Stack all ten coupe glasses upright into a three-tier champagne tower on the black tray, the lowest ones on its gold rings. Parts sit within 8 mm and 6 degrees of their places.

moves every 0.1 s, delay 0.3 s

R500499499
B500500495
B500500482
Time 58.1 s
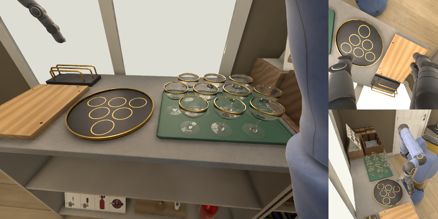C535 R403518352500600500404500472152t500408677i515590678m485590678e510437305 E484536

B500500464
B500500448
B500500438
B500500433
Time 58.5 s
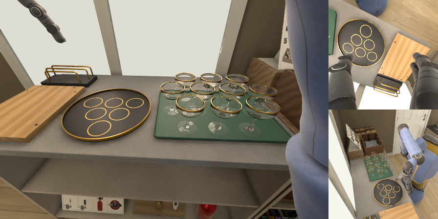C535 R403518352501600500404501472152t500408677i515590678m485590678e510437305 E484536

B500500434
B500500440
R499499498 B500500453
B500500470
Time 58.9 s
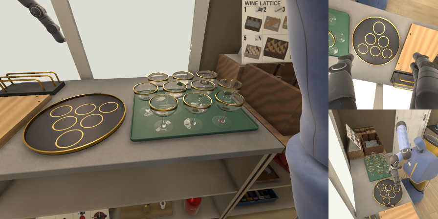C535 R403518353500600500404500472152t500408677i515590678m485590678e510437305 E484536

hold
hold
hold
hold
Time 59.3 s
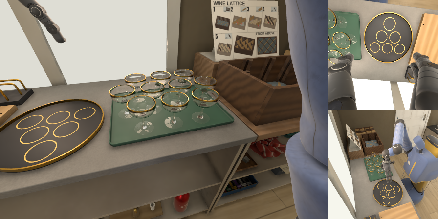C535 R403518352500600500404500472152t500408677i515590678m485590678e510437306 E484536

hold
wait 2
Re500498506
R500500499e501495510
Re502493512
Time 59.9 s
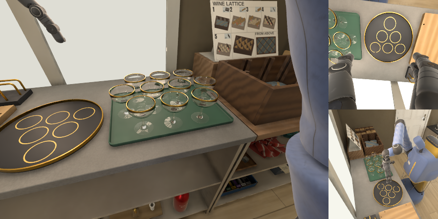C535 R403518352500600500404500472152t500408677i515590678m485590678e510437305 E484536

Re503493513
Re503491515
Re503489517
Re503488518
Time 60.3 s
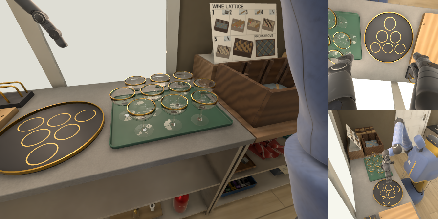C535 R403523352501600500404501472152t500408677i515590678m485590678e511439309 E484536

R499500498e503488518
Re502488518
Re502488517
Re502488516
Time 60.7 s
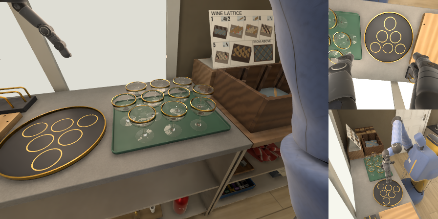C535 R403531352501600500404500472152t500408677i515590678m485590678e513442315 E484536

Re502489516
Re501489516
Re500489515
R499499499e500489514
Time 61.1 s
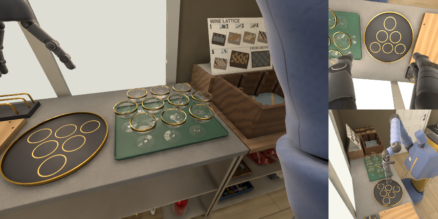C535 R403538352501600500404501472152t500408677i515590678m485590678e513445320 E484536

Re500489513
Re500491512
Re499493510
R500498499
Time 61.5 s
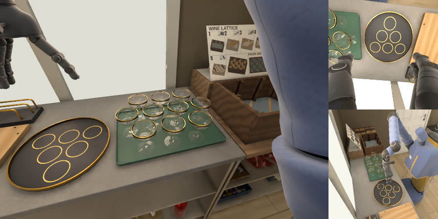C535 R403547352500600500404500472152t500408677i515590678m485590678e514448325 E484536

Re499497505
hold
hold
hold
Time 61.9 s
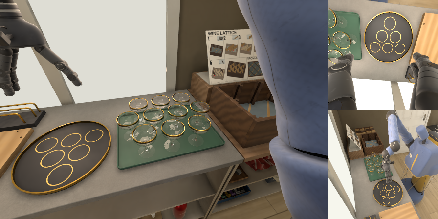C535 R403552352500600500404500472152t500408677i515590678m485590678e514450329 E484536

hold
hold
E512498
E536493
E562488
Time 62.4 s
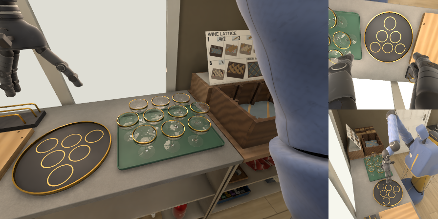C535 R403553352500600500404500472152t500408677i515590678m485590678e514450329 E484536

E574485
E563487
hold
hold
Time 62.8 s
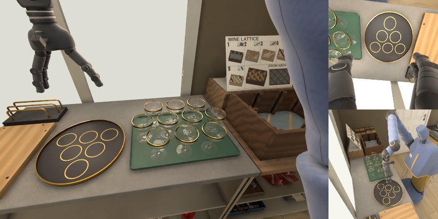C533 R429553368500600500400500491152t500408677i515590678m485590678e533451324 E495534

hold
hold
hold
hold
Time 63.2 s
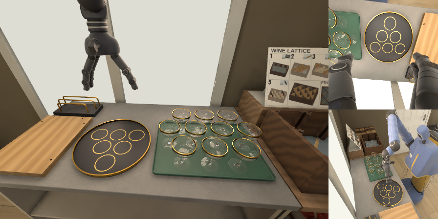C532 R448554376500600500400500504152t500408677i515590678m485590678e545451319 E502532

hold
R511504497500504500500t500508500i500492500m500492500
R524509495500507500500t500512500i500488500m500488500
R538514495500511501500t500511500i500489500m500489500
R545517494500513500500t500509499i500490499m500490499e548507510
R549519493500514500500t500507500i500489500m500489500e549508507
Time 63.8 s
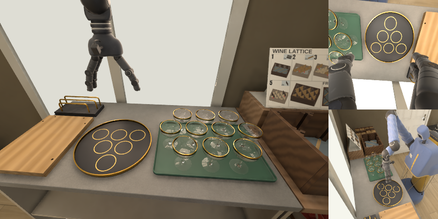C532 R453556376500600500400500510145t500415677i515583679m485583679e552452320 E503532

R548519492500514500500t500506500i500489500m500489500e548509506
R548520493500514500500t500506500i500490500m500490500e547512505
R548520493500514499500t500507500i500496500m500496500
R547522493499514499500t500507500i500496500m500496500
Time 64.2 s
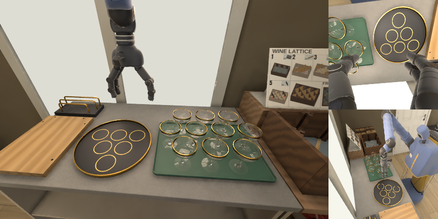C532 R473565373499600500404499529122t500425677i515570678m485570678e572456323 E503532

R546522493499514499500t500497500i500499500m500499500e544516502
R544524494500514499500t500502500i500494500m500494500e541516501
R539526494500513499500t500503500i500499500m500499500e536516502
R528526495500511499500t500503500i500499500m500499500e526516505
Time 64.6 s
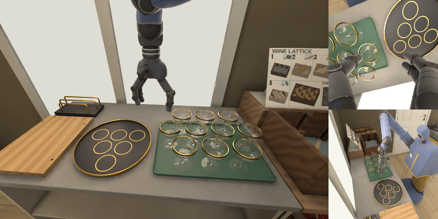C532 R490573371499600500411499546110t500432677i515565678m485565678e587460324 E503532

R516522497500508500500t500508500i500496500m500496500e516514506
R505514498500504500500t500502500i500501500m500501500
R501508499
R499504499
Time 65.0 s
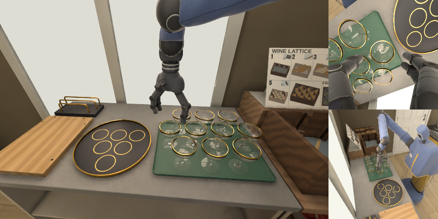C532 R505585369499600500421499561105t500434677i515562678m485562678e603468326 E503532

R499501499
hold
R499499499
hold
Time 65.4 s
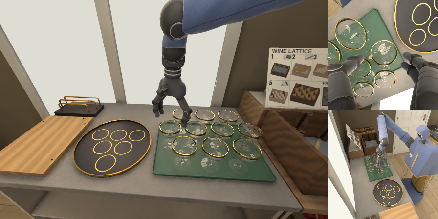C532 R506588369499600500422500562104t500436677i515562678m485562678e604469327 E503532

hold
hold
hold
R498498498
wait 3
R498509499
R497519499
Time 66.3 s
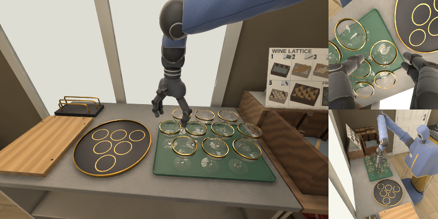C532 R506587369500600500422500562104t500436677i515563678m485563678e604469327 E503532

R497526499
R498526499t500504500i500496500m500496500e498513512
R499520499
R500513499t500504500i500496500m500496500
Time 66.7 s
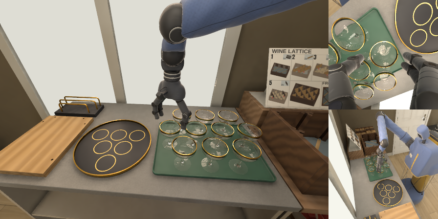C532 R505591369500600500422500562104t500436677i515563678m485563678e603472329 E503532

R499506499t500503500i500495500m500495500
hold
Rt500502500i500495500m500495500
Rt500502500i500495500m500495500
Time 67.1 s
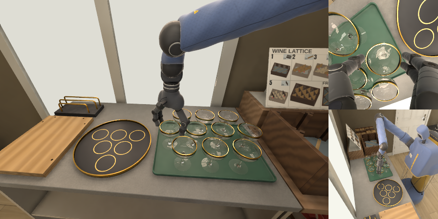C532 R505601369500600500422500562097t500439677i515559678m485559678e603476333 E503532

Rt500503500i500495500m500495500
Ri500495500m500495500
Rt500503500i500495500m500501500
Rt500499500i500495500
Rt500502500i500498500m500498500
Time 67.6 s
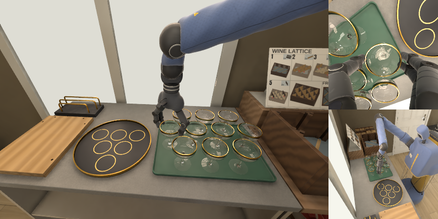C532 R505601369499600500422499562087t500443677i515552678m485553678e603476333 E503532

Rt500508499i500494499m500492499
Rt500515499i500490499m500487499
Rt500516499i500489499m500488499
Rt500517499i500487499m500487499
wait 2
R499490499m500487499
R498482499
R491475498
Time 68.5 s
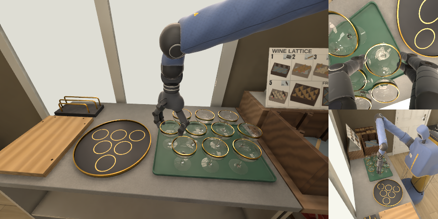C532 R505601369499600500422500562083t500445677i515549678m485551678e603476333 E503532

R481473497e484487495
R465477497e470487501
R451483497e458491508
R443490497e452496512
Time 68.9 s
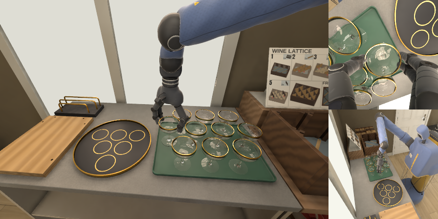C532 R502593369499600500422499562083t500445677i515549678m485550678e600472330 E503532

R442494496e451499513
R443496495500500500500e451501512
R443497496e451503511
R443498496e451504509
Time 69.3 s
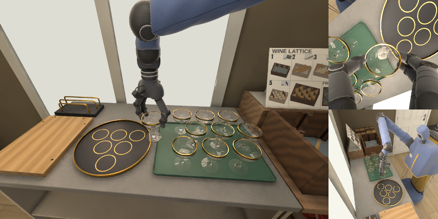C532 R480588368500600500422500562083t500445677i515549678m485550678e581468334 E503532

R442499496e450505507
R442499496e450506506
R443500496e450508505
R444502496e450508503
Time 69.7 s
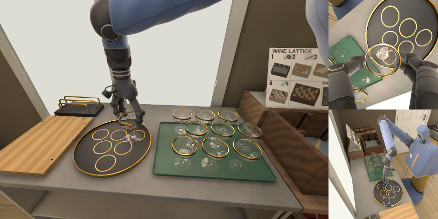C532 R460587366501600500422501562083t500445677i515549678m485550678e565469337 E503532

R447504496e452509501
R457505497e462510501
R471505497e474509502
R486505498e488507503
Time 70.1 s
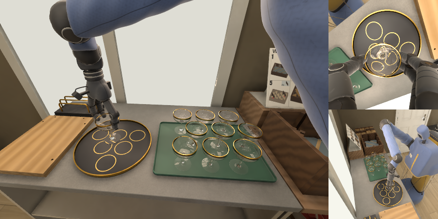C532 R434589365501600500422501562083t500445677i515549678m485550678e538472338 E503532

R496503499e497505503
R500503499e501504503
R501501499
R500501499
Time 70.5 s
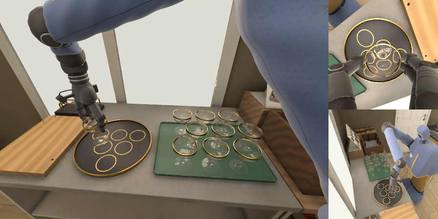C532 R426591365501600500422500562083t500445677i515549678m485550678e530474338 E503532

hold
hold
hold
hold
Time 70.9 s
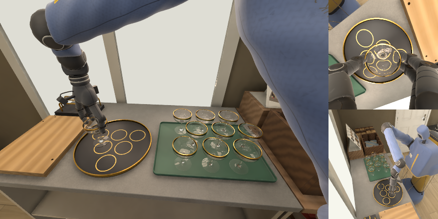C532 R426592365500600500422500562083t500445677i515549678m485550678e530475338 E503532

hold
R501499499
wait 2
R500498499
hold
R499499499
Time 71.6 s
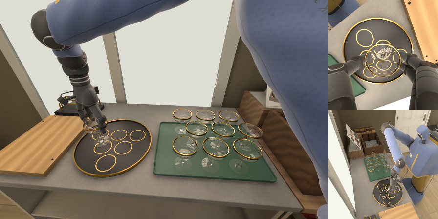C532 R426592365500600500422500562083t500445677i515549678m485550678e531475339 E503532

R498506499
R498513498
R498516498
R499514499
R500510499
R500507499t500512499i500490499m500490499
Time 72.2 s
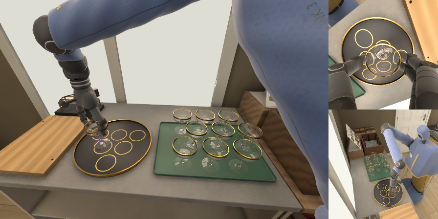C532 R426597364500600500422500562083t500445677i515549678m485550678e530477341 E503532

Rt500504500i500497500m500497500
R500500499t500499500i500501500m500501500
R500499499t500498500i500502500m500502500
Rt500497500i500503500m500503500
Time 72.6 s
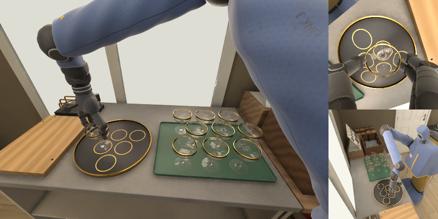C532 R426601364500600500422500562083t500444677i515549678m485551678e529480342 E503532

Rt500496500i500504500m500504500
Rt500488500i500514500m500513500
Rt500491500
Rt500495500
Rm500503500
Rt500501500
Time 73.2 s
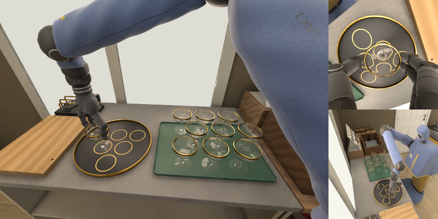C532 R426601364500600500422500562095t500438677i515555678m485556678e530480342 E503532

hold
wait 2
R500485498e501492494
R502471497e504484489
R511464495500501500500e515480489
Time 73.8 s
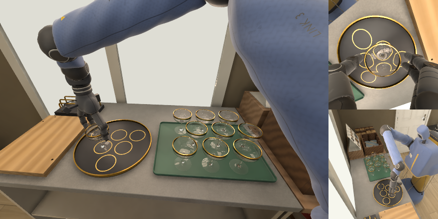C532 R426601364500600500422500562109t500434677i515565678m485565678e530480342 E503532

R523468493e526482492
R539475491500501500500e540485494
R550483488t500501500e550488496
R555488486499502500500t500504500i500497500m500497500e554491497
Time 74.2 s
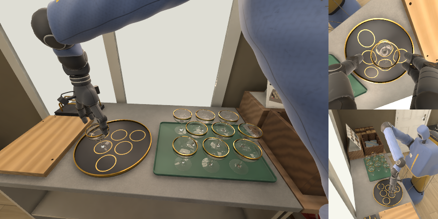C532 R429590363500600500422500563109t500434677i515565678m485565678e533474339 E503532

R555492485499502499500t500502500i500498500m500498500e554493497
R555495485t500504500i500497500m500497500e553496495
R555497485500501499500t500499500i500499500m500499500e554497493
R555498486499502499500t500499500i500501500e554498492
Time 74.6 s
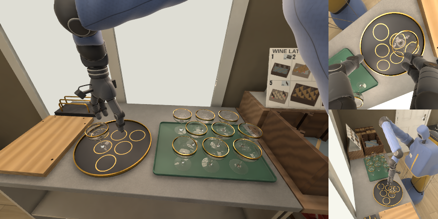C532 R452583358499600500424499565105t500436677i515563678m485563678e558467336 E503532

R556499486499502499500i500501500e553500490
R555500486e553502488
R555500485499501499500e553503486
R555500485499502499500e553503484
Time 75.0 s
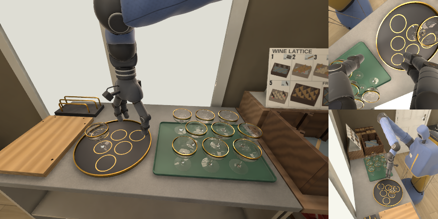C532 R472582353499600501425499566104t500436677i515563678m485563678e575466333 E503532

R555501486e553505482
R554502486500502499500e552507480
R551503487e549509479
R541505489499501499500e539509484
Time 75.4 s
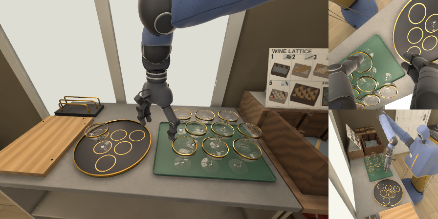C532 R499583347499600500426499567105t500435677i515563678m485563678e604467325 E503532

R528506492e527508490
R514506496
R504506498
R499503499
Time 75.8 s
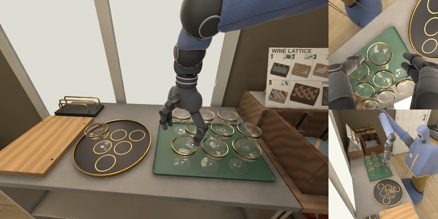C532 R516585343499600500427499569105t500435677i515563678m485563678e620471318 E503532

R498501499
R499500499
hold
hold
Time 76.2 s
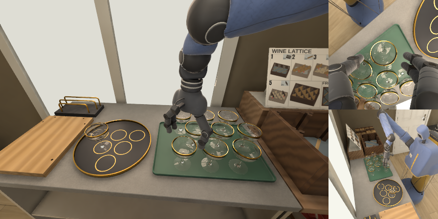C532 R518587342500600500427500569105t500435677i515563678m485563678e621471318 E503532

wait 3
R498499499
hold
R498499499
hold
hold
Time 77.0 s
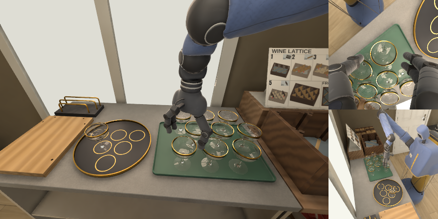C532 R517588342500600500427500569105t500435677i515563678m485563678e621472318 E503532

R499509499
R499519499
R499526499
R499526499t500505500i500496500m500496500e498513513
R499521499t500506500i500495500m500495500
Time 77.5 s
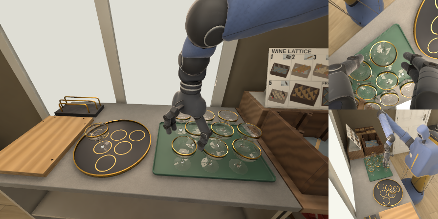C531 R517590342500600500427500569105t500435677i515563678m485563678e621472319 E503532

R499513499m500495500
R499505499i500495500m500495500
Ri500495500m500495500
R499499499t500501500i500495500m500495500
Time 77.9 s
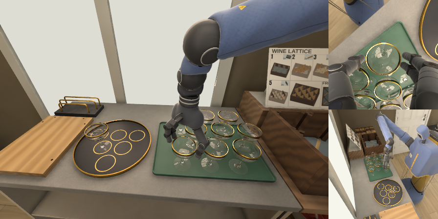C532 R517600342500600499427500569097t500440677i515560678m485559678e619477325 E503532

Rt500502500i500495500m500495500
Rt500503500i500495500m500495500
Rt500504500i500495500m500501500
Rt500504500i500495500m500501500
Rt500499500i500499500m500499500
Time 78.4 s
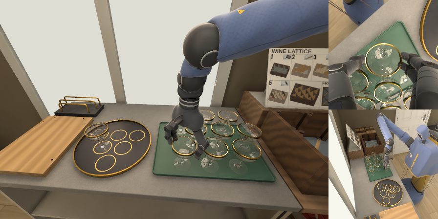C532 R517601342500600500427500569089t500442677i515553678m485553678e620478326 E503532

Rt500505500i500496500m500494500
Rt500511499i500491499m500489499
Rt500516499i500488499m500487499
hold
Rt500517499i500487499m500487499
hold
Ri500487499
hold
R499497499
R499491499
R498483499
R492476502
R483473507500498500500e488486495
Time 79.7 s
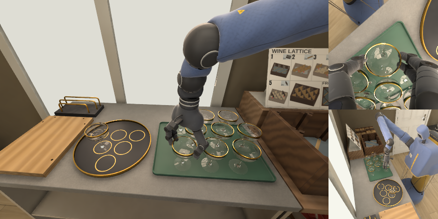C532 R517601342500600500427500569083t500445677i515550678m485551678e620478325 E503532

R469477515500494499500e473486504
R458483522500490499500e461489513
R451490526500488500500e455493518
R450493526501487500500e454495518
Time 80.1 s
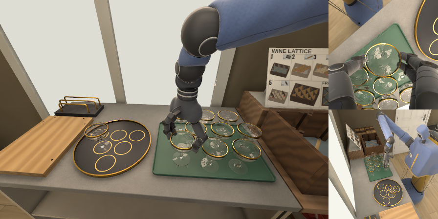C532 R513591345499600500426500567083t500445677i515550678m485551678e614472324 E503532

R451495526501487500500e453497517
R451496526501487501500e453499516
R450497526501488501500e453500515
R449499526501488501500e451502513
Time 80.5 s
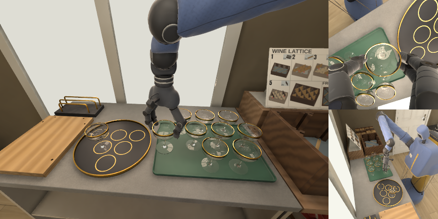C532 R496588354500600499417501555083t500445677i515550678m485551678e599469329 E503532

R449499526501487500500e450503511
R450499526501487500500e450503510
R450500526501487501500e450504508
R451501526501487501500e450505506
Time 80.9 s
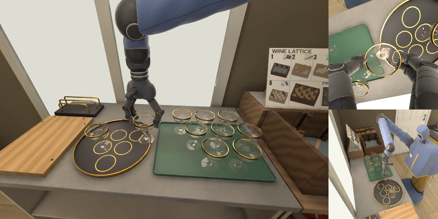C532 R476587365500600499408501539083t500445677i515550678m485551678e577469335 E503532

R452502525501488501500e449507505
R454502524502489501500
R463504519502491501500
R475506513501493500500
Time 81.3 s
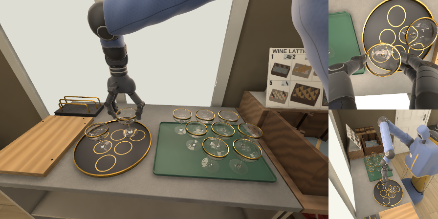C532 R453588378500600499402501519083t500445677i515550678m485551678e550470338 E503532

R488505507501496500500
R496504501
R500502499
R500501499
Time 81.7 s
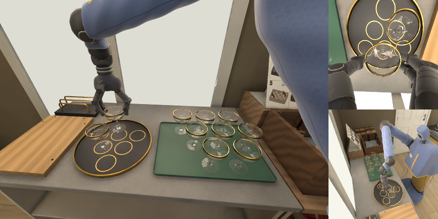C532 R439591385501600499400501507083t500445677i515550678m485551678e537474339 E503532

R500500499
R499500499
hold
hold
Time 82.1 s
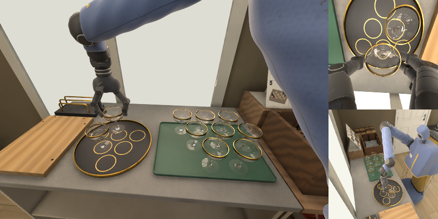C532 R439592385500600500400500506083t500445677i515550678m485551678e537474340 E503532

hold
hold
R500499499
R501499499
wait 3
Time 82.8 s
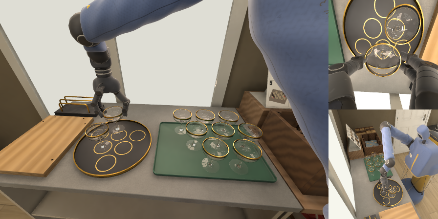C532 R439592385500600500400500506083t500445677i515550678m485551678e537474340 E503532

R500506498
R500514498
R500518499e499510507
R500515499e499509506
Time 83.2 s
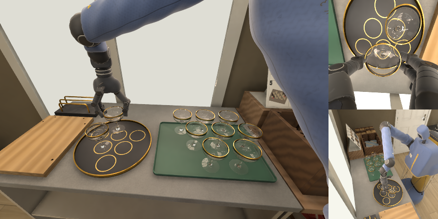C532 R439593385500600500400500506083t500445677i515550678m485551678e538475340 E503532

R500510498e500507505
R500507499t500512499i500490499m500490499e500506504
Rt500504500i500497500m500497500
R499501499t500499500i500501500m500501500
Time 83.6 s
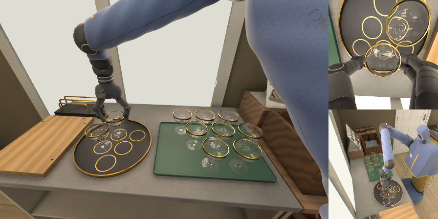C532 R440600385500600500400500506083t500445677i515550678m485551678e537477342 E503532

Rt500498500i500502500m500502500
Rt500497500i500503500m500503500
Rt500496500i500505500m500505500
Rt500488500i500514500m500513500
Rt500491500m500511500
Rt500495500i500509500
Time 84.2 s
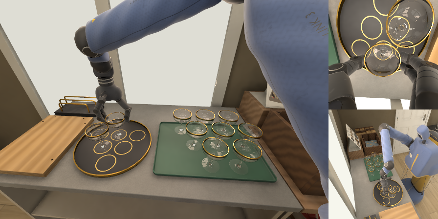C532 R439601385500600500400500506088t500442677i515552678m485553678e537478343 E503532

hold
Rt500501500
hold
hold
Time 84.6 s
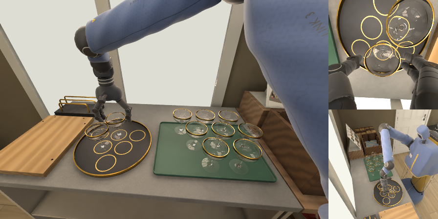C532 R439601385500600500400500506108t500434677i515565678m485564678e537478343 E503532

hold
R500485499
R503471499
R512464500500497500500
R523467501500493500500e520479486
R538474503500490500500e531479487
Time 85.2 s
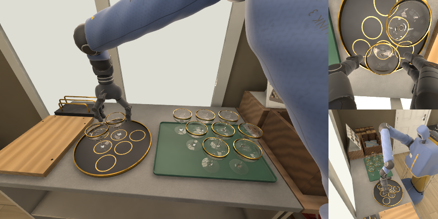C532 R440597385500600500400500506108t500434677i515565678m485564678e537478342 E503532

R549481504500488500500e540482488
R556488505500487500500t500504500i500498500m500497500e544487490
R557492505500486500500t500502500m500499500e543489490
R556495505499486499500t500504500i500497500m500497500e541491490
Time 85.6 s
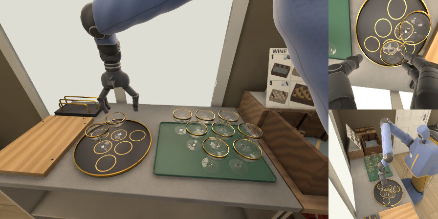C532 R455585387500600501400500493108t500434677i515565678m485564678e551467335 E503532

R555497505499487499500t500499500i500500499m500499500e539492489
R556499505500487499500t500499500i500500499m500500501e538494489
R556498506500487499500t500499500i500501500m500501500e538494487
R556499505500486499500e536495487
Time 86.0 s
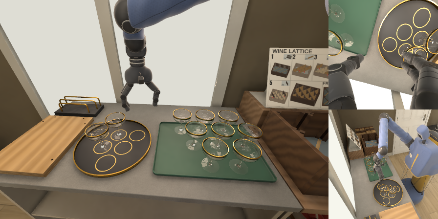C532 R478583389499600500404499473103t500437677i515562678m485562678e570462330 E503532

R556500505500486499500e535496486
R555501505500487499500e534497486
R551502505500488499500e536505492
R541504504500490499500e534513500
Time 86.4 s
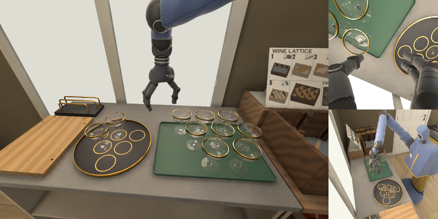C532 R502583392499600500411499454105t500436677i515564678m485563678e586460324 E503532

R529506503500493499500e525512503
R514507501500496499500
R503505499
R499504498
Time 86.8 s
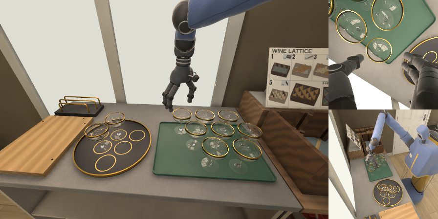C532 R519585394499600500418499442105t500436677i515564678m485563678e597462322 E503532

hold
R499500499
hold
hold
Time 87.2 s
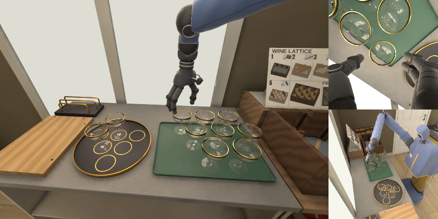C532 R521587394500600500420500441105t500436677i515564678m485563678e601464323 E503532

hold
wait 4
R498508501
R498519502
R499527502
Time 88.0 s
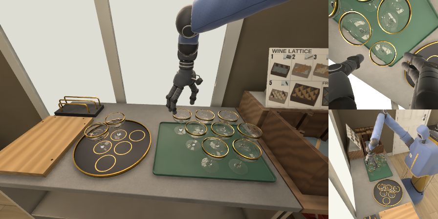C532 R521588394500600500419500441105t500436677i515564678m485563678e600464323 E503532

R499526500t500505500i500495500m500496500e506520516
R499520499m500495500e506518513
R499513499i500495500m500495500
R499505499t500502500i500495500m500495500
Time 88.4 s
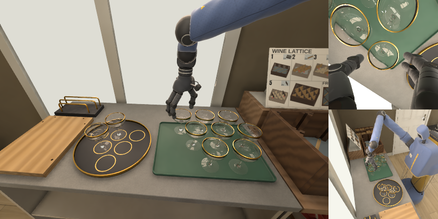C532 R521596395500600499420500441105t500436677i515563678m485563678e600468326 E503532

Ri500495500m500495500
Rt500502500i500495500m500495500
R499499499t500503500i500495500m500495500
Rt500503500i500495500m500495500
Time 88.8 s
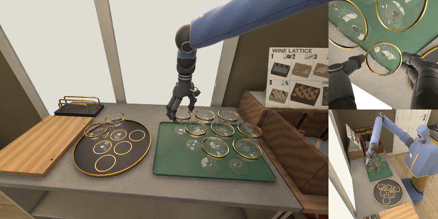C532 R521601395500600500420500441094t500440677i515557678m485557678e602472330 E503532

Rt500503500i500499500m500495500
Rt500503500i500501500m500495500
Rt500501500i500498500m500498500
Rt500507500i500493500m500494500
Rt500513499i500488499m500490499
Rt500516499i500488499m500488499
Rt500517499i500487499m500487499
Ri500487499m500487499
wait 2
R499491499
R498483498
R492475496
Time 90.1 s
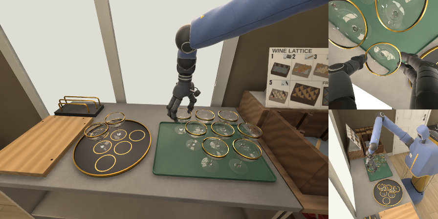C532 R521601395500600500420500441083t500445677i515551678m485550678e602472330 E503532

R483472492500499500500
R469475486500496500500e481486496
R456482481500494500500e473488500
R449489478500493499500e469492504
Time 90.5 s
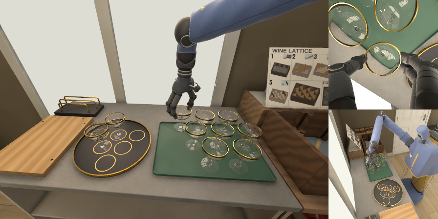C532 R518593393500600500420500440083t500445677i515551678m485550678e600468327 E503532

R448493477500492500500e468495507
R449495477500492500500e468496507
R449496476500493500500e468498507
R448499476500493500500e466500507
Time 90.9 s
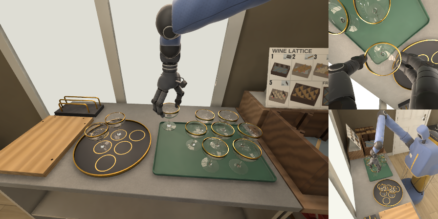C532 R499588385500600500426500433083t500445677i515551678m485550678e588464327 E503532

R448499476500493501500e465500507
R448499476499493501500e464500506
R448500476499492501500
R450501477500492500500
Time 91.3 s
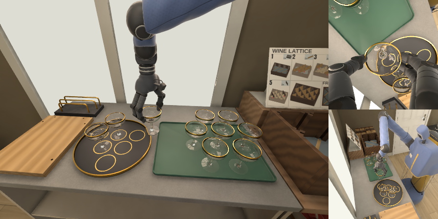C532 R481587377501600500432501426083t500445677i515551678m485550678e577462329 E503532

R453502479500493500500
R462504483500495501500e471504504
R473506488500496501500
R487506493
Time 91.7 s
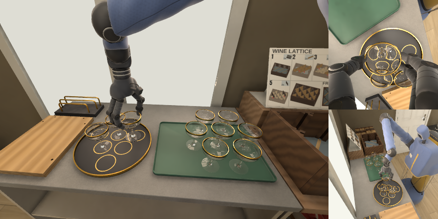C532 R460588368501600500441501419083t500445677i515551678m485550678e561462331 E503532

R495505497
R500502499
R500501499
hold
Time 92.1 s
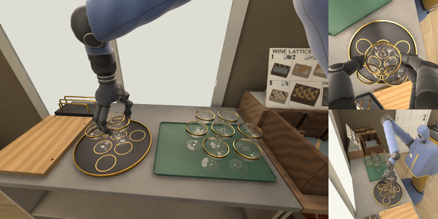C532 R451591363500600500445500417083t500445677i515551678m485550678e551464332 E503532

R499500499
hold
hold
hold
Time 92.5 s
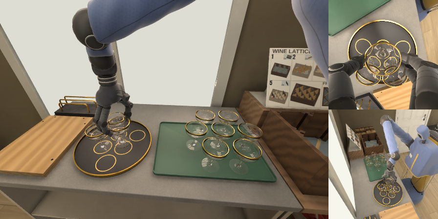C532 R451592363500600500445500417083t500445677i515551678m485550678e551464333 E503532

R498507500
R498515500
R498518500
R499515499
R499511498
R499507499t500512499i500490499m500490499
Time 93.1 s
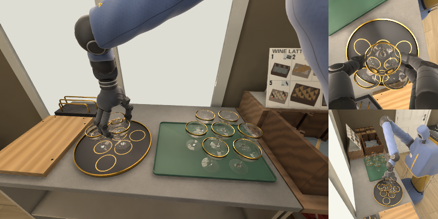C532 R450596364500600500445500417083t500445677i515551678m485550678e550466334 E503532

R500503499t500504500i500497500m500497500
R500501499t500499500i500501500m500501500
Rt500498500i500502500m500502500
R499500499t500497500i500503500m500503500
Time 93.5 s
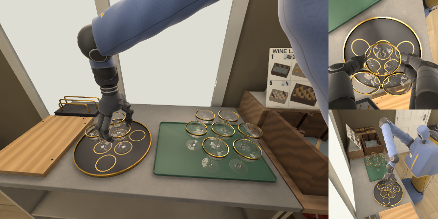C532 R450601364500600500445500417083t500445677i515551678m485550678e550469337 E503532

Rt500496500i500504500m500504500
Rt500488500i500512500m500514500
Rt500492500m500512500
hold
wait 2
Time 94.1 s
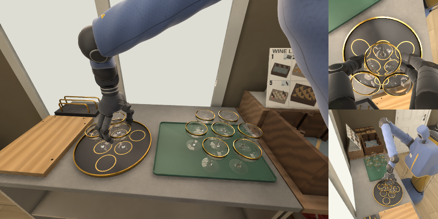C532 R450601364500600500445500417101t500436677i515559678m485559678e550469337 E503532

hold
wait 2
R499486499e501492493
R501473499e504485487
R508466497500499500500
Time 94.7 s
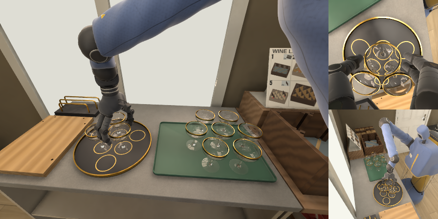C532 R450601364500600500445500417108t500434677i515565678m485565678e550469337 E503532

R518469494500497500500
R533475492500494500500
R544482489500493500500t500502500i500499500m500499500e542485484
R550488487500492500500m500498500e546487483
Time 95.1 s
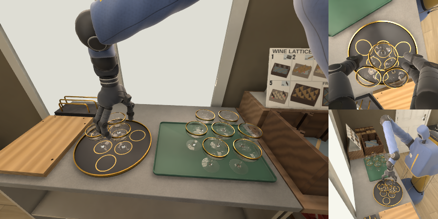C532 R453591363500600500446500416108t500434677i515565678m485565678e552464333 E503532

R551491485500492499500e546491483
R551494486499492499500i500499500e546494484
R551496487499492499500e546495483
R551497487500492499500e546497482
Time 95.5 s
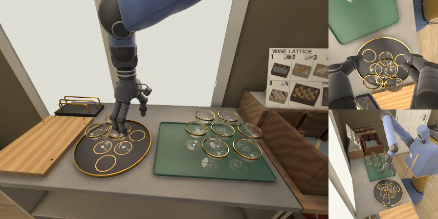C532 R474584358499600501456500410106t500435677i515564678m485564678e574457324 E503532

R552498486500492499500e546499481
R552498486499492499500e546500479
R551499486499492499500e546501477
R551500486500492499500e545503476
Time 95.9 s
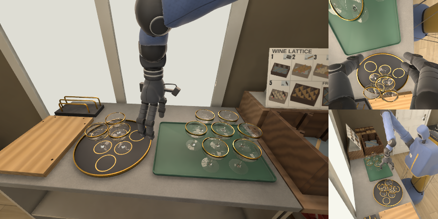C532 R496583353499600501467500406106t500435677i515564678m485563678e594455316 E503532

R551499486500492499500e545504475
R551500486500492499500e545506474
R551501487500492499500e544509472
R550502487500493499500e548519479
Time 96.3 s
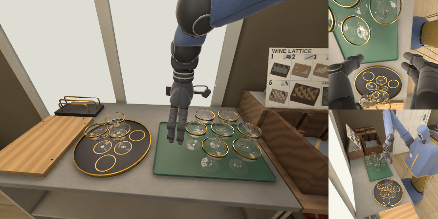C532 R518583347499600500479500402105t500435677i515564678m485563678e614456305 E503532

R547502487499493499500e550527485
R538504490499494499500e538523489
R526506493500496498500e523515491
R512506496500498498500e510507497
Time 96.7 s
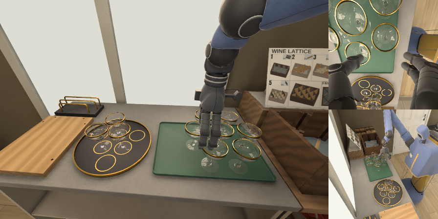C531 R536584343499600501488500401105t500435677i515564678m485563678e630460297 E503532

R502504498
R499503500
hold
R499500499
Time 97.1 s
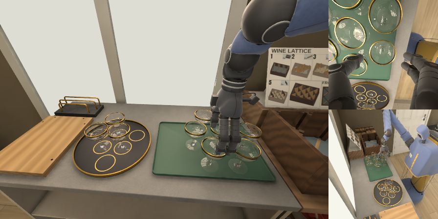C531 R546587340499600500494500400105t500435677i515564678m485563678e641467293 E503532

hold
hold
hold
R498509500
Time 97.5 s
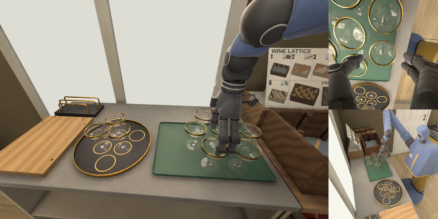C532 R546588340500600500494500400105t500435677i515564678m485563678e641467294 E503532

R498519501
R498526501
R498526500t500503500i500495500m500496500e500512515
R499521499t500504500i500494500m500495500e501509511
R499513499t500504500m500495500
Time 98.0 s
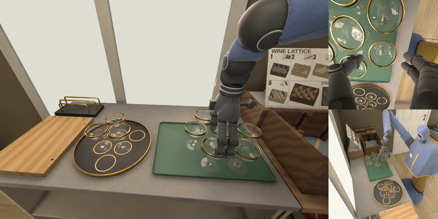C531 R546593341500600500494500400105t500435677i515564678m485563678e640470299 E503532

R499505499t500503500i500494500m500495500
R499501499t500502500i500494500m500495500
R499499499t500502500m500495500
Rt500503500i500495500m500495500
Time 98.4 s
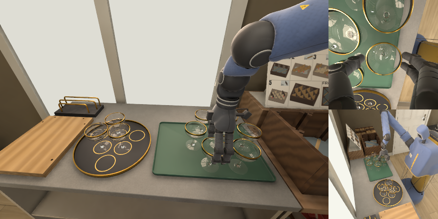C532 R546601341500600499494499400098t500439677i515559678m485559678e639472302 E503532

Rt500504500i500495500m500495500
Rt500504500i500499500m500495500
Rt500499500i500501500m500495500
Rt500502500i500497500m500498500
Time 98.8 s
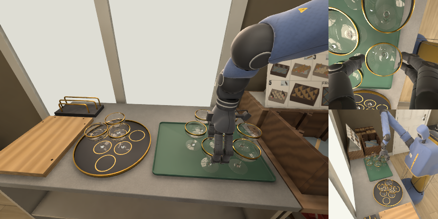C532 R546601341500600500494500400089t500442677i515553678m485553678e639473302 E503532

Rt500508500i500492500m500494500
Rt500515499i500488499m500490499
Rt500516499i500488499m500488499
Rt500517499i500487499m500487499
hold
Ri500487499
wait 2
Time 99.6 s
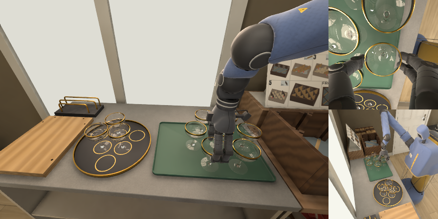C532 R546602341500600500494500400083t500444677i515550678m485550678e639473302 E503532

R499491499
R499481499
R499467499501502500500
R497457499500504500500e501485477
R487454499500508500500e491480481
R474457499500511499500e481478491
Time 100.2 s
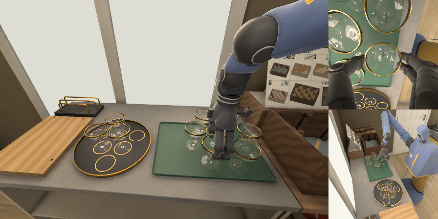C532 R546595341500600500493500400083t500444677i515550678m485550678e640470298 E503532

R461463500500513499500e472479502
R453469501499514500500e467480509
R449473501499514500500e464482513
R448477500500514500500e464484514
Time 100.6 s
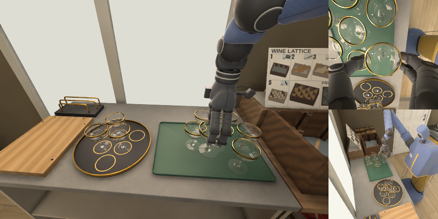C531 R539579341500600501481501402083t500444677i515550678m485550678e636463293 E503532

R447480499500514501500e462487515
R447481500500514501500e462489516
R446482500500514501500e460491517
R445484500500514501500e459493517
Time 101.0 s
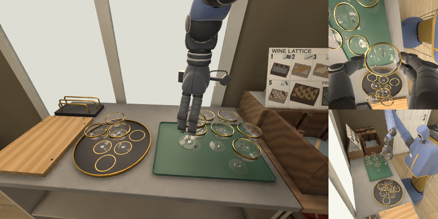C532 R518568342501600500461500408083t500444677i515550678m485550678e620454298 E503532

R445485500500514501500e458494516
R445486500500514501500e457495515
R445487500500514501500e456497514
R444489499500514500500e455499514
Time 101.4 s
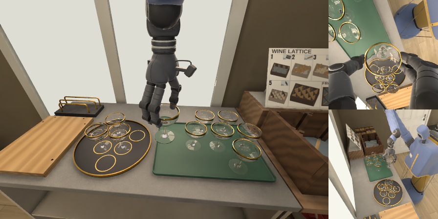C532 R493561342500600500441500420083t500444677i515550678m485550678e597448306 E503532

R444492500500514500500e454501515
R444495500500514501500e453502515
R444499500500514501500e453505515
R445504500501514501500e452508516
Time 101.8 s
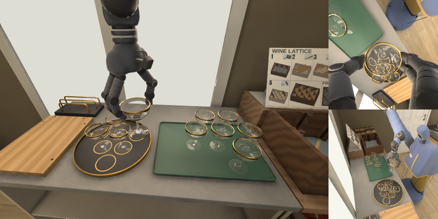C532 R470557343501600500425500434083t500444677i515550678m485550678e576447311 E503532

R447513500501514501500e454513519
R452523500500514501500e457518522
R464537500500514501500
R477547500501514501500
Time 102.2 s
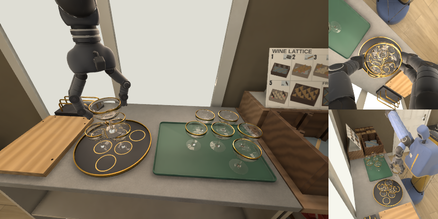C532 R448559343501600500413500450083t500444677i515550678m485550678e555449317 E503532

R489551500501513501500e486530531
R497549499500512501500e492529528
R500540499500510501500
R501530499501508501500
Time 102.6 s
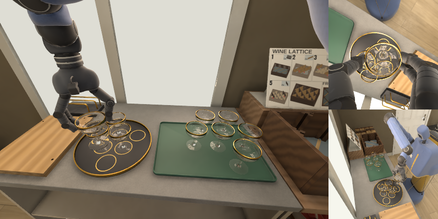C532 R437577343501600500405500469083t500444677i515550678m485550678e544460328 E503532

R501517499
R500509498500501500500
R500504499
hold
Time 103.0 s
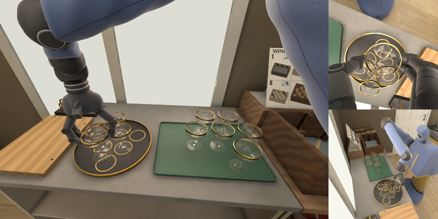C532 R437591343500600500402500480083t500444677i515550678m485550678e542468335 E503532

hold
R499499499
hold
hold
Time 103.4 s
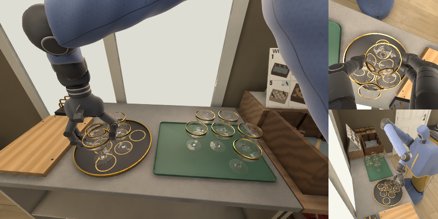C532 R437592343500600500402500480083t500444677i515550678m485550678e542469336 E503532

hold
hold
R500499499
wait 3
R501507500
R501514500
R501518499e496509507
R499515499
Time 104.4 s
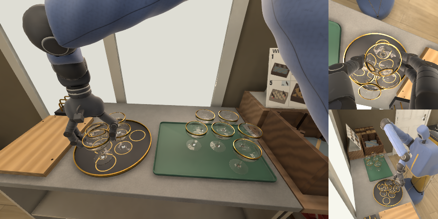C532 R437592343500600500402500480083t500444677i515550678m485550678e542470337 E503532

R499511499
R500507499t500512499i500490499m500490499
R500503499t500504500i500497500m500497500
Rt500499500i500501500m500501500
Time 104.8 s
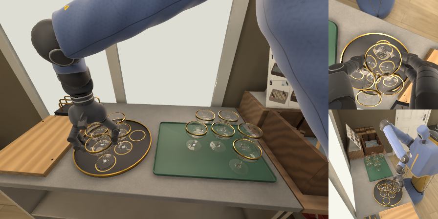C532 R437600343500600500402500480083t500444677i515550678m485550678e541473339 E503532

Rt500498500i500502500m500502500
Rt500497500i500503500m500503500
Rt500496500i500504500m500504500
Rt500489500i500513500m500513500
Rt500492500
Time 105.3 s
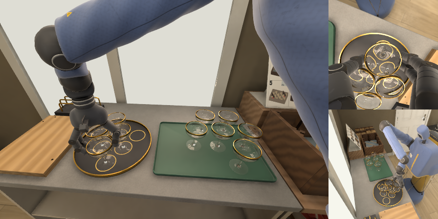C532 R437601343500600500402500480088t500441676i515552678m485552678e541473340 E503532

Rt500496500i500509500
hold
hold
hold
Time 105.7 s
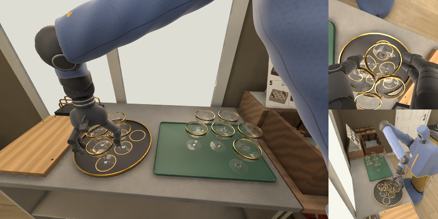C532 R438601343500600500402500480108t500433677i515564678m485564678e541473340 E503532

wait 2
R500486499
R501472499
R505459500500495500500e512477482
R511455501500489500500
R522458504500484500500
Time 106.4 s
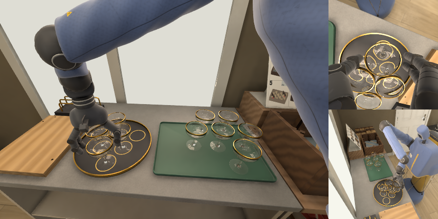C532 R438598343500600500402500480108t500434677i515565678m485565678e543471338 E503532

R533467508500482499500t500502500i500499500m500499500
R542478511500482499500i500498500m500498500e538483484
R546487511500482499500e541487486
R548495511500481500500e542492489
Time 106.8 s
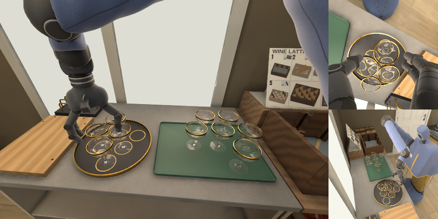C532 R443583344499600500406499467108t500434677i515565678m485565678e550463331 E503532

R547500511500481499500
R547502512500482499500
R547503512500482499500e538499491
R548503511500481499500e538499489
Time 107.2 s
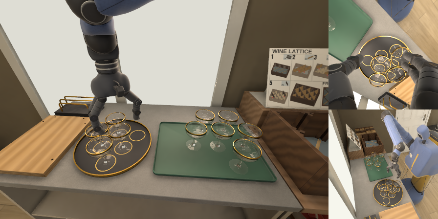C532 R464577350499600500420499440105t500436677i515563678m485563678e571456324 E503532

R548503511500481499500e536499488
R547504511501482499500e535500487
R547504512501482499500e534501487
R547504511500482499500e534502487
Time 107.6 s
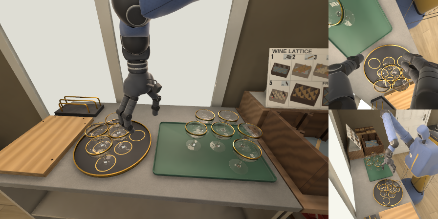C532 R484578355499600500440499420105t500436677i515563678m485563678e587456319 E503532

R547503512500482499500e533502487
R547504512501481499500e532503486
R547505511501481499500e531504486
R546506510500482499500e529505487
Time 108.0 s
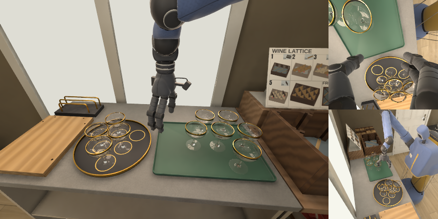C532 R504580360499600500463499407105t500436677i515563678m485563678e602456314 E503532

R544506511500483499500e528506489
R536507509501486499500e527513497
R525508506501489499500e525519505
R512508503500494499500e515516508
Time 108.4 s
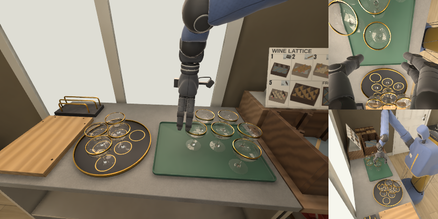C532 R522583365499600500486500401105t500436677i515563678m485563678e612458309 E503532

R503506501
R498503499
R498501498
hold
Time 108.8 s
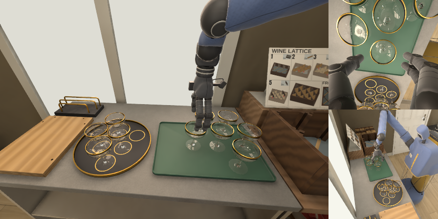C532 R533587368499600500503500400105t500436677i515563678m485563678e621464309 E503532

hold
hold
hold
hold
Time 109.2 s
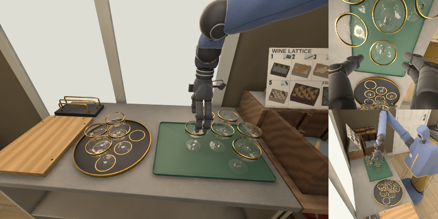C532 R534588368500600500502500400105t500436677i515563678m485563678e621464310 E503532

hold
hold
R498498499
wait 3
R499509499
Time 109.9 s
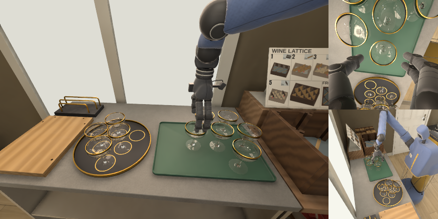C532 R533587368500600500502500400105t500436677i515563678m485563678e621464310 E503532

R498520500
R498527500
R498526500t500503500i500496500m500496500e501513514
R499520498i500495500m500495500e501509510
R499513498t500503500i500495500m500495500
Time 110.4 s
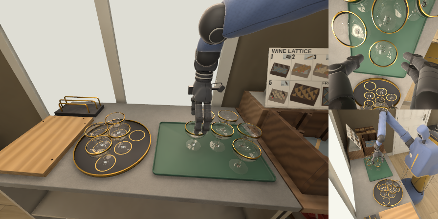C532 R533592368500600500502500400105t500436677i515563678m485563678e621466313 E503532

R499506499t500503500i500495500m500495500
Ri500495500m500495500
Rt500503500i500495500m500495500
Rt500503500i500495500m500495500
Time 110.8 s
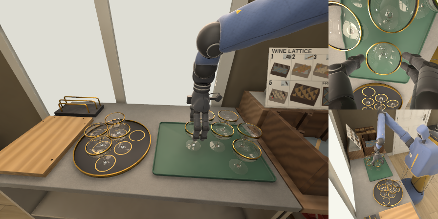C532 R533601368500600500502500400098t500438677i515559678m485559678e621470317 E503532

Rt500503500i500495500m500495500
Rt500503500i500495500m500495500
Rt500504500i500495500m500495500
Rt500499500i500501500m500495500
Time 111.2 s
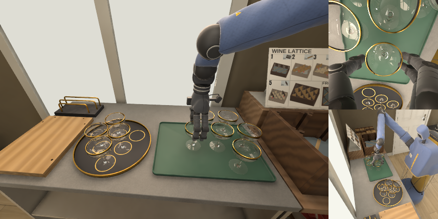C532 R533602368500600500502500400090t500441677i515554678m485554678e621470317 E503532

Rt500505500i500496500m500497500
Rt500512500i500492500m500493500
Rt500518499i500488499m500489499
Rt500516499
Rt500517499i500487499m500487499
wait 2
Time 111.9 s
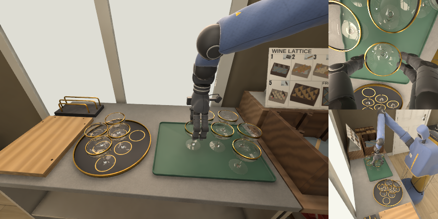C532 R533602368500600500502500400083t500445677i515551678m485550678e621470317 E503532

R499492499
R498484499
R493476500
R486472502500499500500e490488494
R472475505500496500500e477487502
R459482508500493500500e466489511
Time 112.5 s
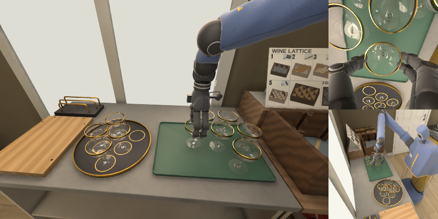C532 R532596368500600500502500400082t500445677i515551678m485550678e620468315 E503532

R451488511500491500500e459493518
R448492512500490500500e457496519
R448495511501490500500e457498519
R448497510501491500500e457500519
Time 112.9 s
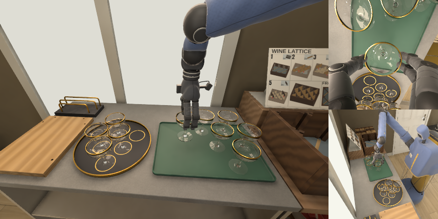C532 R517589372500600499511499401082t500445677i515551678m485550678e607463318 E503532

R449498510501491500500e457501518
R448498511500491501500e456502516
R448498511500490501500
R449500511501490501500
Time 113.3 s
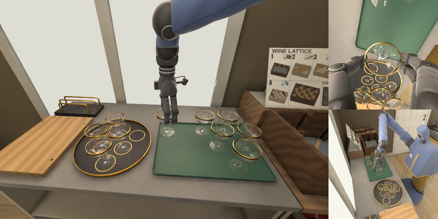C532 R496588377501600500525500403082t500445677i515551678m485550678e588462326 E503532

R451502511501491500500
R454502510501492500500e457506511
R462504507501494501500e466506508
R474505504501495501500
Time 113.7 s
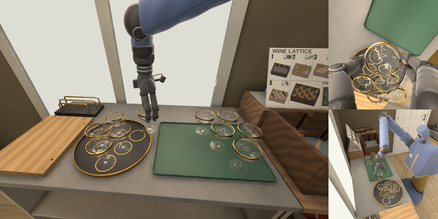C532 R476588382501600499538499407082t500445677i515551678m485550678e568463331 E503532

R488505501
R496504500
R499503499
R499501499
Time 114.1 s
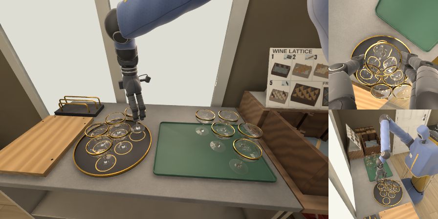C532 R465590384500600500544500410082t500445677i515551678m485550678e559464333 E503532

R499500499
hold
hold
hold
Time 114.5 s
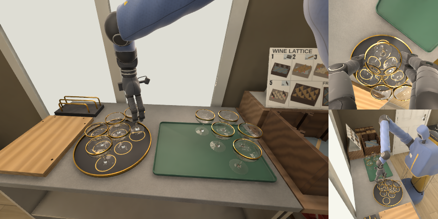C532 R464592384500600500544500410082t500445677i515551678m485550678e558465334 E503532

R499499499
hold
R499499499
hold
R500499499
hold
R499499499
R498500499
R498506499
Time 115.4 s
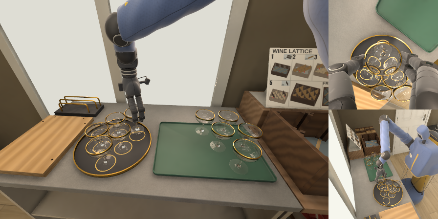C532 R464592384500600500544500410082t500445677i515551678m485550678e558465334 E503532

R498513499
R498517499
R498516499
R499512499
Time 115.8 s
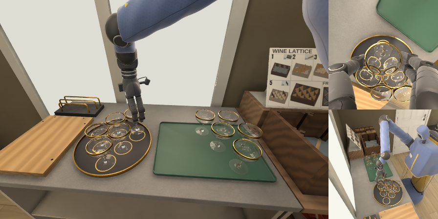C532 R464594384500600500544500410082t500445677i515551678m485550678e558467336 E503532

R499507498t500512499i500490499m500490499
R499503498t500504500i500497500m500497500
R499500499t500499500i500501500m500501500
Rt500498500i500502500m500502500
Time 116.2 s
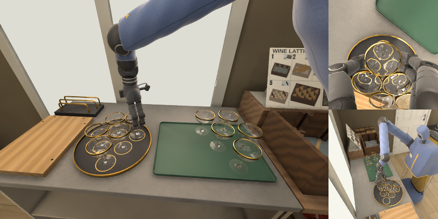C532 R464601384500600500544500410082t500445677i515551678m485550678e557470338 E503532

Rt500497500i500503500m500503500
Rt500496500i500504500m500504500
Rt500488500i500513500m500514500
Rt500492500i500511500
Rm500509500
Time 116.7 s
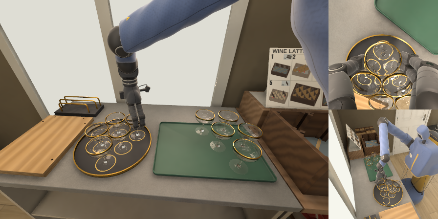C532 R464601384500600500544500410088t500442677i515553678m485552678e557470338 E503532

hold
hold
hold
hold
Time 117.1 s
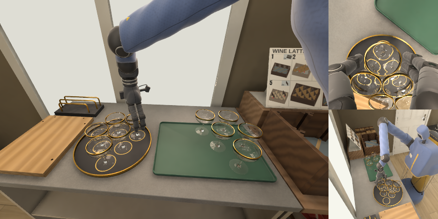C532 R464601384500600500544500410108t500434677i515564678m485564678e557470338 E503532

hold
R499487500
R500474500e500488490
R507466500500503500500e507484486
R517467500500507500500
R533474502499512500500
R544481504499516500500t500502500
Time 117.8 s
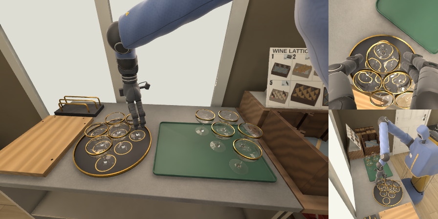C532 R464597384500600500544500410108t500433677i515564678m485564678e558468336 E503532

R551488505500518500500t500505500i500498500m500498500e542498493
R551491505500519499500t500502500i500499500m500499500e541499491
R551493504500519499500t500503500i500498500e540501492
R552495504499518499500t500505500i500496500m500496500e541504492
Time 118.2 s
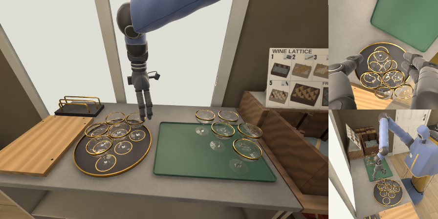C532 R479585386499600500526500404108t500434677i515564678m485564678e575463330 E503532

R552497504500518499500t500507500i500495500m500495500e540504492
R553499505500518499500t500498500i500501500m500500499e539506491
R552499505500518499500t500495500m500502500e538506490
R552499504499518499500i500503500e537508490
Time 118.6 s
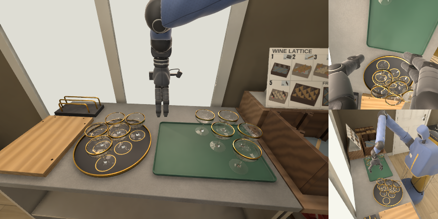C532 R498583388499600500503500400102t500438677i515563678m485563678e588463327 E503532

R552499504500518499500e536508489
R552501504500518499500e536509488
R550501504500518499500e533509488
R547502504500517499500e530509489
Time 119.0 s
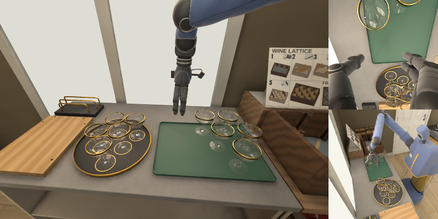C532 R523583391499600500473500404104t500436677i515563678m485563678e609467321 E503532

R537504503500514499500e524509493
R526506502500510499500e517509497
R512506501500505499500e508507500
R503505500e503504502
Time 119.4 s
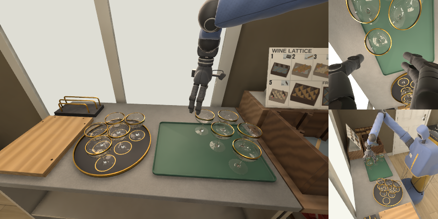C532 R544584393499600500450500413105t500436677i515563678m485563678e622470316 E503532

R499503499
R499501499
hold
R499499499
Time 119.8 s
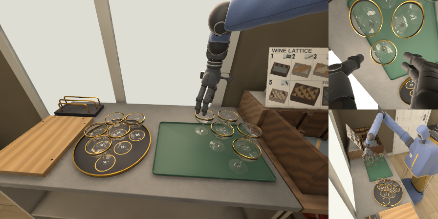C532 R549587393500600500445500417105t500436677i515563678m485563678e624472316 E503532

hold
hold
hold
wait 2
R498498498
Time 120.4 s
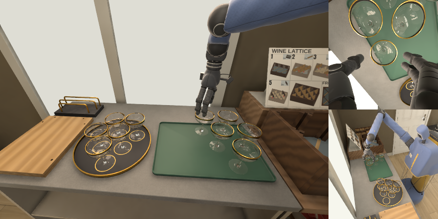C532 R549588393500600500445500417105t500436677i515563678m485563678e624472316 E503532

hold
R499498499
hold
R499500499
R499509499
R499518499
R499525499
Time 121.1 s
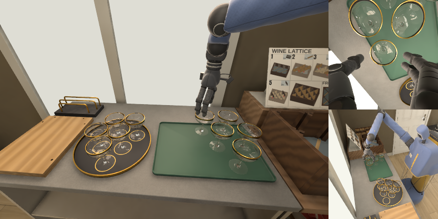C532 R549588393500600500445500417105t500436677i515563678m485563678e624472316 E503532

R499526499t500507500i500496500m500496500
R499521499i500495500
R499514499m500495500e506515508
Rt500502500i500495500m500495500
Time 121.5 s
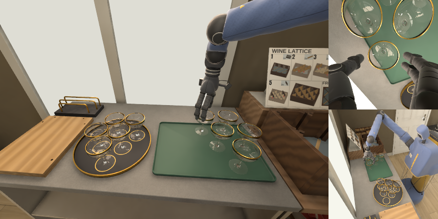C532 R549596393500600500445500417105t500436677i515563678m485563678e625475319 E503532

R499501498i500495500m500495500
Ri500495500m500495500
Rt500502500i500495500m500495500
Rt500503500i500495500m500495500
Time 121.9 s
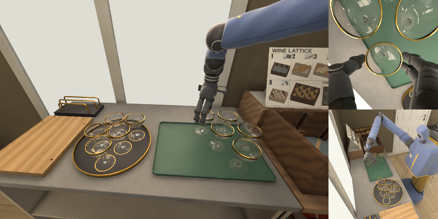C532 R549601393500600500445500417092t500442677i515557678m485557678e626480322 E503532

Rt500503500i500495500m500495500
Rt500499500i500500499m500495500
Rt500504500i500496500m500497500
Rt500511499i500492499m500493499
Rt500517499i500488500m500490499
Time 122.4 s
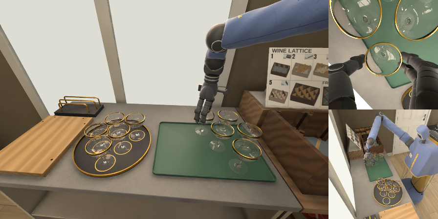C532 R549601393500600500445500417086t500443677i515552678m485551678e626480322 E503532

Rm500489499
Rt500517499i500487499m500487499
Ri500486499
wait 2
Re504507503
Re508513506
Re511518507
Re511520508
R499497499
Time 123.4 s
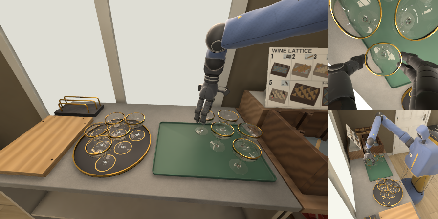C532 R549601393500600500445500417083t500445677i515551678m485550678e627481322 E503532

R499489499
R498479499e497489494
R498466499e496483489
R497459499e495482489
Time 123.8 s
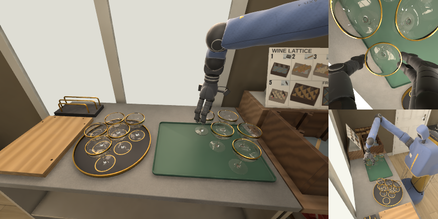C532 R549601393500600500445500417083t500445677i515551678m485550678e630487324 E503532

R492462499500501500500e492484492
R483469499e488490501
R468475497499501500500e481495510
R455478498500502500500
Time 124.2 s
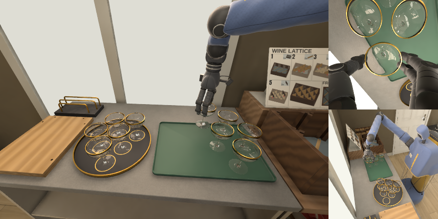C532 R548586393500600501444500417083t500445677i515551678m485550678e628479319 E503532

R448481497
R446483496500501499500
R446483496500501500500e460490514
R445485496500502500500e460491513
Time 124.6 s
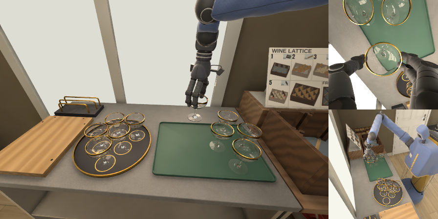C532 R535578392500600500442500418083t500445677i515551678m485550678e621476322 E503532

R446485496e460493513
R445486497500501501500e459495513
R445487497500502501500e459495511
R445487496e457496511
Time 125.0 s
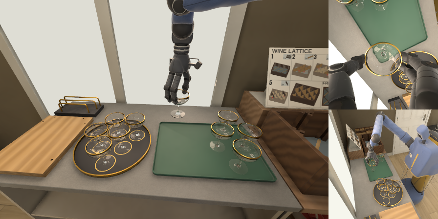C532 R510571391501600500441501419083t500445677i515551678m485550678e600470329 E503532

R445487496500501500500e456497510
R445488497500501500500e454498508
R445488497500502500500e453498506
R445488496e454498504
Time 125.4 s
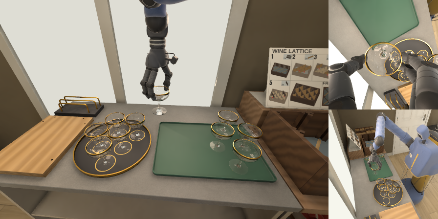C532 R487566390500600500439500421083t500445677i515551678m485550678e581468333 E503532

R445487496501502501500e453499503
R445488496e451500501
R445488496500501501500e449501499
R445489497500501500500e447502498
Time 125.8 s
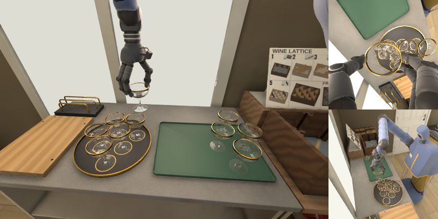C532 R465561389500600500437500422083t500445677i515551678m485550678e561466334 E503532

R444490497500502500500e445503496
R444492496e445506495
R444497496501502500500e445509493
R447504497e448513495
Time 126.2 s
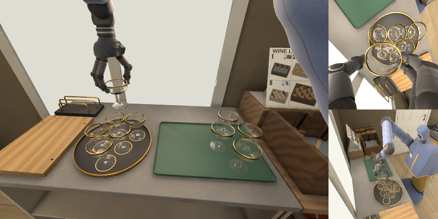C532 R445558388500600499436500423083t500445677i515551678m485550678e544466333 E503532

R453514497501501501500e456518500
R463526498501501501500e469524508
R479540499501502501500e486519510
R493549499e499512511
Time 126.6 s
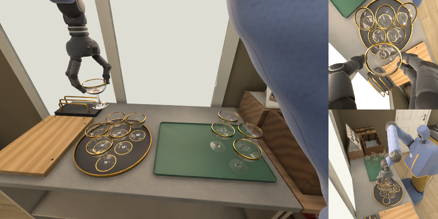C532 R420559387501600500434500425083t500445677i515551678m485550678e517470330 E503532

R501551498500501501500e507515516
R502547498500501501500e508521521
R502538499e507521519
R501526499501501501500e505516514
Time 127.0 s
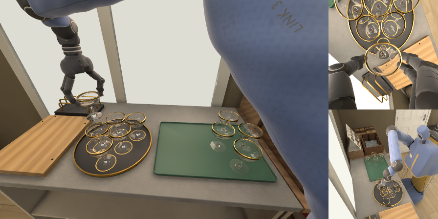C532 R414578387501600500432500427083t500445677i515551678m485550678e513477334 E503532

R501514499e503510508
R501506498
R501502498500500500500
R500501499
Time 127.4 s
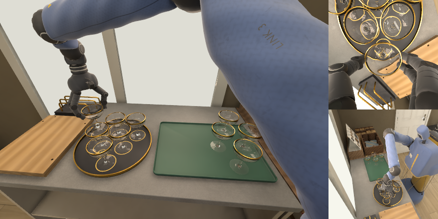C532 R415591387500600500431500428083t500445677i515551678m485550678e514483339 E503532

hold
R500499499
hold
hold
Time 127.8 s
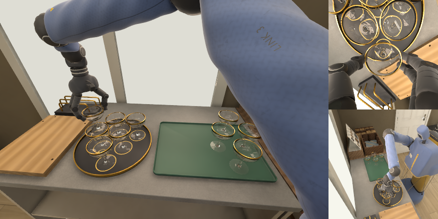C532 R415592387500600500431500428083t500445677i515551678m485550678e515484340 E503532

hold
hold
R501498499
R502498499
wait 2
R500499499
hold
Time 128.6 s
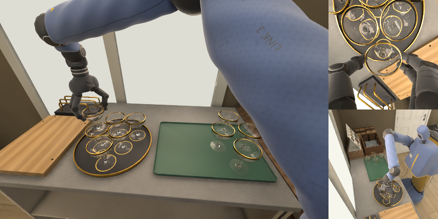C532 R415592387500600500431500428083t500445677i515551678m485550678e515484340 E503532

R500504499
R500511498
R500516498
R500517499
R501513499
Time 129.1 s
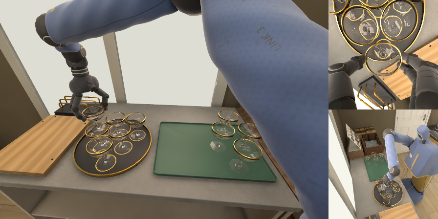C532 R415593387500600500431500428083t500445677i515551678m485550678e515484340 E503532

R501508499t500515499i500488499m500488499
R500503499t500507500i500495500m500495500
R500501499t500499500i500501500m500501500
Rt500498500i500502500m500502500
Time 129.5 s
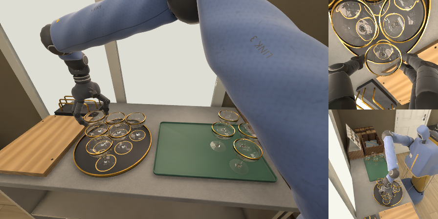C532 R415600387500600500431500428083t500445677i515551678m485550678e515488343 E503532

Rt500497500i500503500m500503500
Rt500496500i500504500m500504500
Rt500491500i500510500m500511500
Ri500511500m500512500
Rm500509500
hold
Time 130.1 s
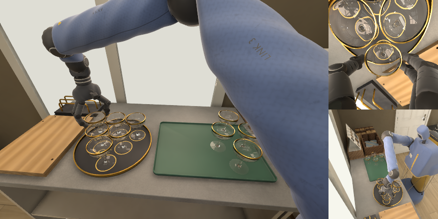C532 R415601387500600500431500428092t500440677i515555678m485554678e515489344 E503532

hold
hold
hold
hold
R500485499
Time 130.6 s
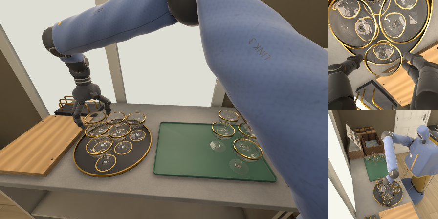C532 R415601387500600500431500428108t500434677i515565678m485565678e515489344 E503532

R501469499
R504455499500502500500e502477486
R509448498500504500500e505474484
R518448499500505500500e513474485
R528453500500505500500t500502500e521472485
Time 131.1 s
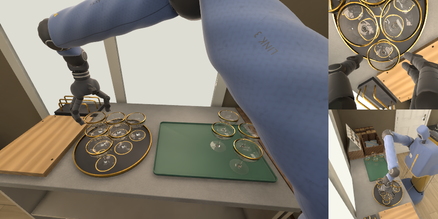C532 R416591387500600500430500428109t500434677i515565678m485565678e516483340 E503532

R539462501500505500500i500498500m500498500e531473488
R547470500499505500500e540478493
R553481500499505500500e544480493
R555488501499506499500e545480491
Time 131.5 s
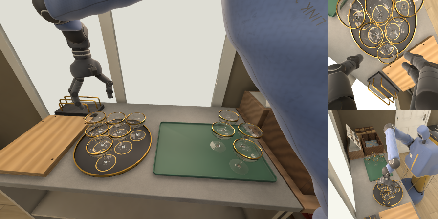C532 R424573387500600501426500433108t500434677i515565678m485565678e522474335 E503532

R556494500500506499500e547486494
R555498499500506499500e549494499
R556503500499505500500e550499501
R556505501499505500500
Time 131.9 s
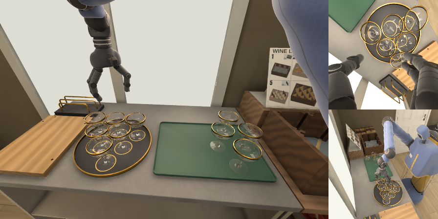C532 R449566388500600501420500440105t500435677i515563678m485563678e546463331 E503532

R555506501500506499500
R554506500500506499500
R554506500499505499500e545503496
R555506500499505499500e544503494
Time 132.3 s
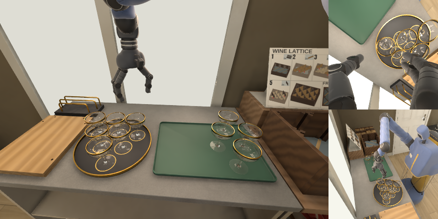C532 R472568388499600501416500446105t500435677i515563678m485563678e568462330 E503532

R554506500500506499500e543504492
R554506500500506499500e543506491
R554506501500506499500e543506490
R554506501500505499500e542507490
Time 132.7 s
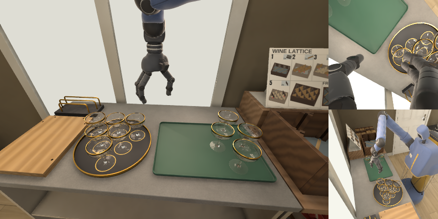C532 R495572389499600500412500453105t500435677i515563678m485563678e588464328 E503532

R554507500500505499500e541508488
R555507500500506499500e540509487
R554507500500506499500e539509486
R554507500500505499500e537509485
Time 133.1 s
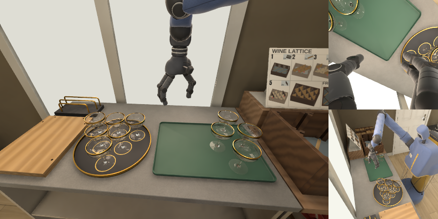C532 R516575389499600500409500459105t500435677i515563678m485563678e601466324 E503532

R554507500500505500500e536510485
R554507501500506500500e535511484
R554507501500506499500
R554508500500506499500
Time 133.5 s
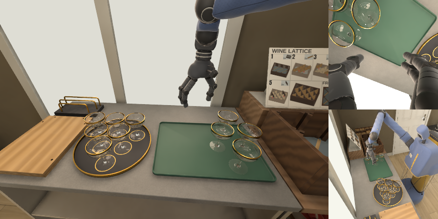C532 R542578390499600500405499468105t500435677i515563678m485563678e622470316 E503532

R553508500500505499500e531513484
R550509500500505499500e527512485
R540509500500504499500e520510489
R528508500500503499500
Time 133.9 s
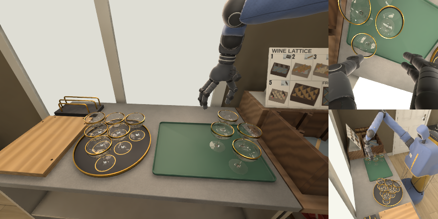C532 R562582390499600500403499475105t500435677i515563678m485563678e634474310 E503532

R513506500
R503505499
R499503499
R499501499
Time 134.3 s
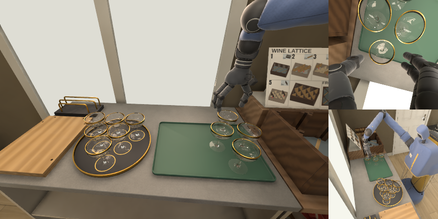C532 R578586391499600500402499480105t500435677i515563678m485563678e643479304 E503532

R499500499
hold
hold
hold
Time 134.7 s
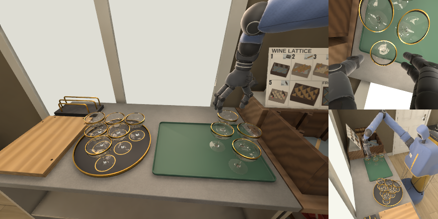C532 R578588391500600500402500480105t500435677i515563678m485563678e644479305 E503532

hold
hold
R498498498
R497498498
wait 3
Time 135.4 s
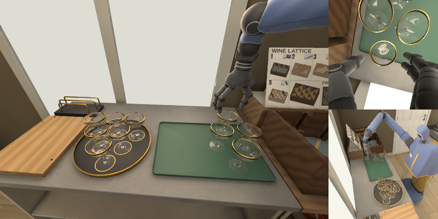C532 R577588391500600500402500480105t500435677i515563678m485563678e643479305 E503532

R499509499
R499519500
R500526500
R499525500t500503500i500496500m500496500e504513508
R499520498t500504500i500495500e503510506
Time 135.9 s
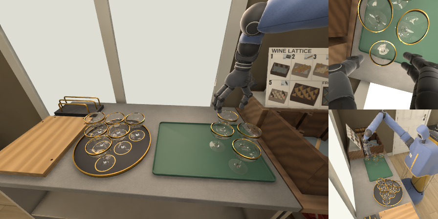C532 R577589391500600500402500480105t500435677i515563678m485563678e644480305 E503532

R499513498m500495500
Rt500503500i500495500m500495500
R499501499t500502500i500495500m500495500
Rt500502500i500495500m500495500
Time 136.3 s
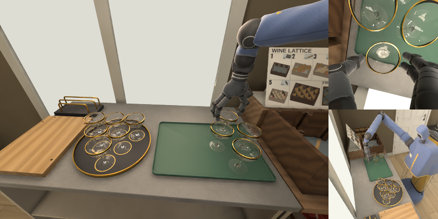C532 R577599391500600500402500480100t500437677i515560678m485560678e645484308 E503532

Rt500503500i500495500m500495500
Rt500504500i500495500m500495500
Ri500495500m500495500
Rt500504500i500495500m500499500
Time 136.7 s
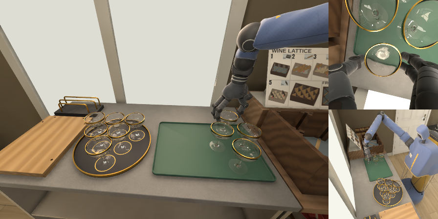C532 R577601391500600500402500480091t500440677i515554678m485555678e645485309 E503532

Rt500502500i500498500m500498500
Rt500509500i500494500m500494500
Rt500514499i500490499m500489499
Rt500515499i500489499m500488499
Rt500516499i500487499m500486499
Rt500516499i500487499
hold
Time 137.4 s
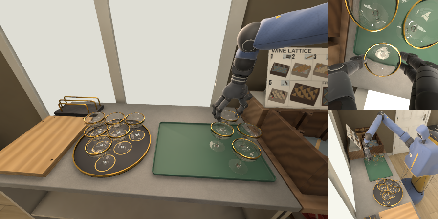C532 R577601391500600500402500480083t500444676i515550678m485551678e645485309 E503532

hold
R499490499
R499480499
R497465499
R495454499e491480490
R490446498e486475490
R485445498e482474492
R478447498e479475495
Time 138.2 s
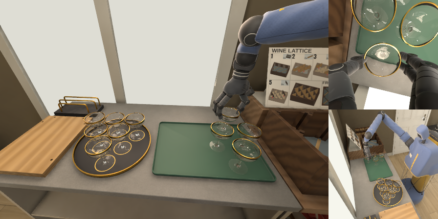C532 R577592391499600500402500480083t500444676i515550678m485551678e644480305 E503532

R471450497e470469494
R463455496e463464494
R457461496e463470498
R452468496e466480505
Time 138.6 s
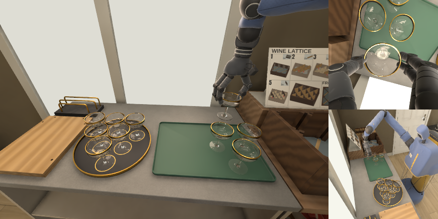C532 R570570390499600500402500480083t500444676i515550678m485551678e635468301 E503532

R449475495e468487510
R447480495e469489512
R444485495e469491514
R443490495e468494516
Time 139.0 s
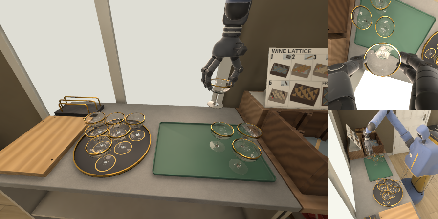C532 R553555389500600500402500480083t500444676i515550678m485551678e620457302 E503532

R443493494e468497517
R443496494e468499518
R443499495e467500518
R442501495e466501519
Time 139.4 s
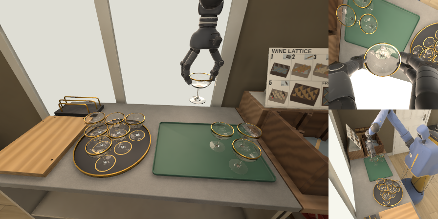C532 R533551388500600500402500480083t500444676i515550678m485551678e609454306 E503532

R442503494e465502519
R442504494e464504519
R443505495e463505518
R444505495e461505517
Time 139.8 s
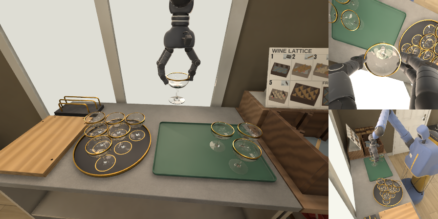C532 R506551385500600500402500480083t500444676i515550678m485551678e590453315 E503532

R444505494e460506516
R443505494e458507515
R443506494e457508514
R443506495e455508513
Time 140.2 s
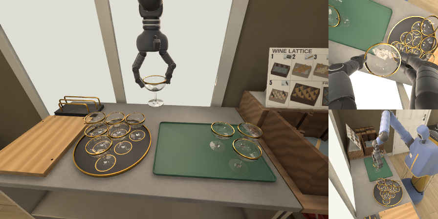C532 R483553384500600500402500480083t500444676i515550678m485551678e573454321 E503532

R443506495e454509511
R443506495e453510509
R444507494e452511507
R445508494e452512506
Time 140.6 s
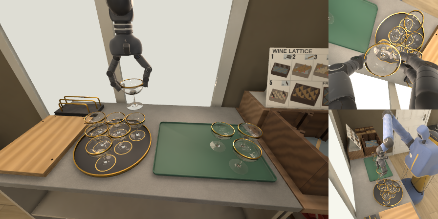C532 R463556382500600500402500480083t500444676i515550678m485551678e558456324 E503532

R448508495e454513504
R458508496e463512504
R471507497e474510504
R486506498e488507505
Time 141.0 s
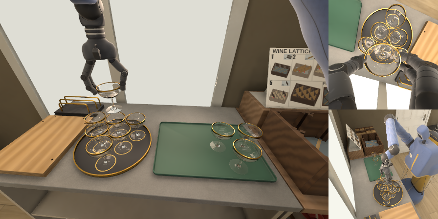C532 R440559380500600500402500480083t500444676i515550678m485551678e538459326 E503532

R496505499
R501502499
R501501499
hold
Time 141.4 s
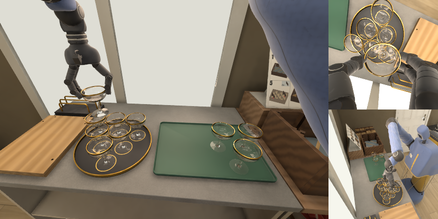C532 R426563379500600500402500480083t500444676i515550678m485551678e527463327 E503532

hold
R500499499
hold
hold
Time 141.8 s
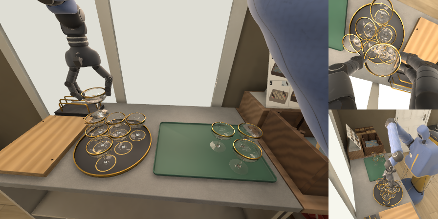C532 R426564379500600500402500480083t500444676i515550678m485551678e527464328 E503532

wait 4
R501499499
hold
hold
hold
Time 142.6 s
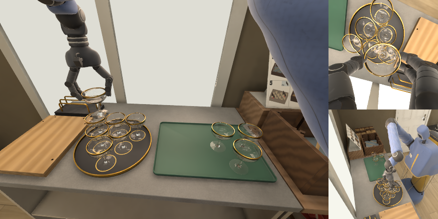C532 R427565379500600500402500480083t500444676i515550678m485551678e527464328 E503532

R500506498
R500513497
R500517497
R500515498
R500511498
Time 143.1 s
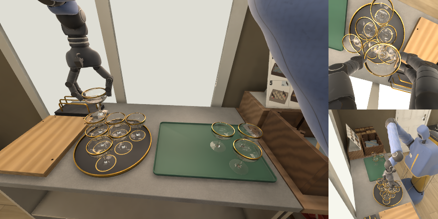C532 R427567379500600500402500480083t500444676i515550678m485551678e528465330 E503532

R500506499t500512499i500490499m500490499
R500502499t500504500i500497500m500497500
R500500499t500499500i500501500m500501500
Rt500498500i500502500m500502500
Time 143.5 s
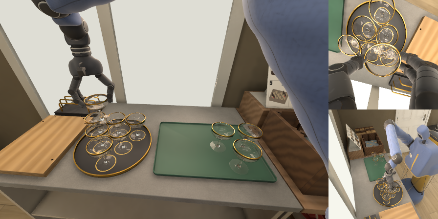C532 R427572379500600500402500480083t500444676i515550678m485551678e529468332 E503532

R499499499t500497500i500503500m500503500
Rt500496500i500504500m500504500
Rt500488500i500514500m500513500
Rt500491500i500512500m500511500
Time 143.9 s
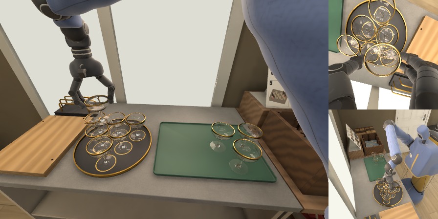C532 R427573379500600500402500480088t500442676i515552678m485553678e529468333 E503532

Rt500495500
hold
Rt500501500
Rt500501500
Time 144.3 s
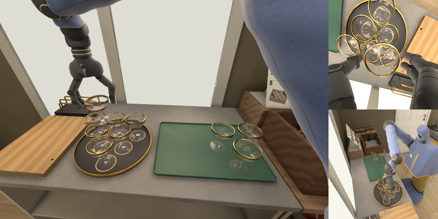C532 R427573379500600500402500480109t500432677i515564678m485564678e529468333 E503532

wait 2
R501485499
R503471498e498486486
R512464495
R523469491
R538479489
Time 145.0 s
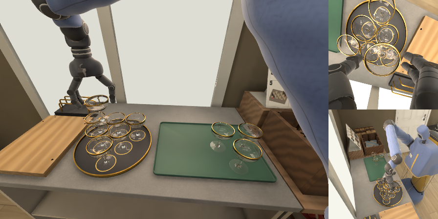C532 R427572379500600500402500480108t500434676i515565678m485564678e529467332 E503532

R550489487
R556496485t500504500i500498500m500498500e555491498
R557500484t500502500m500499500e555493497
R555503483t500505500i500497500m500497500e555497497
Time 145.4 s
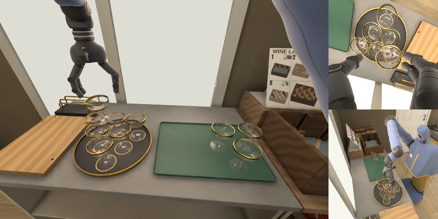C532 R439559376499600501402500480108t500434676i515565678m485564678e544459327 E503532

R555505484t500499500i500501500m500501500e554500497
R554507484t500503500i500497500m500497500e553502495
R554508484t500498500i500501500m500500499e552503494
R554509484t500499500i500500499m500500499e551505492
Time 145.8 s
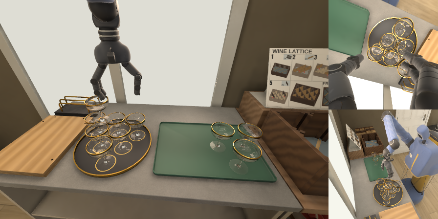C532 R462560370499600501402499480103t500437676i515563678m485563678e568457325 E503532

R554509483i500501500m500501500e551506490
R553510484e550508489
R553511484e549509487
R553511484e549510485
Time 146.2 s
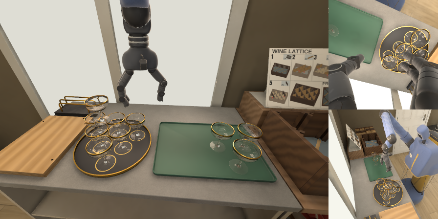C532 R482563364499600501402499480104t500436677i515563678m485562678e586458322 E503532

R553511484e549511483
R554510485e549512481
R554511485e548514479
R553511484e547515477
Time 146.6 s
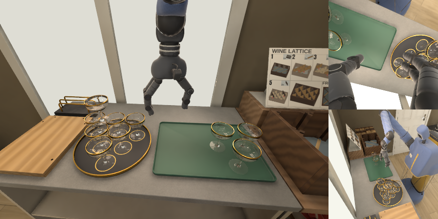C532 R505568358499600501402499480105t500436677i515563678m485563678e607461316 E503532

R553512484e546516475
R553512484e544515472
R553511484e539507462
R553511484e537508460
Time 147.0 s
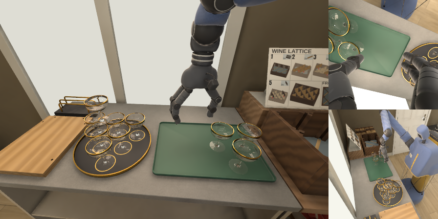C532 R531574351499600500402499480105t500436677i515563678m485563678e633468304 E503532

R552511484e539516464
R552513485e541525469
R550514486e538527471
R539513489e530524477
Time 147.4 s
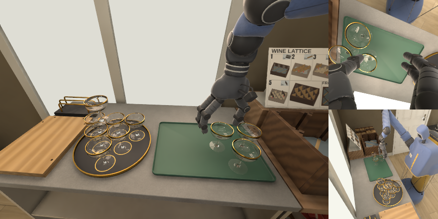C531 R553579345499600500402499480105t500436677i515563678m485563678e650473288 E503532

R527511491
R513508496
R503505498
R499503500
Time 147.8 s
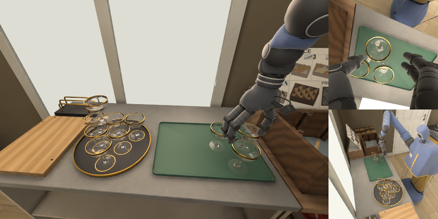C531 R570584340498600500402498480105t500436677i515563678m485563678e661482279 E503532

R499501499
R499500499
hold
hold
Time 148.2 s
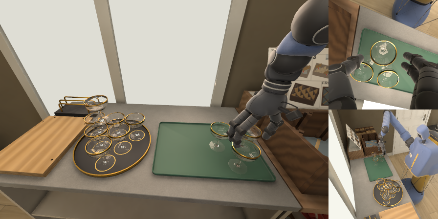C531 R574587339499600500402499480105t500436677i515563678m485563678e664484278 E503532

hold
hold
R498499499
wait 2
R498498499
hold
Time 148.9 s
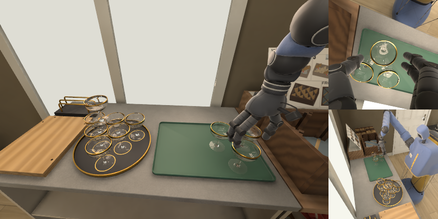C531 R574588339500600500402500480105t500436677i515563678m485563678e664484279 E503532

R499500499
R499509499
R498518499
R498525499e503511509
R499525500t500505500i500496500m500496500
R499520499t500506500i500495500m500495500
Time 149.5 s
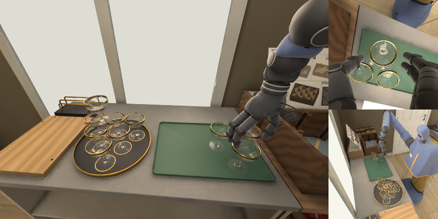C531 R574589339500600500402500480105t500436677i515563678m485563678e664485280 E503532

R499513499m500495500
Ri500495500m500495500
R499501498i500495500m500495500
Rt500501500i500495500m500495500
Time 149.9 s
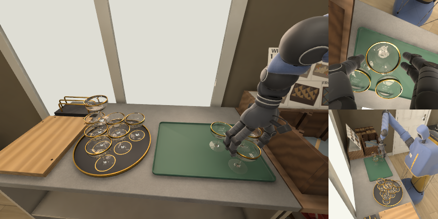C532 R574599339500600500402500480099t500439677i515561678m485560678e664489284 E503532

Rt500502500i500495500m500495500
Rt500503500i500495500m500495500
Rt500504500i500495500m500495500
Rt500499500i500495500m500499500
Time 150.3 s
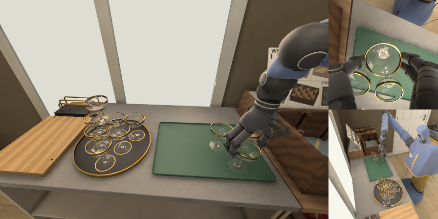C531 R574601339500600500402500480091t500441677i515555678m485555678e665490285 E503532

Rt500504500i500497500m500496500
Rt500511500i500493500m500492500
Rt500517499i500490499m500488499
Ri500489499
Rt500517499i500487499m500487499
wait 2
R499490499
R499480499
R498466499e498487486
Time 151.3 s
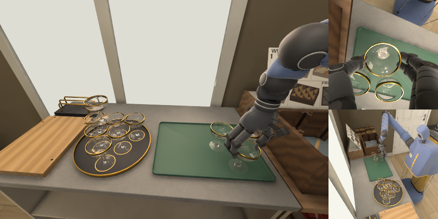C531 R574601339500600500402500480083t500445677i515551678m485551678e665490284 E503532

R495454500e494481484
R491446501e490477485
R486444501e486475488
R480445502e481472493
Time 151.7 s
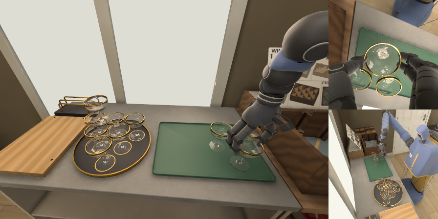C532 R574594339500600500402500480083t500445677i515551678m485551678e664487281 E503532

R473449503e476471499
R465454504e472471505
R459460505e468472509
R453466505e465474513
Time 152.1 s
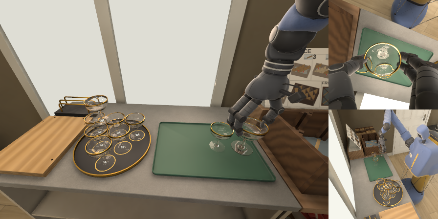C531 R569572340500600501402500480083t500445677i515551678m485551678e658475276 E503532

R449473505e464476517
R447479506e463479521
R445484507e462483523
R444490507e462487525
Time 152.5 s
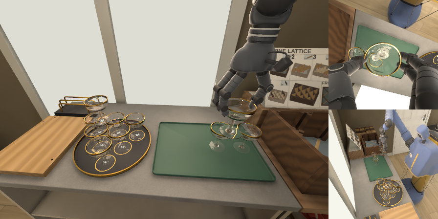C531 R553555342500600500402500480083t500445677i515551678m485551678e644462279 E503532

R443494507e461490526
R443497507e461492527
R443500506e460494528
R443501507e459496528
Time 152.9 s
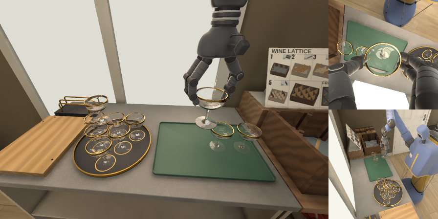C532 R528548346501600500402501480083t500445677i515551678m485551678e622452291 E503532

R443503507e458498528
R443505507e457500526
R443505507e455501525
R443506507e454502524
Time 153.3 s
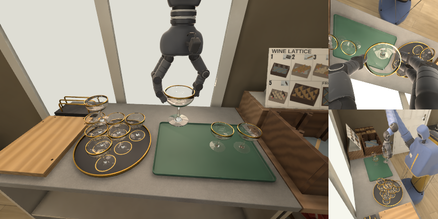C532 R504549349501600500402501480083t500445677i515551678m485551678e602449302 E503532

R443506507e454503522
R444507507e453505521
R444507507e452506519
R444508508e450507517
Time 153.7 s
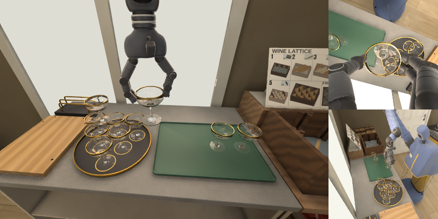C532 R481551352501600500402501480083t500445677i515551678m485551678e582448312 E503532

R444509508e450509515
R446511507e451511515
R449514506e454512514
R461515505
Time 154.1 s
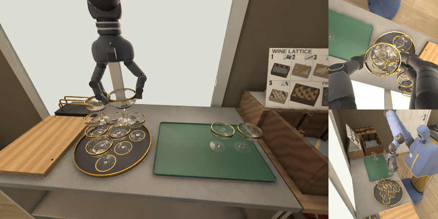C532 R461554354501600500402500480083t500445677i515551678m485551678e565449316 E503532

R475515503
R489511501
R497506500
R500502499
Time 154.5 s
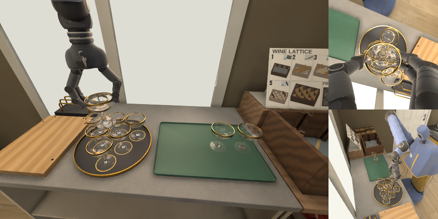C532 R441560357501600500402501480083t500445677i515551678m485551678e546453321 E503532

R500501499
R500501499
hold
hold
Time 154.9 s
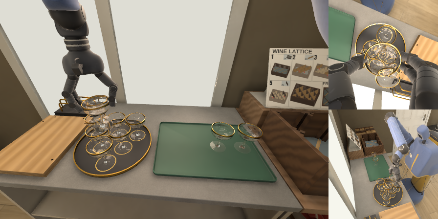C532 R438564358500600500402500480083t500445677i515551678m485551678e544456324 E503532

hold
hold
hold
R500499500
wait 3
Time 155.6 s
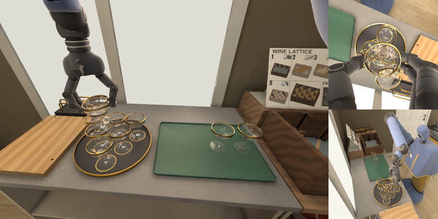C532 R438565358500600500402500480083t500445677i515551678m485551678e544456324 E503532

R499507498
R499514497
R499518498
R499515499
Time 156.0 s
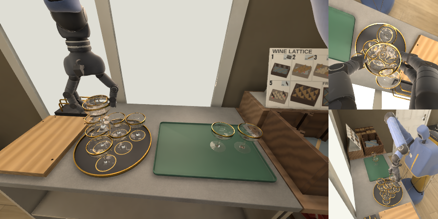C532 R438565358500600500402500480083t500445677i515551678m485551678e544457325 E503532

R499511499e497505504
R499506498t500512499i500490499m500490499
R499502498t500504500i500497500m500497500
Rt500499500i500501500m500501500
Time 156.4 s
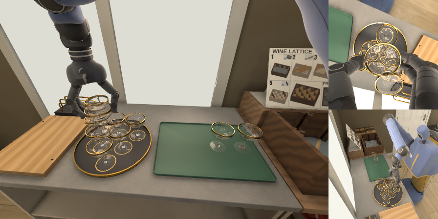C532 R438572358500600500402500480083t500445677i515551678m485551678e544460328 E503532

R500500499t500498500i500502500m500502500
Rt500497500i500503500m500503500
Rt500496500i500504500m500504500
Rt500489500i500513500m500513500
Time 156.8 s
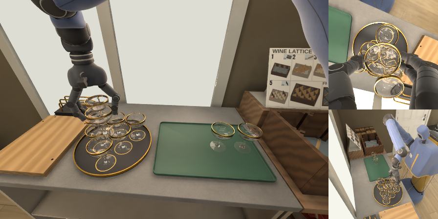C532 R438573358500600500402500480086t500443677i515552678m485552678e544460328 E503532

R499499499t500492500i500511500m500511500
hold
hold
hold
hold
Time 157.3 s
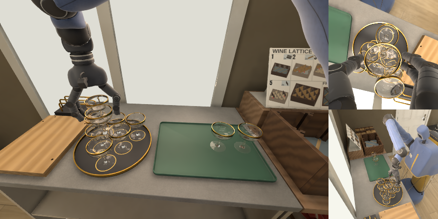C532 R438573358500600500402500480107t500434677i515564678m485564678e544460328 E503532

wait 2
R500485499
R502471499
R509465499500499500500
R520469500500498499500e517484484
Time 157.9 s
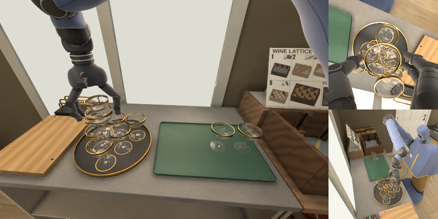C532 R438572357500600500402500480109t500433677i515565678m485565678e544459327 E503532

R536479502500497499500e531486487
R549488502500495500500t500502500e543491491
R556497503500495500500t500505500i500498500m500498500e550496494
R557502503500495499500t500502500e549499494
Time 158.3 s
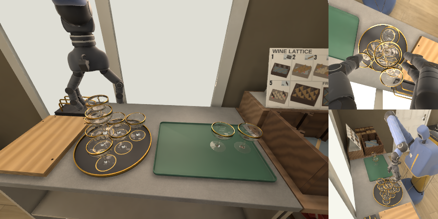C532 R447560358500600500403500477109t500433677i515565678m485565678e553453321 E503532

R555506502499494499500t500503500e546501495
R553508503499494499500t500506500i500496500m500496500e545502494
R553509503500495499500t500499500i500499500m500499500e545503493
R554510503500495499500e545505492
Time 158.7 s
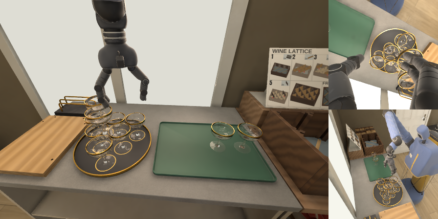C532 R467560359499600501404499471104t500437677i515564678m485563678e568451319 E503532

R554512502500495499500i500501500m500502500e544506491
R553513503500495499500i500501500m500501500e543507490
R553513503500495499500m500501500e542508489
R553513502500494499500e541509488
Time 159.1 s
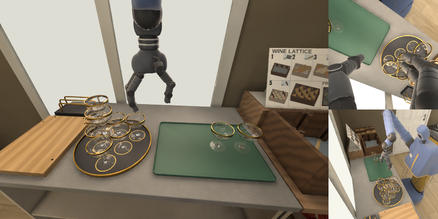C532 R490564361499600500407499463102t500437677i515562678m485562678e588453315 E503532

R553512502500494499500e541510487
R553512503500495499500e540511487
R553513503500495499500e539512486
R553514503501495499500e538513485
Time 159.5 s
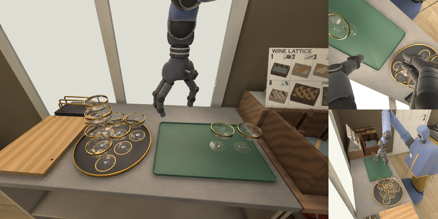C532 R513570362499600500411499455104t500436677i515562678m485563678e607456310 E503532

R553515502500495499500e537514484
R553514503500495499500e536515484
R551515503500495499500e534516485
R548515502501495499500e531516486
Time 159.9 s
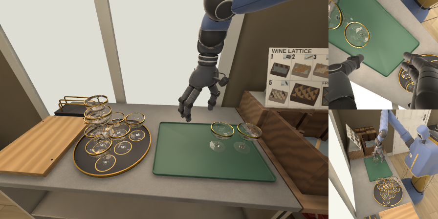C532 R538577364499600500415499448104t500436677i515562678m485563678e627463302 E503532

R539514501501496499500e525514489
R527511501501497499500
R512508501
R503506500
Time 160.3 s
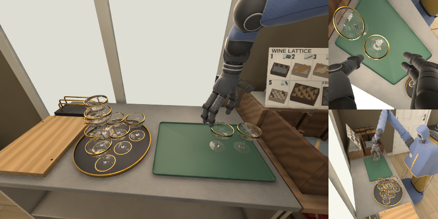C532 R557583365499600500418499442104t500436677i515562678m485563678e638468297 E503532

R499503499500500499500
R499501499
R499500499
hold
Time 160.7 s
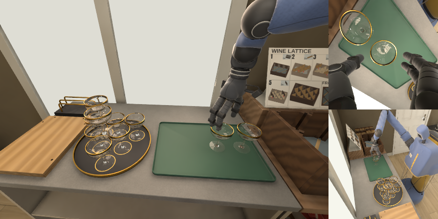C532 R562587366499600500419500441104t500436677i515562678m485563678e643471296 E503532

hold
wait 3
R498498499
hold
R498498498
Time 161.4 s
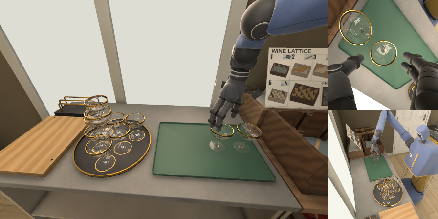C532 R562588366500600500420500441104t500436677i515562678m485563678e643471296 E503532

hold
hold
R499509500e506513509
R499519500e511525517
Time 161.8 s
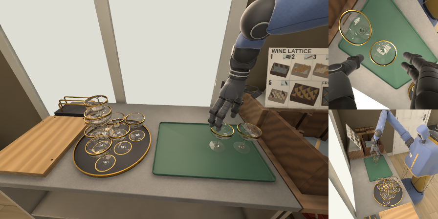C532 R562588366500600500419500441104t500436677i515562678m485563678e643471296 E503532

R499527500e510526518
R499526499t500505500i500496500m500496500
R498520498i500495500m500495500
R498512498t500505500
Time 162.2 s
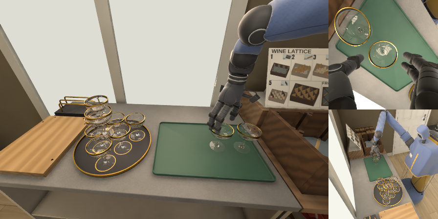C532 R562595366500600500419500441104t500436677i515562678m485563678e645478301 E503532

R499505499i500495500m500495500
Ri500495500m500495500
Rt500501500i500495500m500495500
R499499499t500503500i500495500m500495500
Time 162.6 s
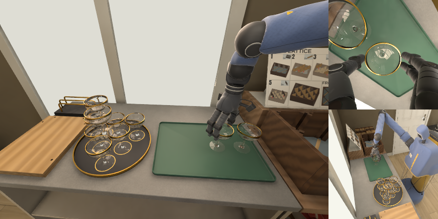C532 R561601366500600500420500441095t500441677i515558678m485558678e646481304 E503532

Ri500495500m500495500
Rt500504500i500495500m500495500
Rt500499500i500501500m500495500
Rt500505500i500497500m500497500
Rt500511499i500492499m500493499
Rt500517499i500488499m500489499
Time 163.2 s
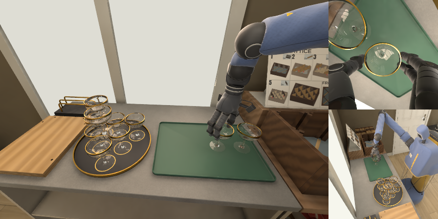C532 R562601366500600500420500441086t500442677i515552678m485551678e646481304 E503532

Rt500515499
Rt500517499i500486499m500487499
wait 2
R499490499
R498481500
R490470500500497500500e492486493
R480463501500494500500e484480496
R467463503500488499500e474477504
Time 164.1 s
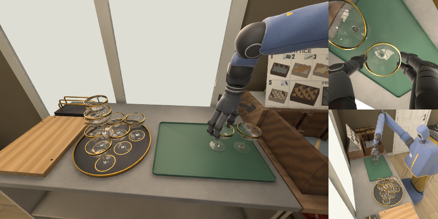C532 R562600366500600500420500441083t500445676i515550678m485550678e646481303 E503532

R456468504500483499500e467478512
R449474505500481500500e462480516
R447478505500481500500e461482516
R447481505500480500500e460484517
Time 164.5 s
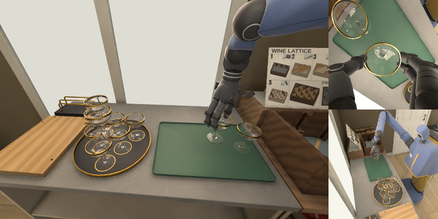C531 R552586367500600500427500431083t500445676i515550678m485550678e635470304 E503532

R446482505500480500500e459486517
R445483505500481501500e459487516
R444485505500481501500e458488515
R445486505500480501500e456489514
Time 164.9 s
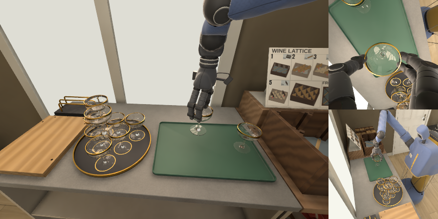C532 R533578369501600500447500415083t500445676i515550678m485550678e622464309 E503532

R444486505501480501500e455491512
R444486505501481501500e455492511
R445487505501481500500e453493510
R445487505500480500500e452493509
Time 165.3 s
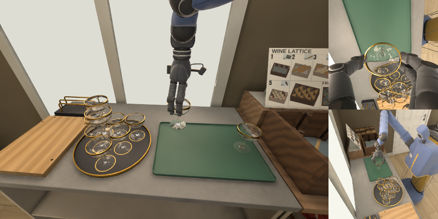C532 R511572372500600499473499404083t500445676i515550678m485550678e603458315 E503532

R444488505500480501500e452494507
R444488506501481501500e452495505
R445489505501481501500e450497503
R445490505501481501500e450498501
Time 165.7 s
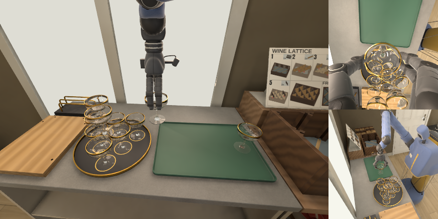C532 R485567375501600499505499400083t500445676i515550678m485550678e577453319 E503532

R448491505501482501500
R458495504500485500500
R470499502500489500500
R484502501
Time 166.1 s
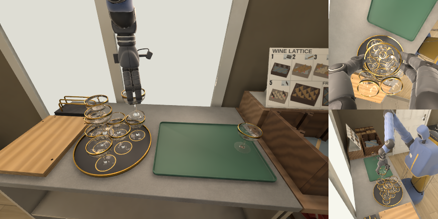C532 R465563377500600500529500404083t500445676i515550678m485550678e560451319 E503532

R495503500
R500503499501500501500
hold
R499500498
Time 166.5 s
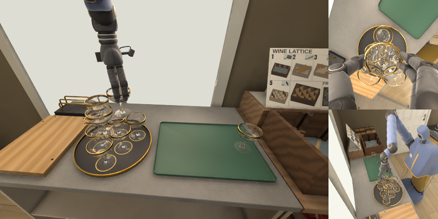C532 R452562378501600499544499410083t500445676i515550678m485550678e548451319 E503532

hold
R499500499
hold
R499499499
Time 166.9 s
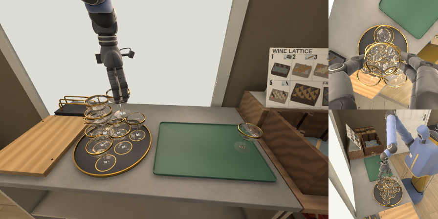C532 R452564378500600500544500410083t500445676i515550678m485550678e548452320 E503532

hold
R499500499
R498507498
R498514498
R498517498
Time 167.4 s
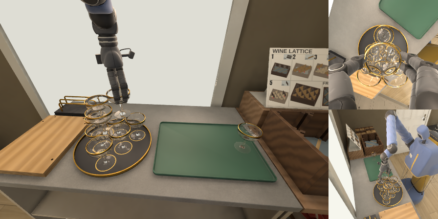C532 R452564378500600500544500410083t500445676i515550678m485550678e548452320 E503532

R499515499
R499511498
R499507498t500512499i500490499m500490499
R499503499t500504500i500497500m500497500
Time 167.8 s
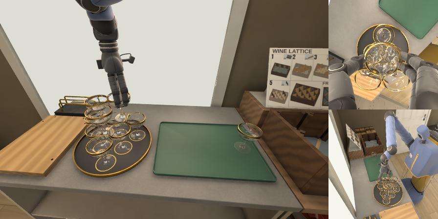C532 R452569378500600500544500410083t500445676i515550678m485550678e548454323 E503532

Rt500499500i500501500m500501500
Rt500498500i500502500m500502500
Rt500497500i500503500m500503500
Rt500496500i500504500m500504500
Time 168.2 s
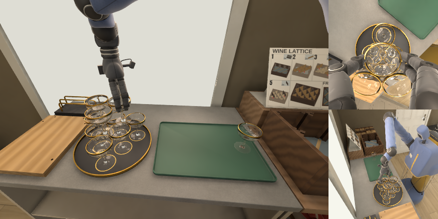C532 R452573378500600500544500410084t500444676i515551678m485550678e549456325 E503532

Rt500489500i500513500m500513500
Rt500492500
Rt500495500
Ri500503500
hold
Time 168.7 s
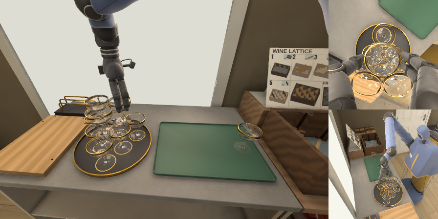C532 R452573378500600500544500410101t500436677i515559678m485559678e549456325 E503532

hold
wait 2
R499485499
R500471499500501500500e498488487
R509465498500504500500e506485484
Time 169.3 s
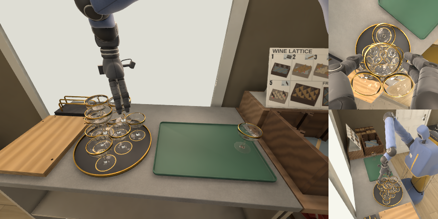C532 R452573378500600500544500410109t500434677i515565678m485565678e549456325 E503532

R522470496500508500500e518488487
R538479496500513500500e535492491
R551489494500517500500t500502500
R556497494499519500500t500506500i500498500m500497500
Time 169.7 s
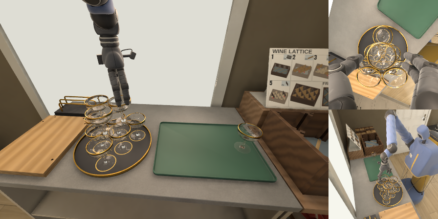C532 R455563378500600500541500409109t500434677i515565678m485565678e550452320 E503532

R557501493499519499500t500502500m500498500
R556504493499519499500t500503500m500498500e549504495
R555506492500519499500t500505500i500496500m500496500e549505493
R555508492500519499500t500498500i500499500m500499500e548507493
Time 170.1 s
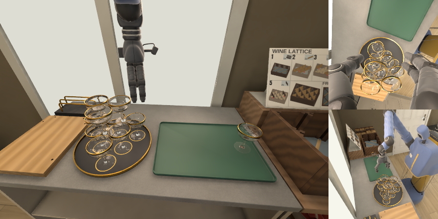C532 R478559376499600500514500401104t500437677i515564678m485563678e574451317 E503532

R555509493499519499500t500497500m500501500e548510492
R555510494499519499500i500501500m500502500e547511491
R554511493500519499500e546512490
R554511493500519499500e546513488
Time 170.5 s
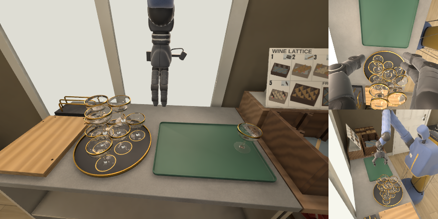C532 R499562373499600501490500401101t500438677i515562678m485561678e590452314 E503532

R555511493499519499500e545514487
R555511493499519499500e544515486
R554512493500518499500e543516484
R554513493500518499500e542517483
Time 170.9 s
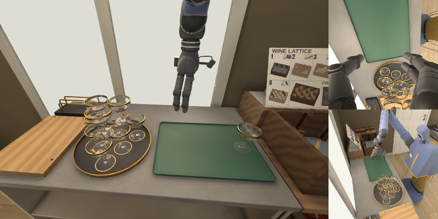C532 R525568371499600500460500409105t500435677i515562678m485563678e616459307 E503532

R554512493500519499500e541518482
R554512493500519499500e540519481
R554513494500519499500e538520479
R554513494499519499500e537521479
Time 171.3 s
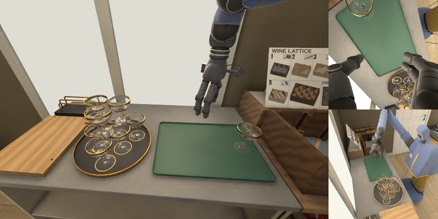C532 R548574368499600500436500423105t500435677i515562678m485563678e634466300 E503532

R554513493499519499500e536522478
R553514493500518499500e535523478
R550514494500517499500e532523479
R539512495500515499500
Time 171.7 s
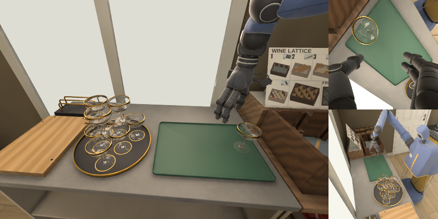C532 R571579366499600500418499443105t500435677i515562678m485563678e650475290 E503532

R527511496500511499500
R513508498500506498500
R504505499
R499502500
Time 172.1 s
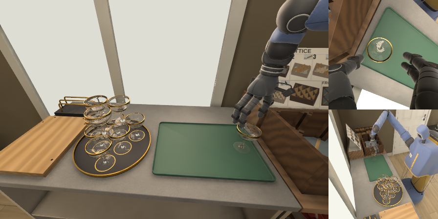C531 R588586364499600500408499462105t500435677i515562678m485563678e661483283 E503532

R498501499
R499500499
hold
hold
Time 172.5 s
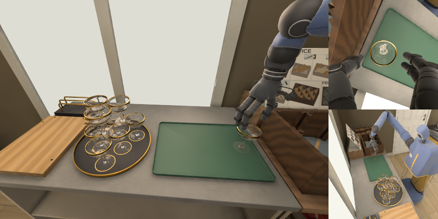C532 R590588364500600500407500464105t500435677i515562678m485563678e662484283 E503532

hold
R498508499
R499518500e505510505
R500526500e505512506
R499526499t500506500i500496500m500496500e506513506
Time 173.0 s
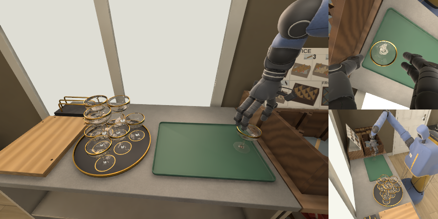C532 R590588364500600500407500464105t500435677i515562678m485563678e662485284 E503532

R498520498t500507500i500495500m500495500e506512505
R499512499t500506500m500495500e505509503
R499505499t500502500i500495500m500495500
Ri500495500m500495500
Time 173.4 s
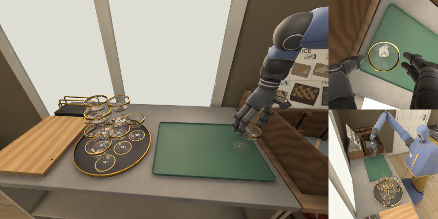C532 R590597364500600500407500464103t500436677i515562678m485562678e662488286 E503532

Rt500501500i500495500m500495500
Rt500502500i500495500m500495500
Rt500503500i500495500m500495500
Rt500504500i500495500m500495500
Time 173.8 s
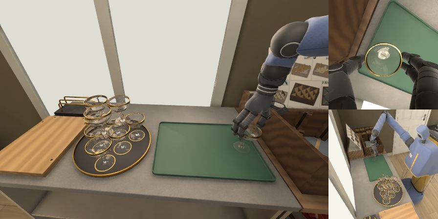C532 R590601364500600500407500464092t500441677i515556678m485556678e663489287 E503532

Rt500499500i500499500m500499500
Rt500505500i500496500m500496500
Rt500511500i500492500m500492500
Rt500516499i500488499m500488499
hold
Rt500517499i500487499m500487499
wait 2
R499491499
R498482499
R496468500
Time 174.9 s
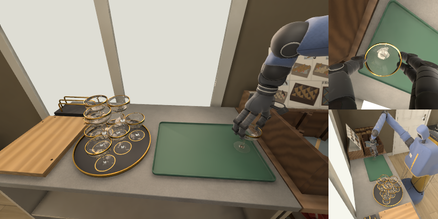C532 R590601364500600500407500464083t500445677i515550678m485551678e663489287 E503532

R492457499e493482491
R483451500e486476494
R473452500e480473499
R465457501e476474505
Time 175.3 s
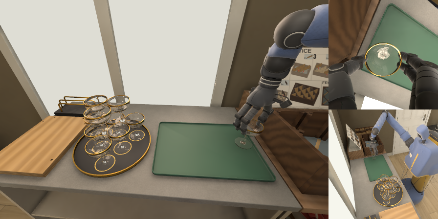C532 R589590364500600500407500464083t500445677i515550678m485551678e661485284 E503532

R460461502e474475509
R455466502e472477512
R453469501e471478513
R450473501e470480515
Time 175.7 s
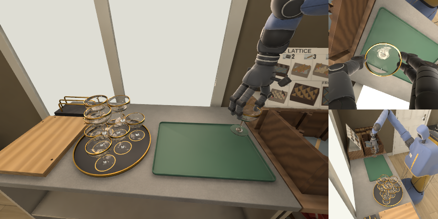C531 R578574365500600500407500464083t500445677i515550678m485551678e654476285 E503532

R449476501e469482516
R448478502e468484516
R448479502e468485516
R447481501e467487517
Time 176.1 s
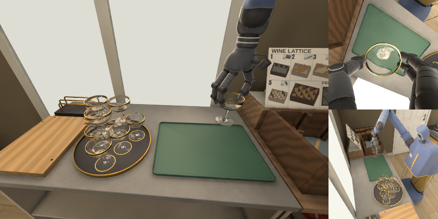C532 R559562366501600500407501464083t500445677i515550678m485551678e641465290 E503532

R447482502e466488517
R446484502e460482510
R446485502e456478504
R446486501e458483506
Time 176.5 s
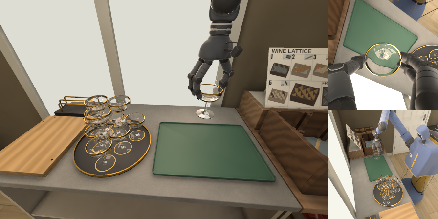C532 R537554367501600500407501464083t500445677i515550678m485551678e625457297 E503532

R446486501e462490512
R446487502e462494514
R446487502e461495514
R445487502e459496513
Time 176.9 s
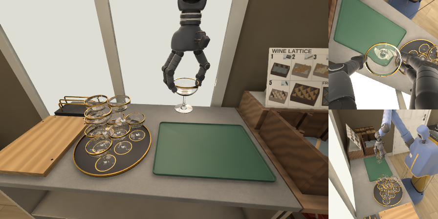C532 R512548368501600500407501464083t500445677i515550678m485551678e602448302 E503532

R445487501e458496512
R445488501e457497511
R445488501e456498509
R446488502e455499508
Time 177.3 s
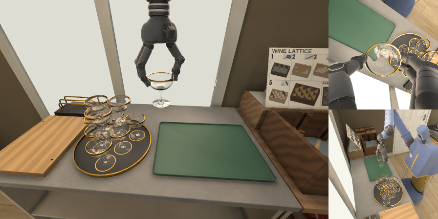C532 R490543369501600500407501464083t500445677i515550678m485551678e583445307 E503532

R446488502e453500506
R445488502e452500504
R445489501e450502503
R446490501e451503501
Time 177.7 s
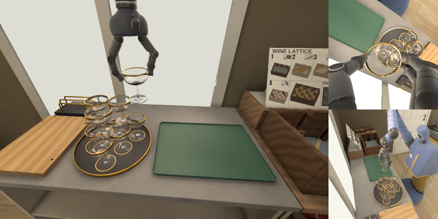C532 R468539370501600500407500464083t500445677i515550678m485551678e563444309 E503532

R450492501e453505500
R459495501e462506501
R471498500e474506502
R485501500e488505504
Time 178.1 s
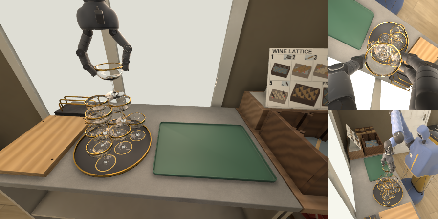C532 R448535371501600500407500464083t500445677i515550678m485551678e547444309 E503532

R496503500e499504505
R500502499e503503505
R500501499e503503504
Re501502503
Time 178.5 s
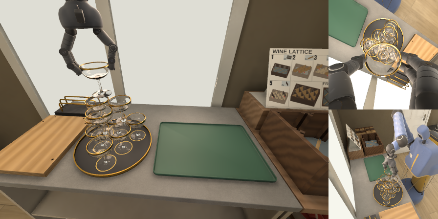C532 R438535372501600500407501464083t500445677i515550678m485551678e535446309 E503532

R499500498
hold
R500499499
hold
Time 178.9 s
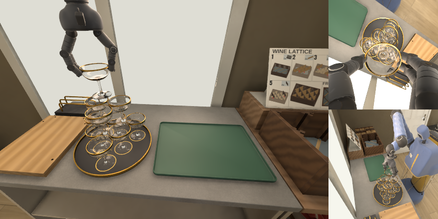C532 R438536372500600500407500464083t500445677i515550678m485551678e535446310 E503532

R500499499
hold
hold
hold
R500499499
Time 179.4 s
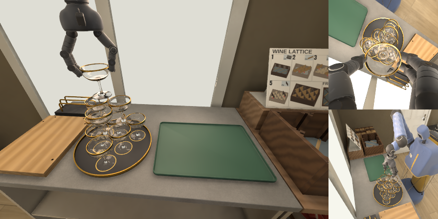C532 R438537372500600500407500464083t500445677i515550678m485551678e535447310 E503532

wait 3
R501506498
R502514498
R502517499
R500514499
R499510498
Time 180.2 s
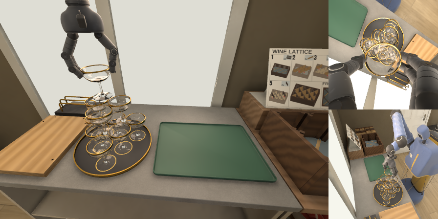C532 R439540372500600500407500464083t500445677i515550678m485551678e537448312 E503532

R499507498t500512499i500490499m500490499
Rt500504500i500497500m500497500
R499501499t500499500i500501500m500501500
Rt500498500i500502500m500502500
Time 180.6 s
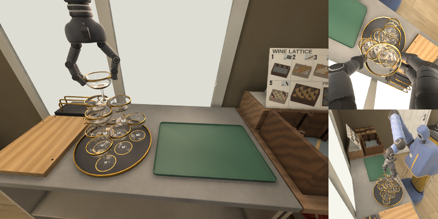C532 R439545372500600500407500464083t500445677i515550678m485551678e538450315 E503532

Rt500497500i500503500m500503500
Rt500496500i500504500m500504500
Rt500488500i500513500m500513500
Rt500491500m500511500
Rt500495500
hold
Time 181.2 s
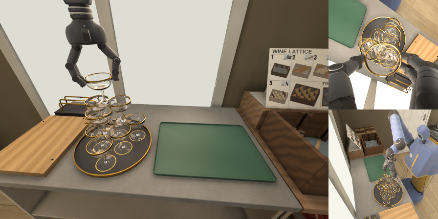C532 R439546372500600500407500464092t500440677i515554678m485555678e539450316 E503532

hold
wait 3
R500486499t500492500i500508500m500508500e497494491
R500471498t500489500i500513500m500514500e493489482
R501458496t500490500e491485476
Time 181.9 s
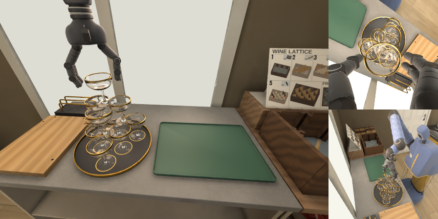C532 R439546372500600500407500464108t500434677i515565678m485564678e539450316 E503532

R504456492t500493500e493484473
R515462484
R525474474t500497500
R531486468t500499500
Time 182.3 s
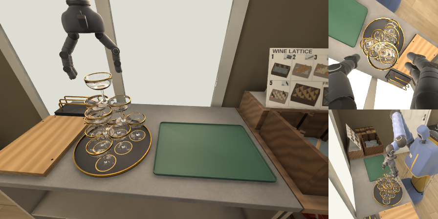C532 R440533371500600500407500464131t500423677i515577678m485577678e536444306 E503532

R532495466
R526499472
R517500480
R507500490
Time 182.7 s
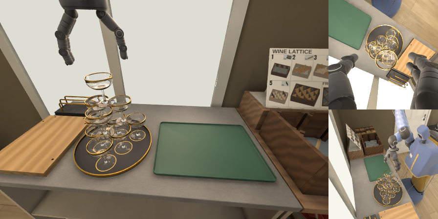C532 R450524361500600501407500464135t500420677i515577678m485578678e551439301 E503532

hold
hold
R499500498
hold
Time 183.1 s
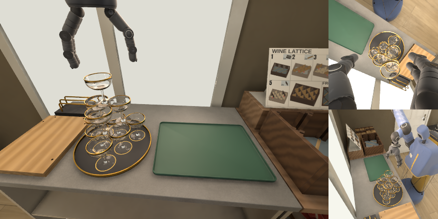C532 R457524354500600501407500464135t500420677i515577678m485578678e557438300 E503532

hold
hold
hold
hold
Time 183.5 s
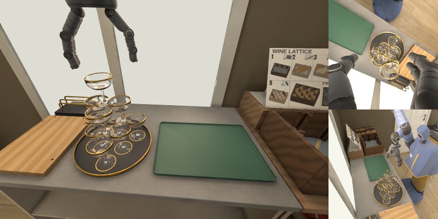C532 R457524354500600500407500464135t500420677i515577678m485578678e557438300 E503532

hold
R499499499
hold
hold
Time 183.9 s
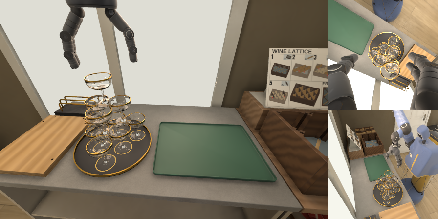C532 R457524354500600500407500464135t500420677i515577678m485578678e557438300 E503532

hold
hold
hold
hold
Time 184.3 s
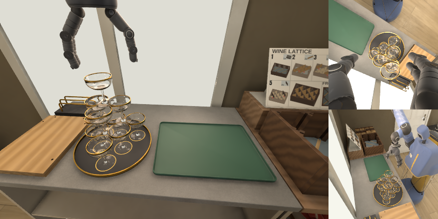C532 R457524354500600500407500464135t500420677i515577678m485578678e557438300 E503532

done
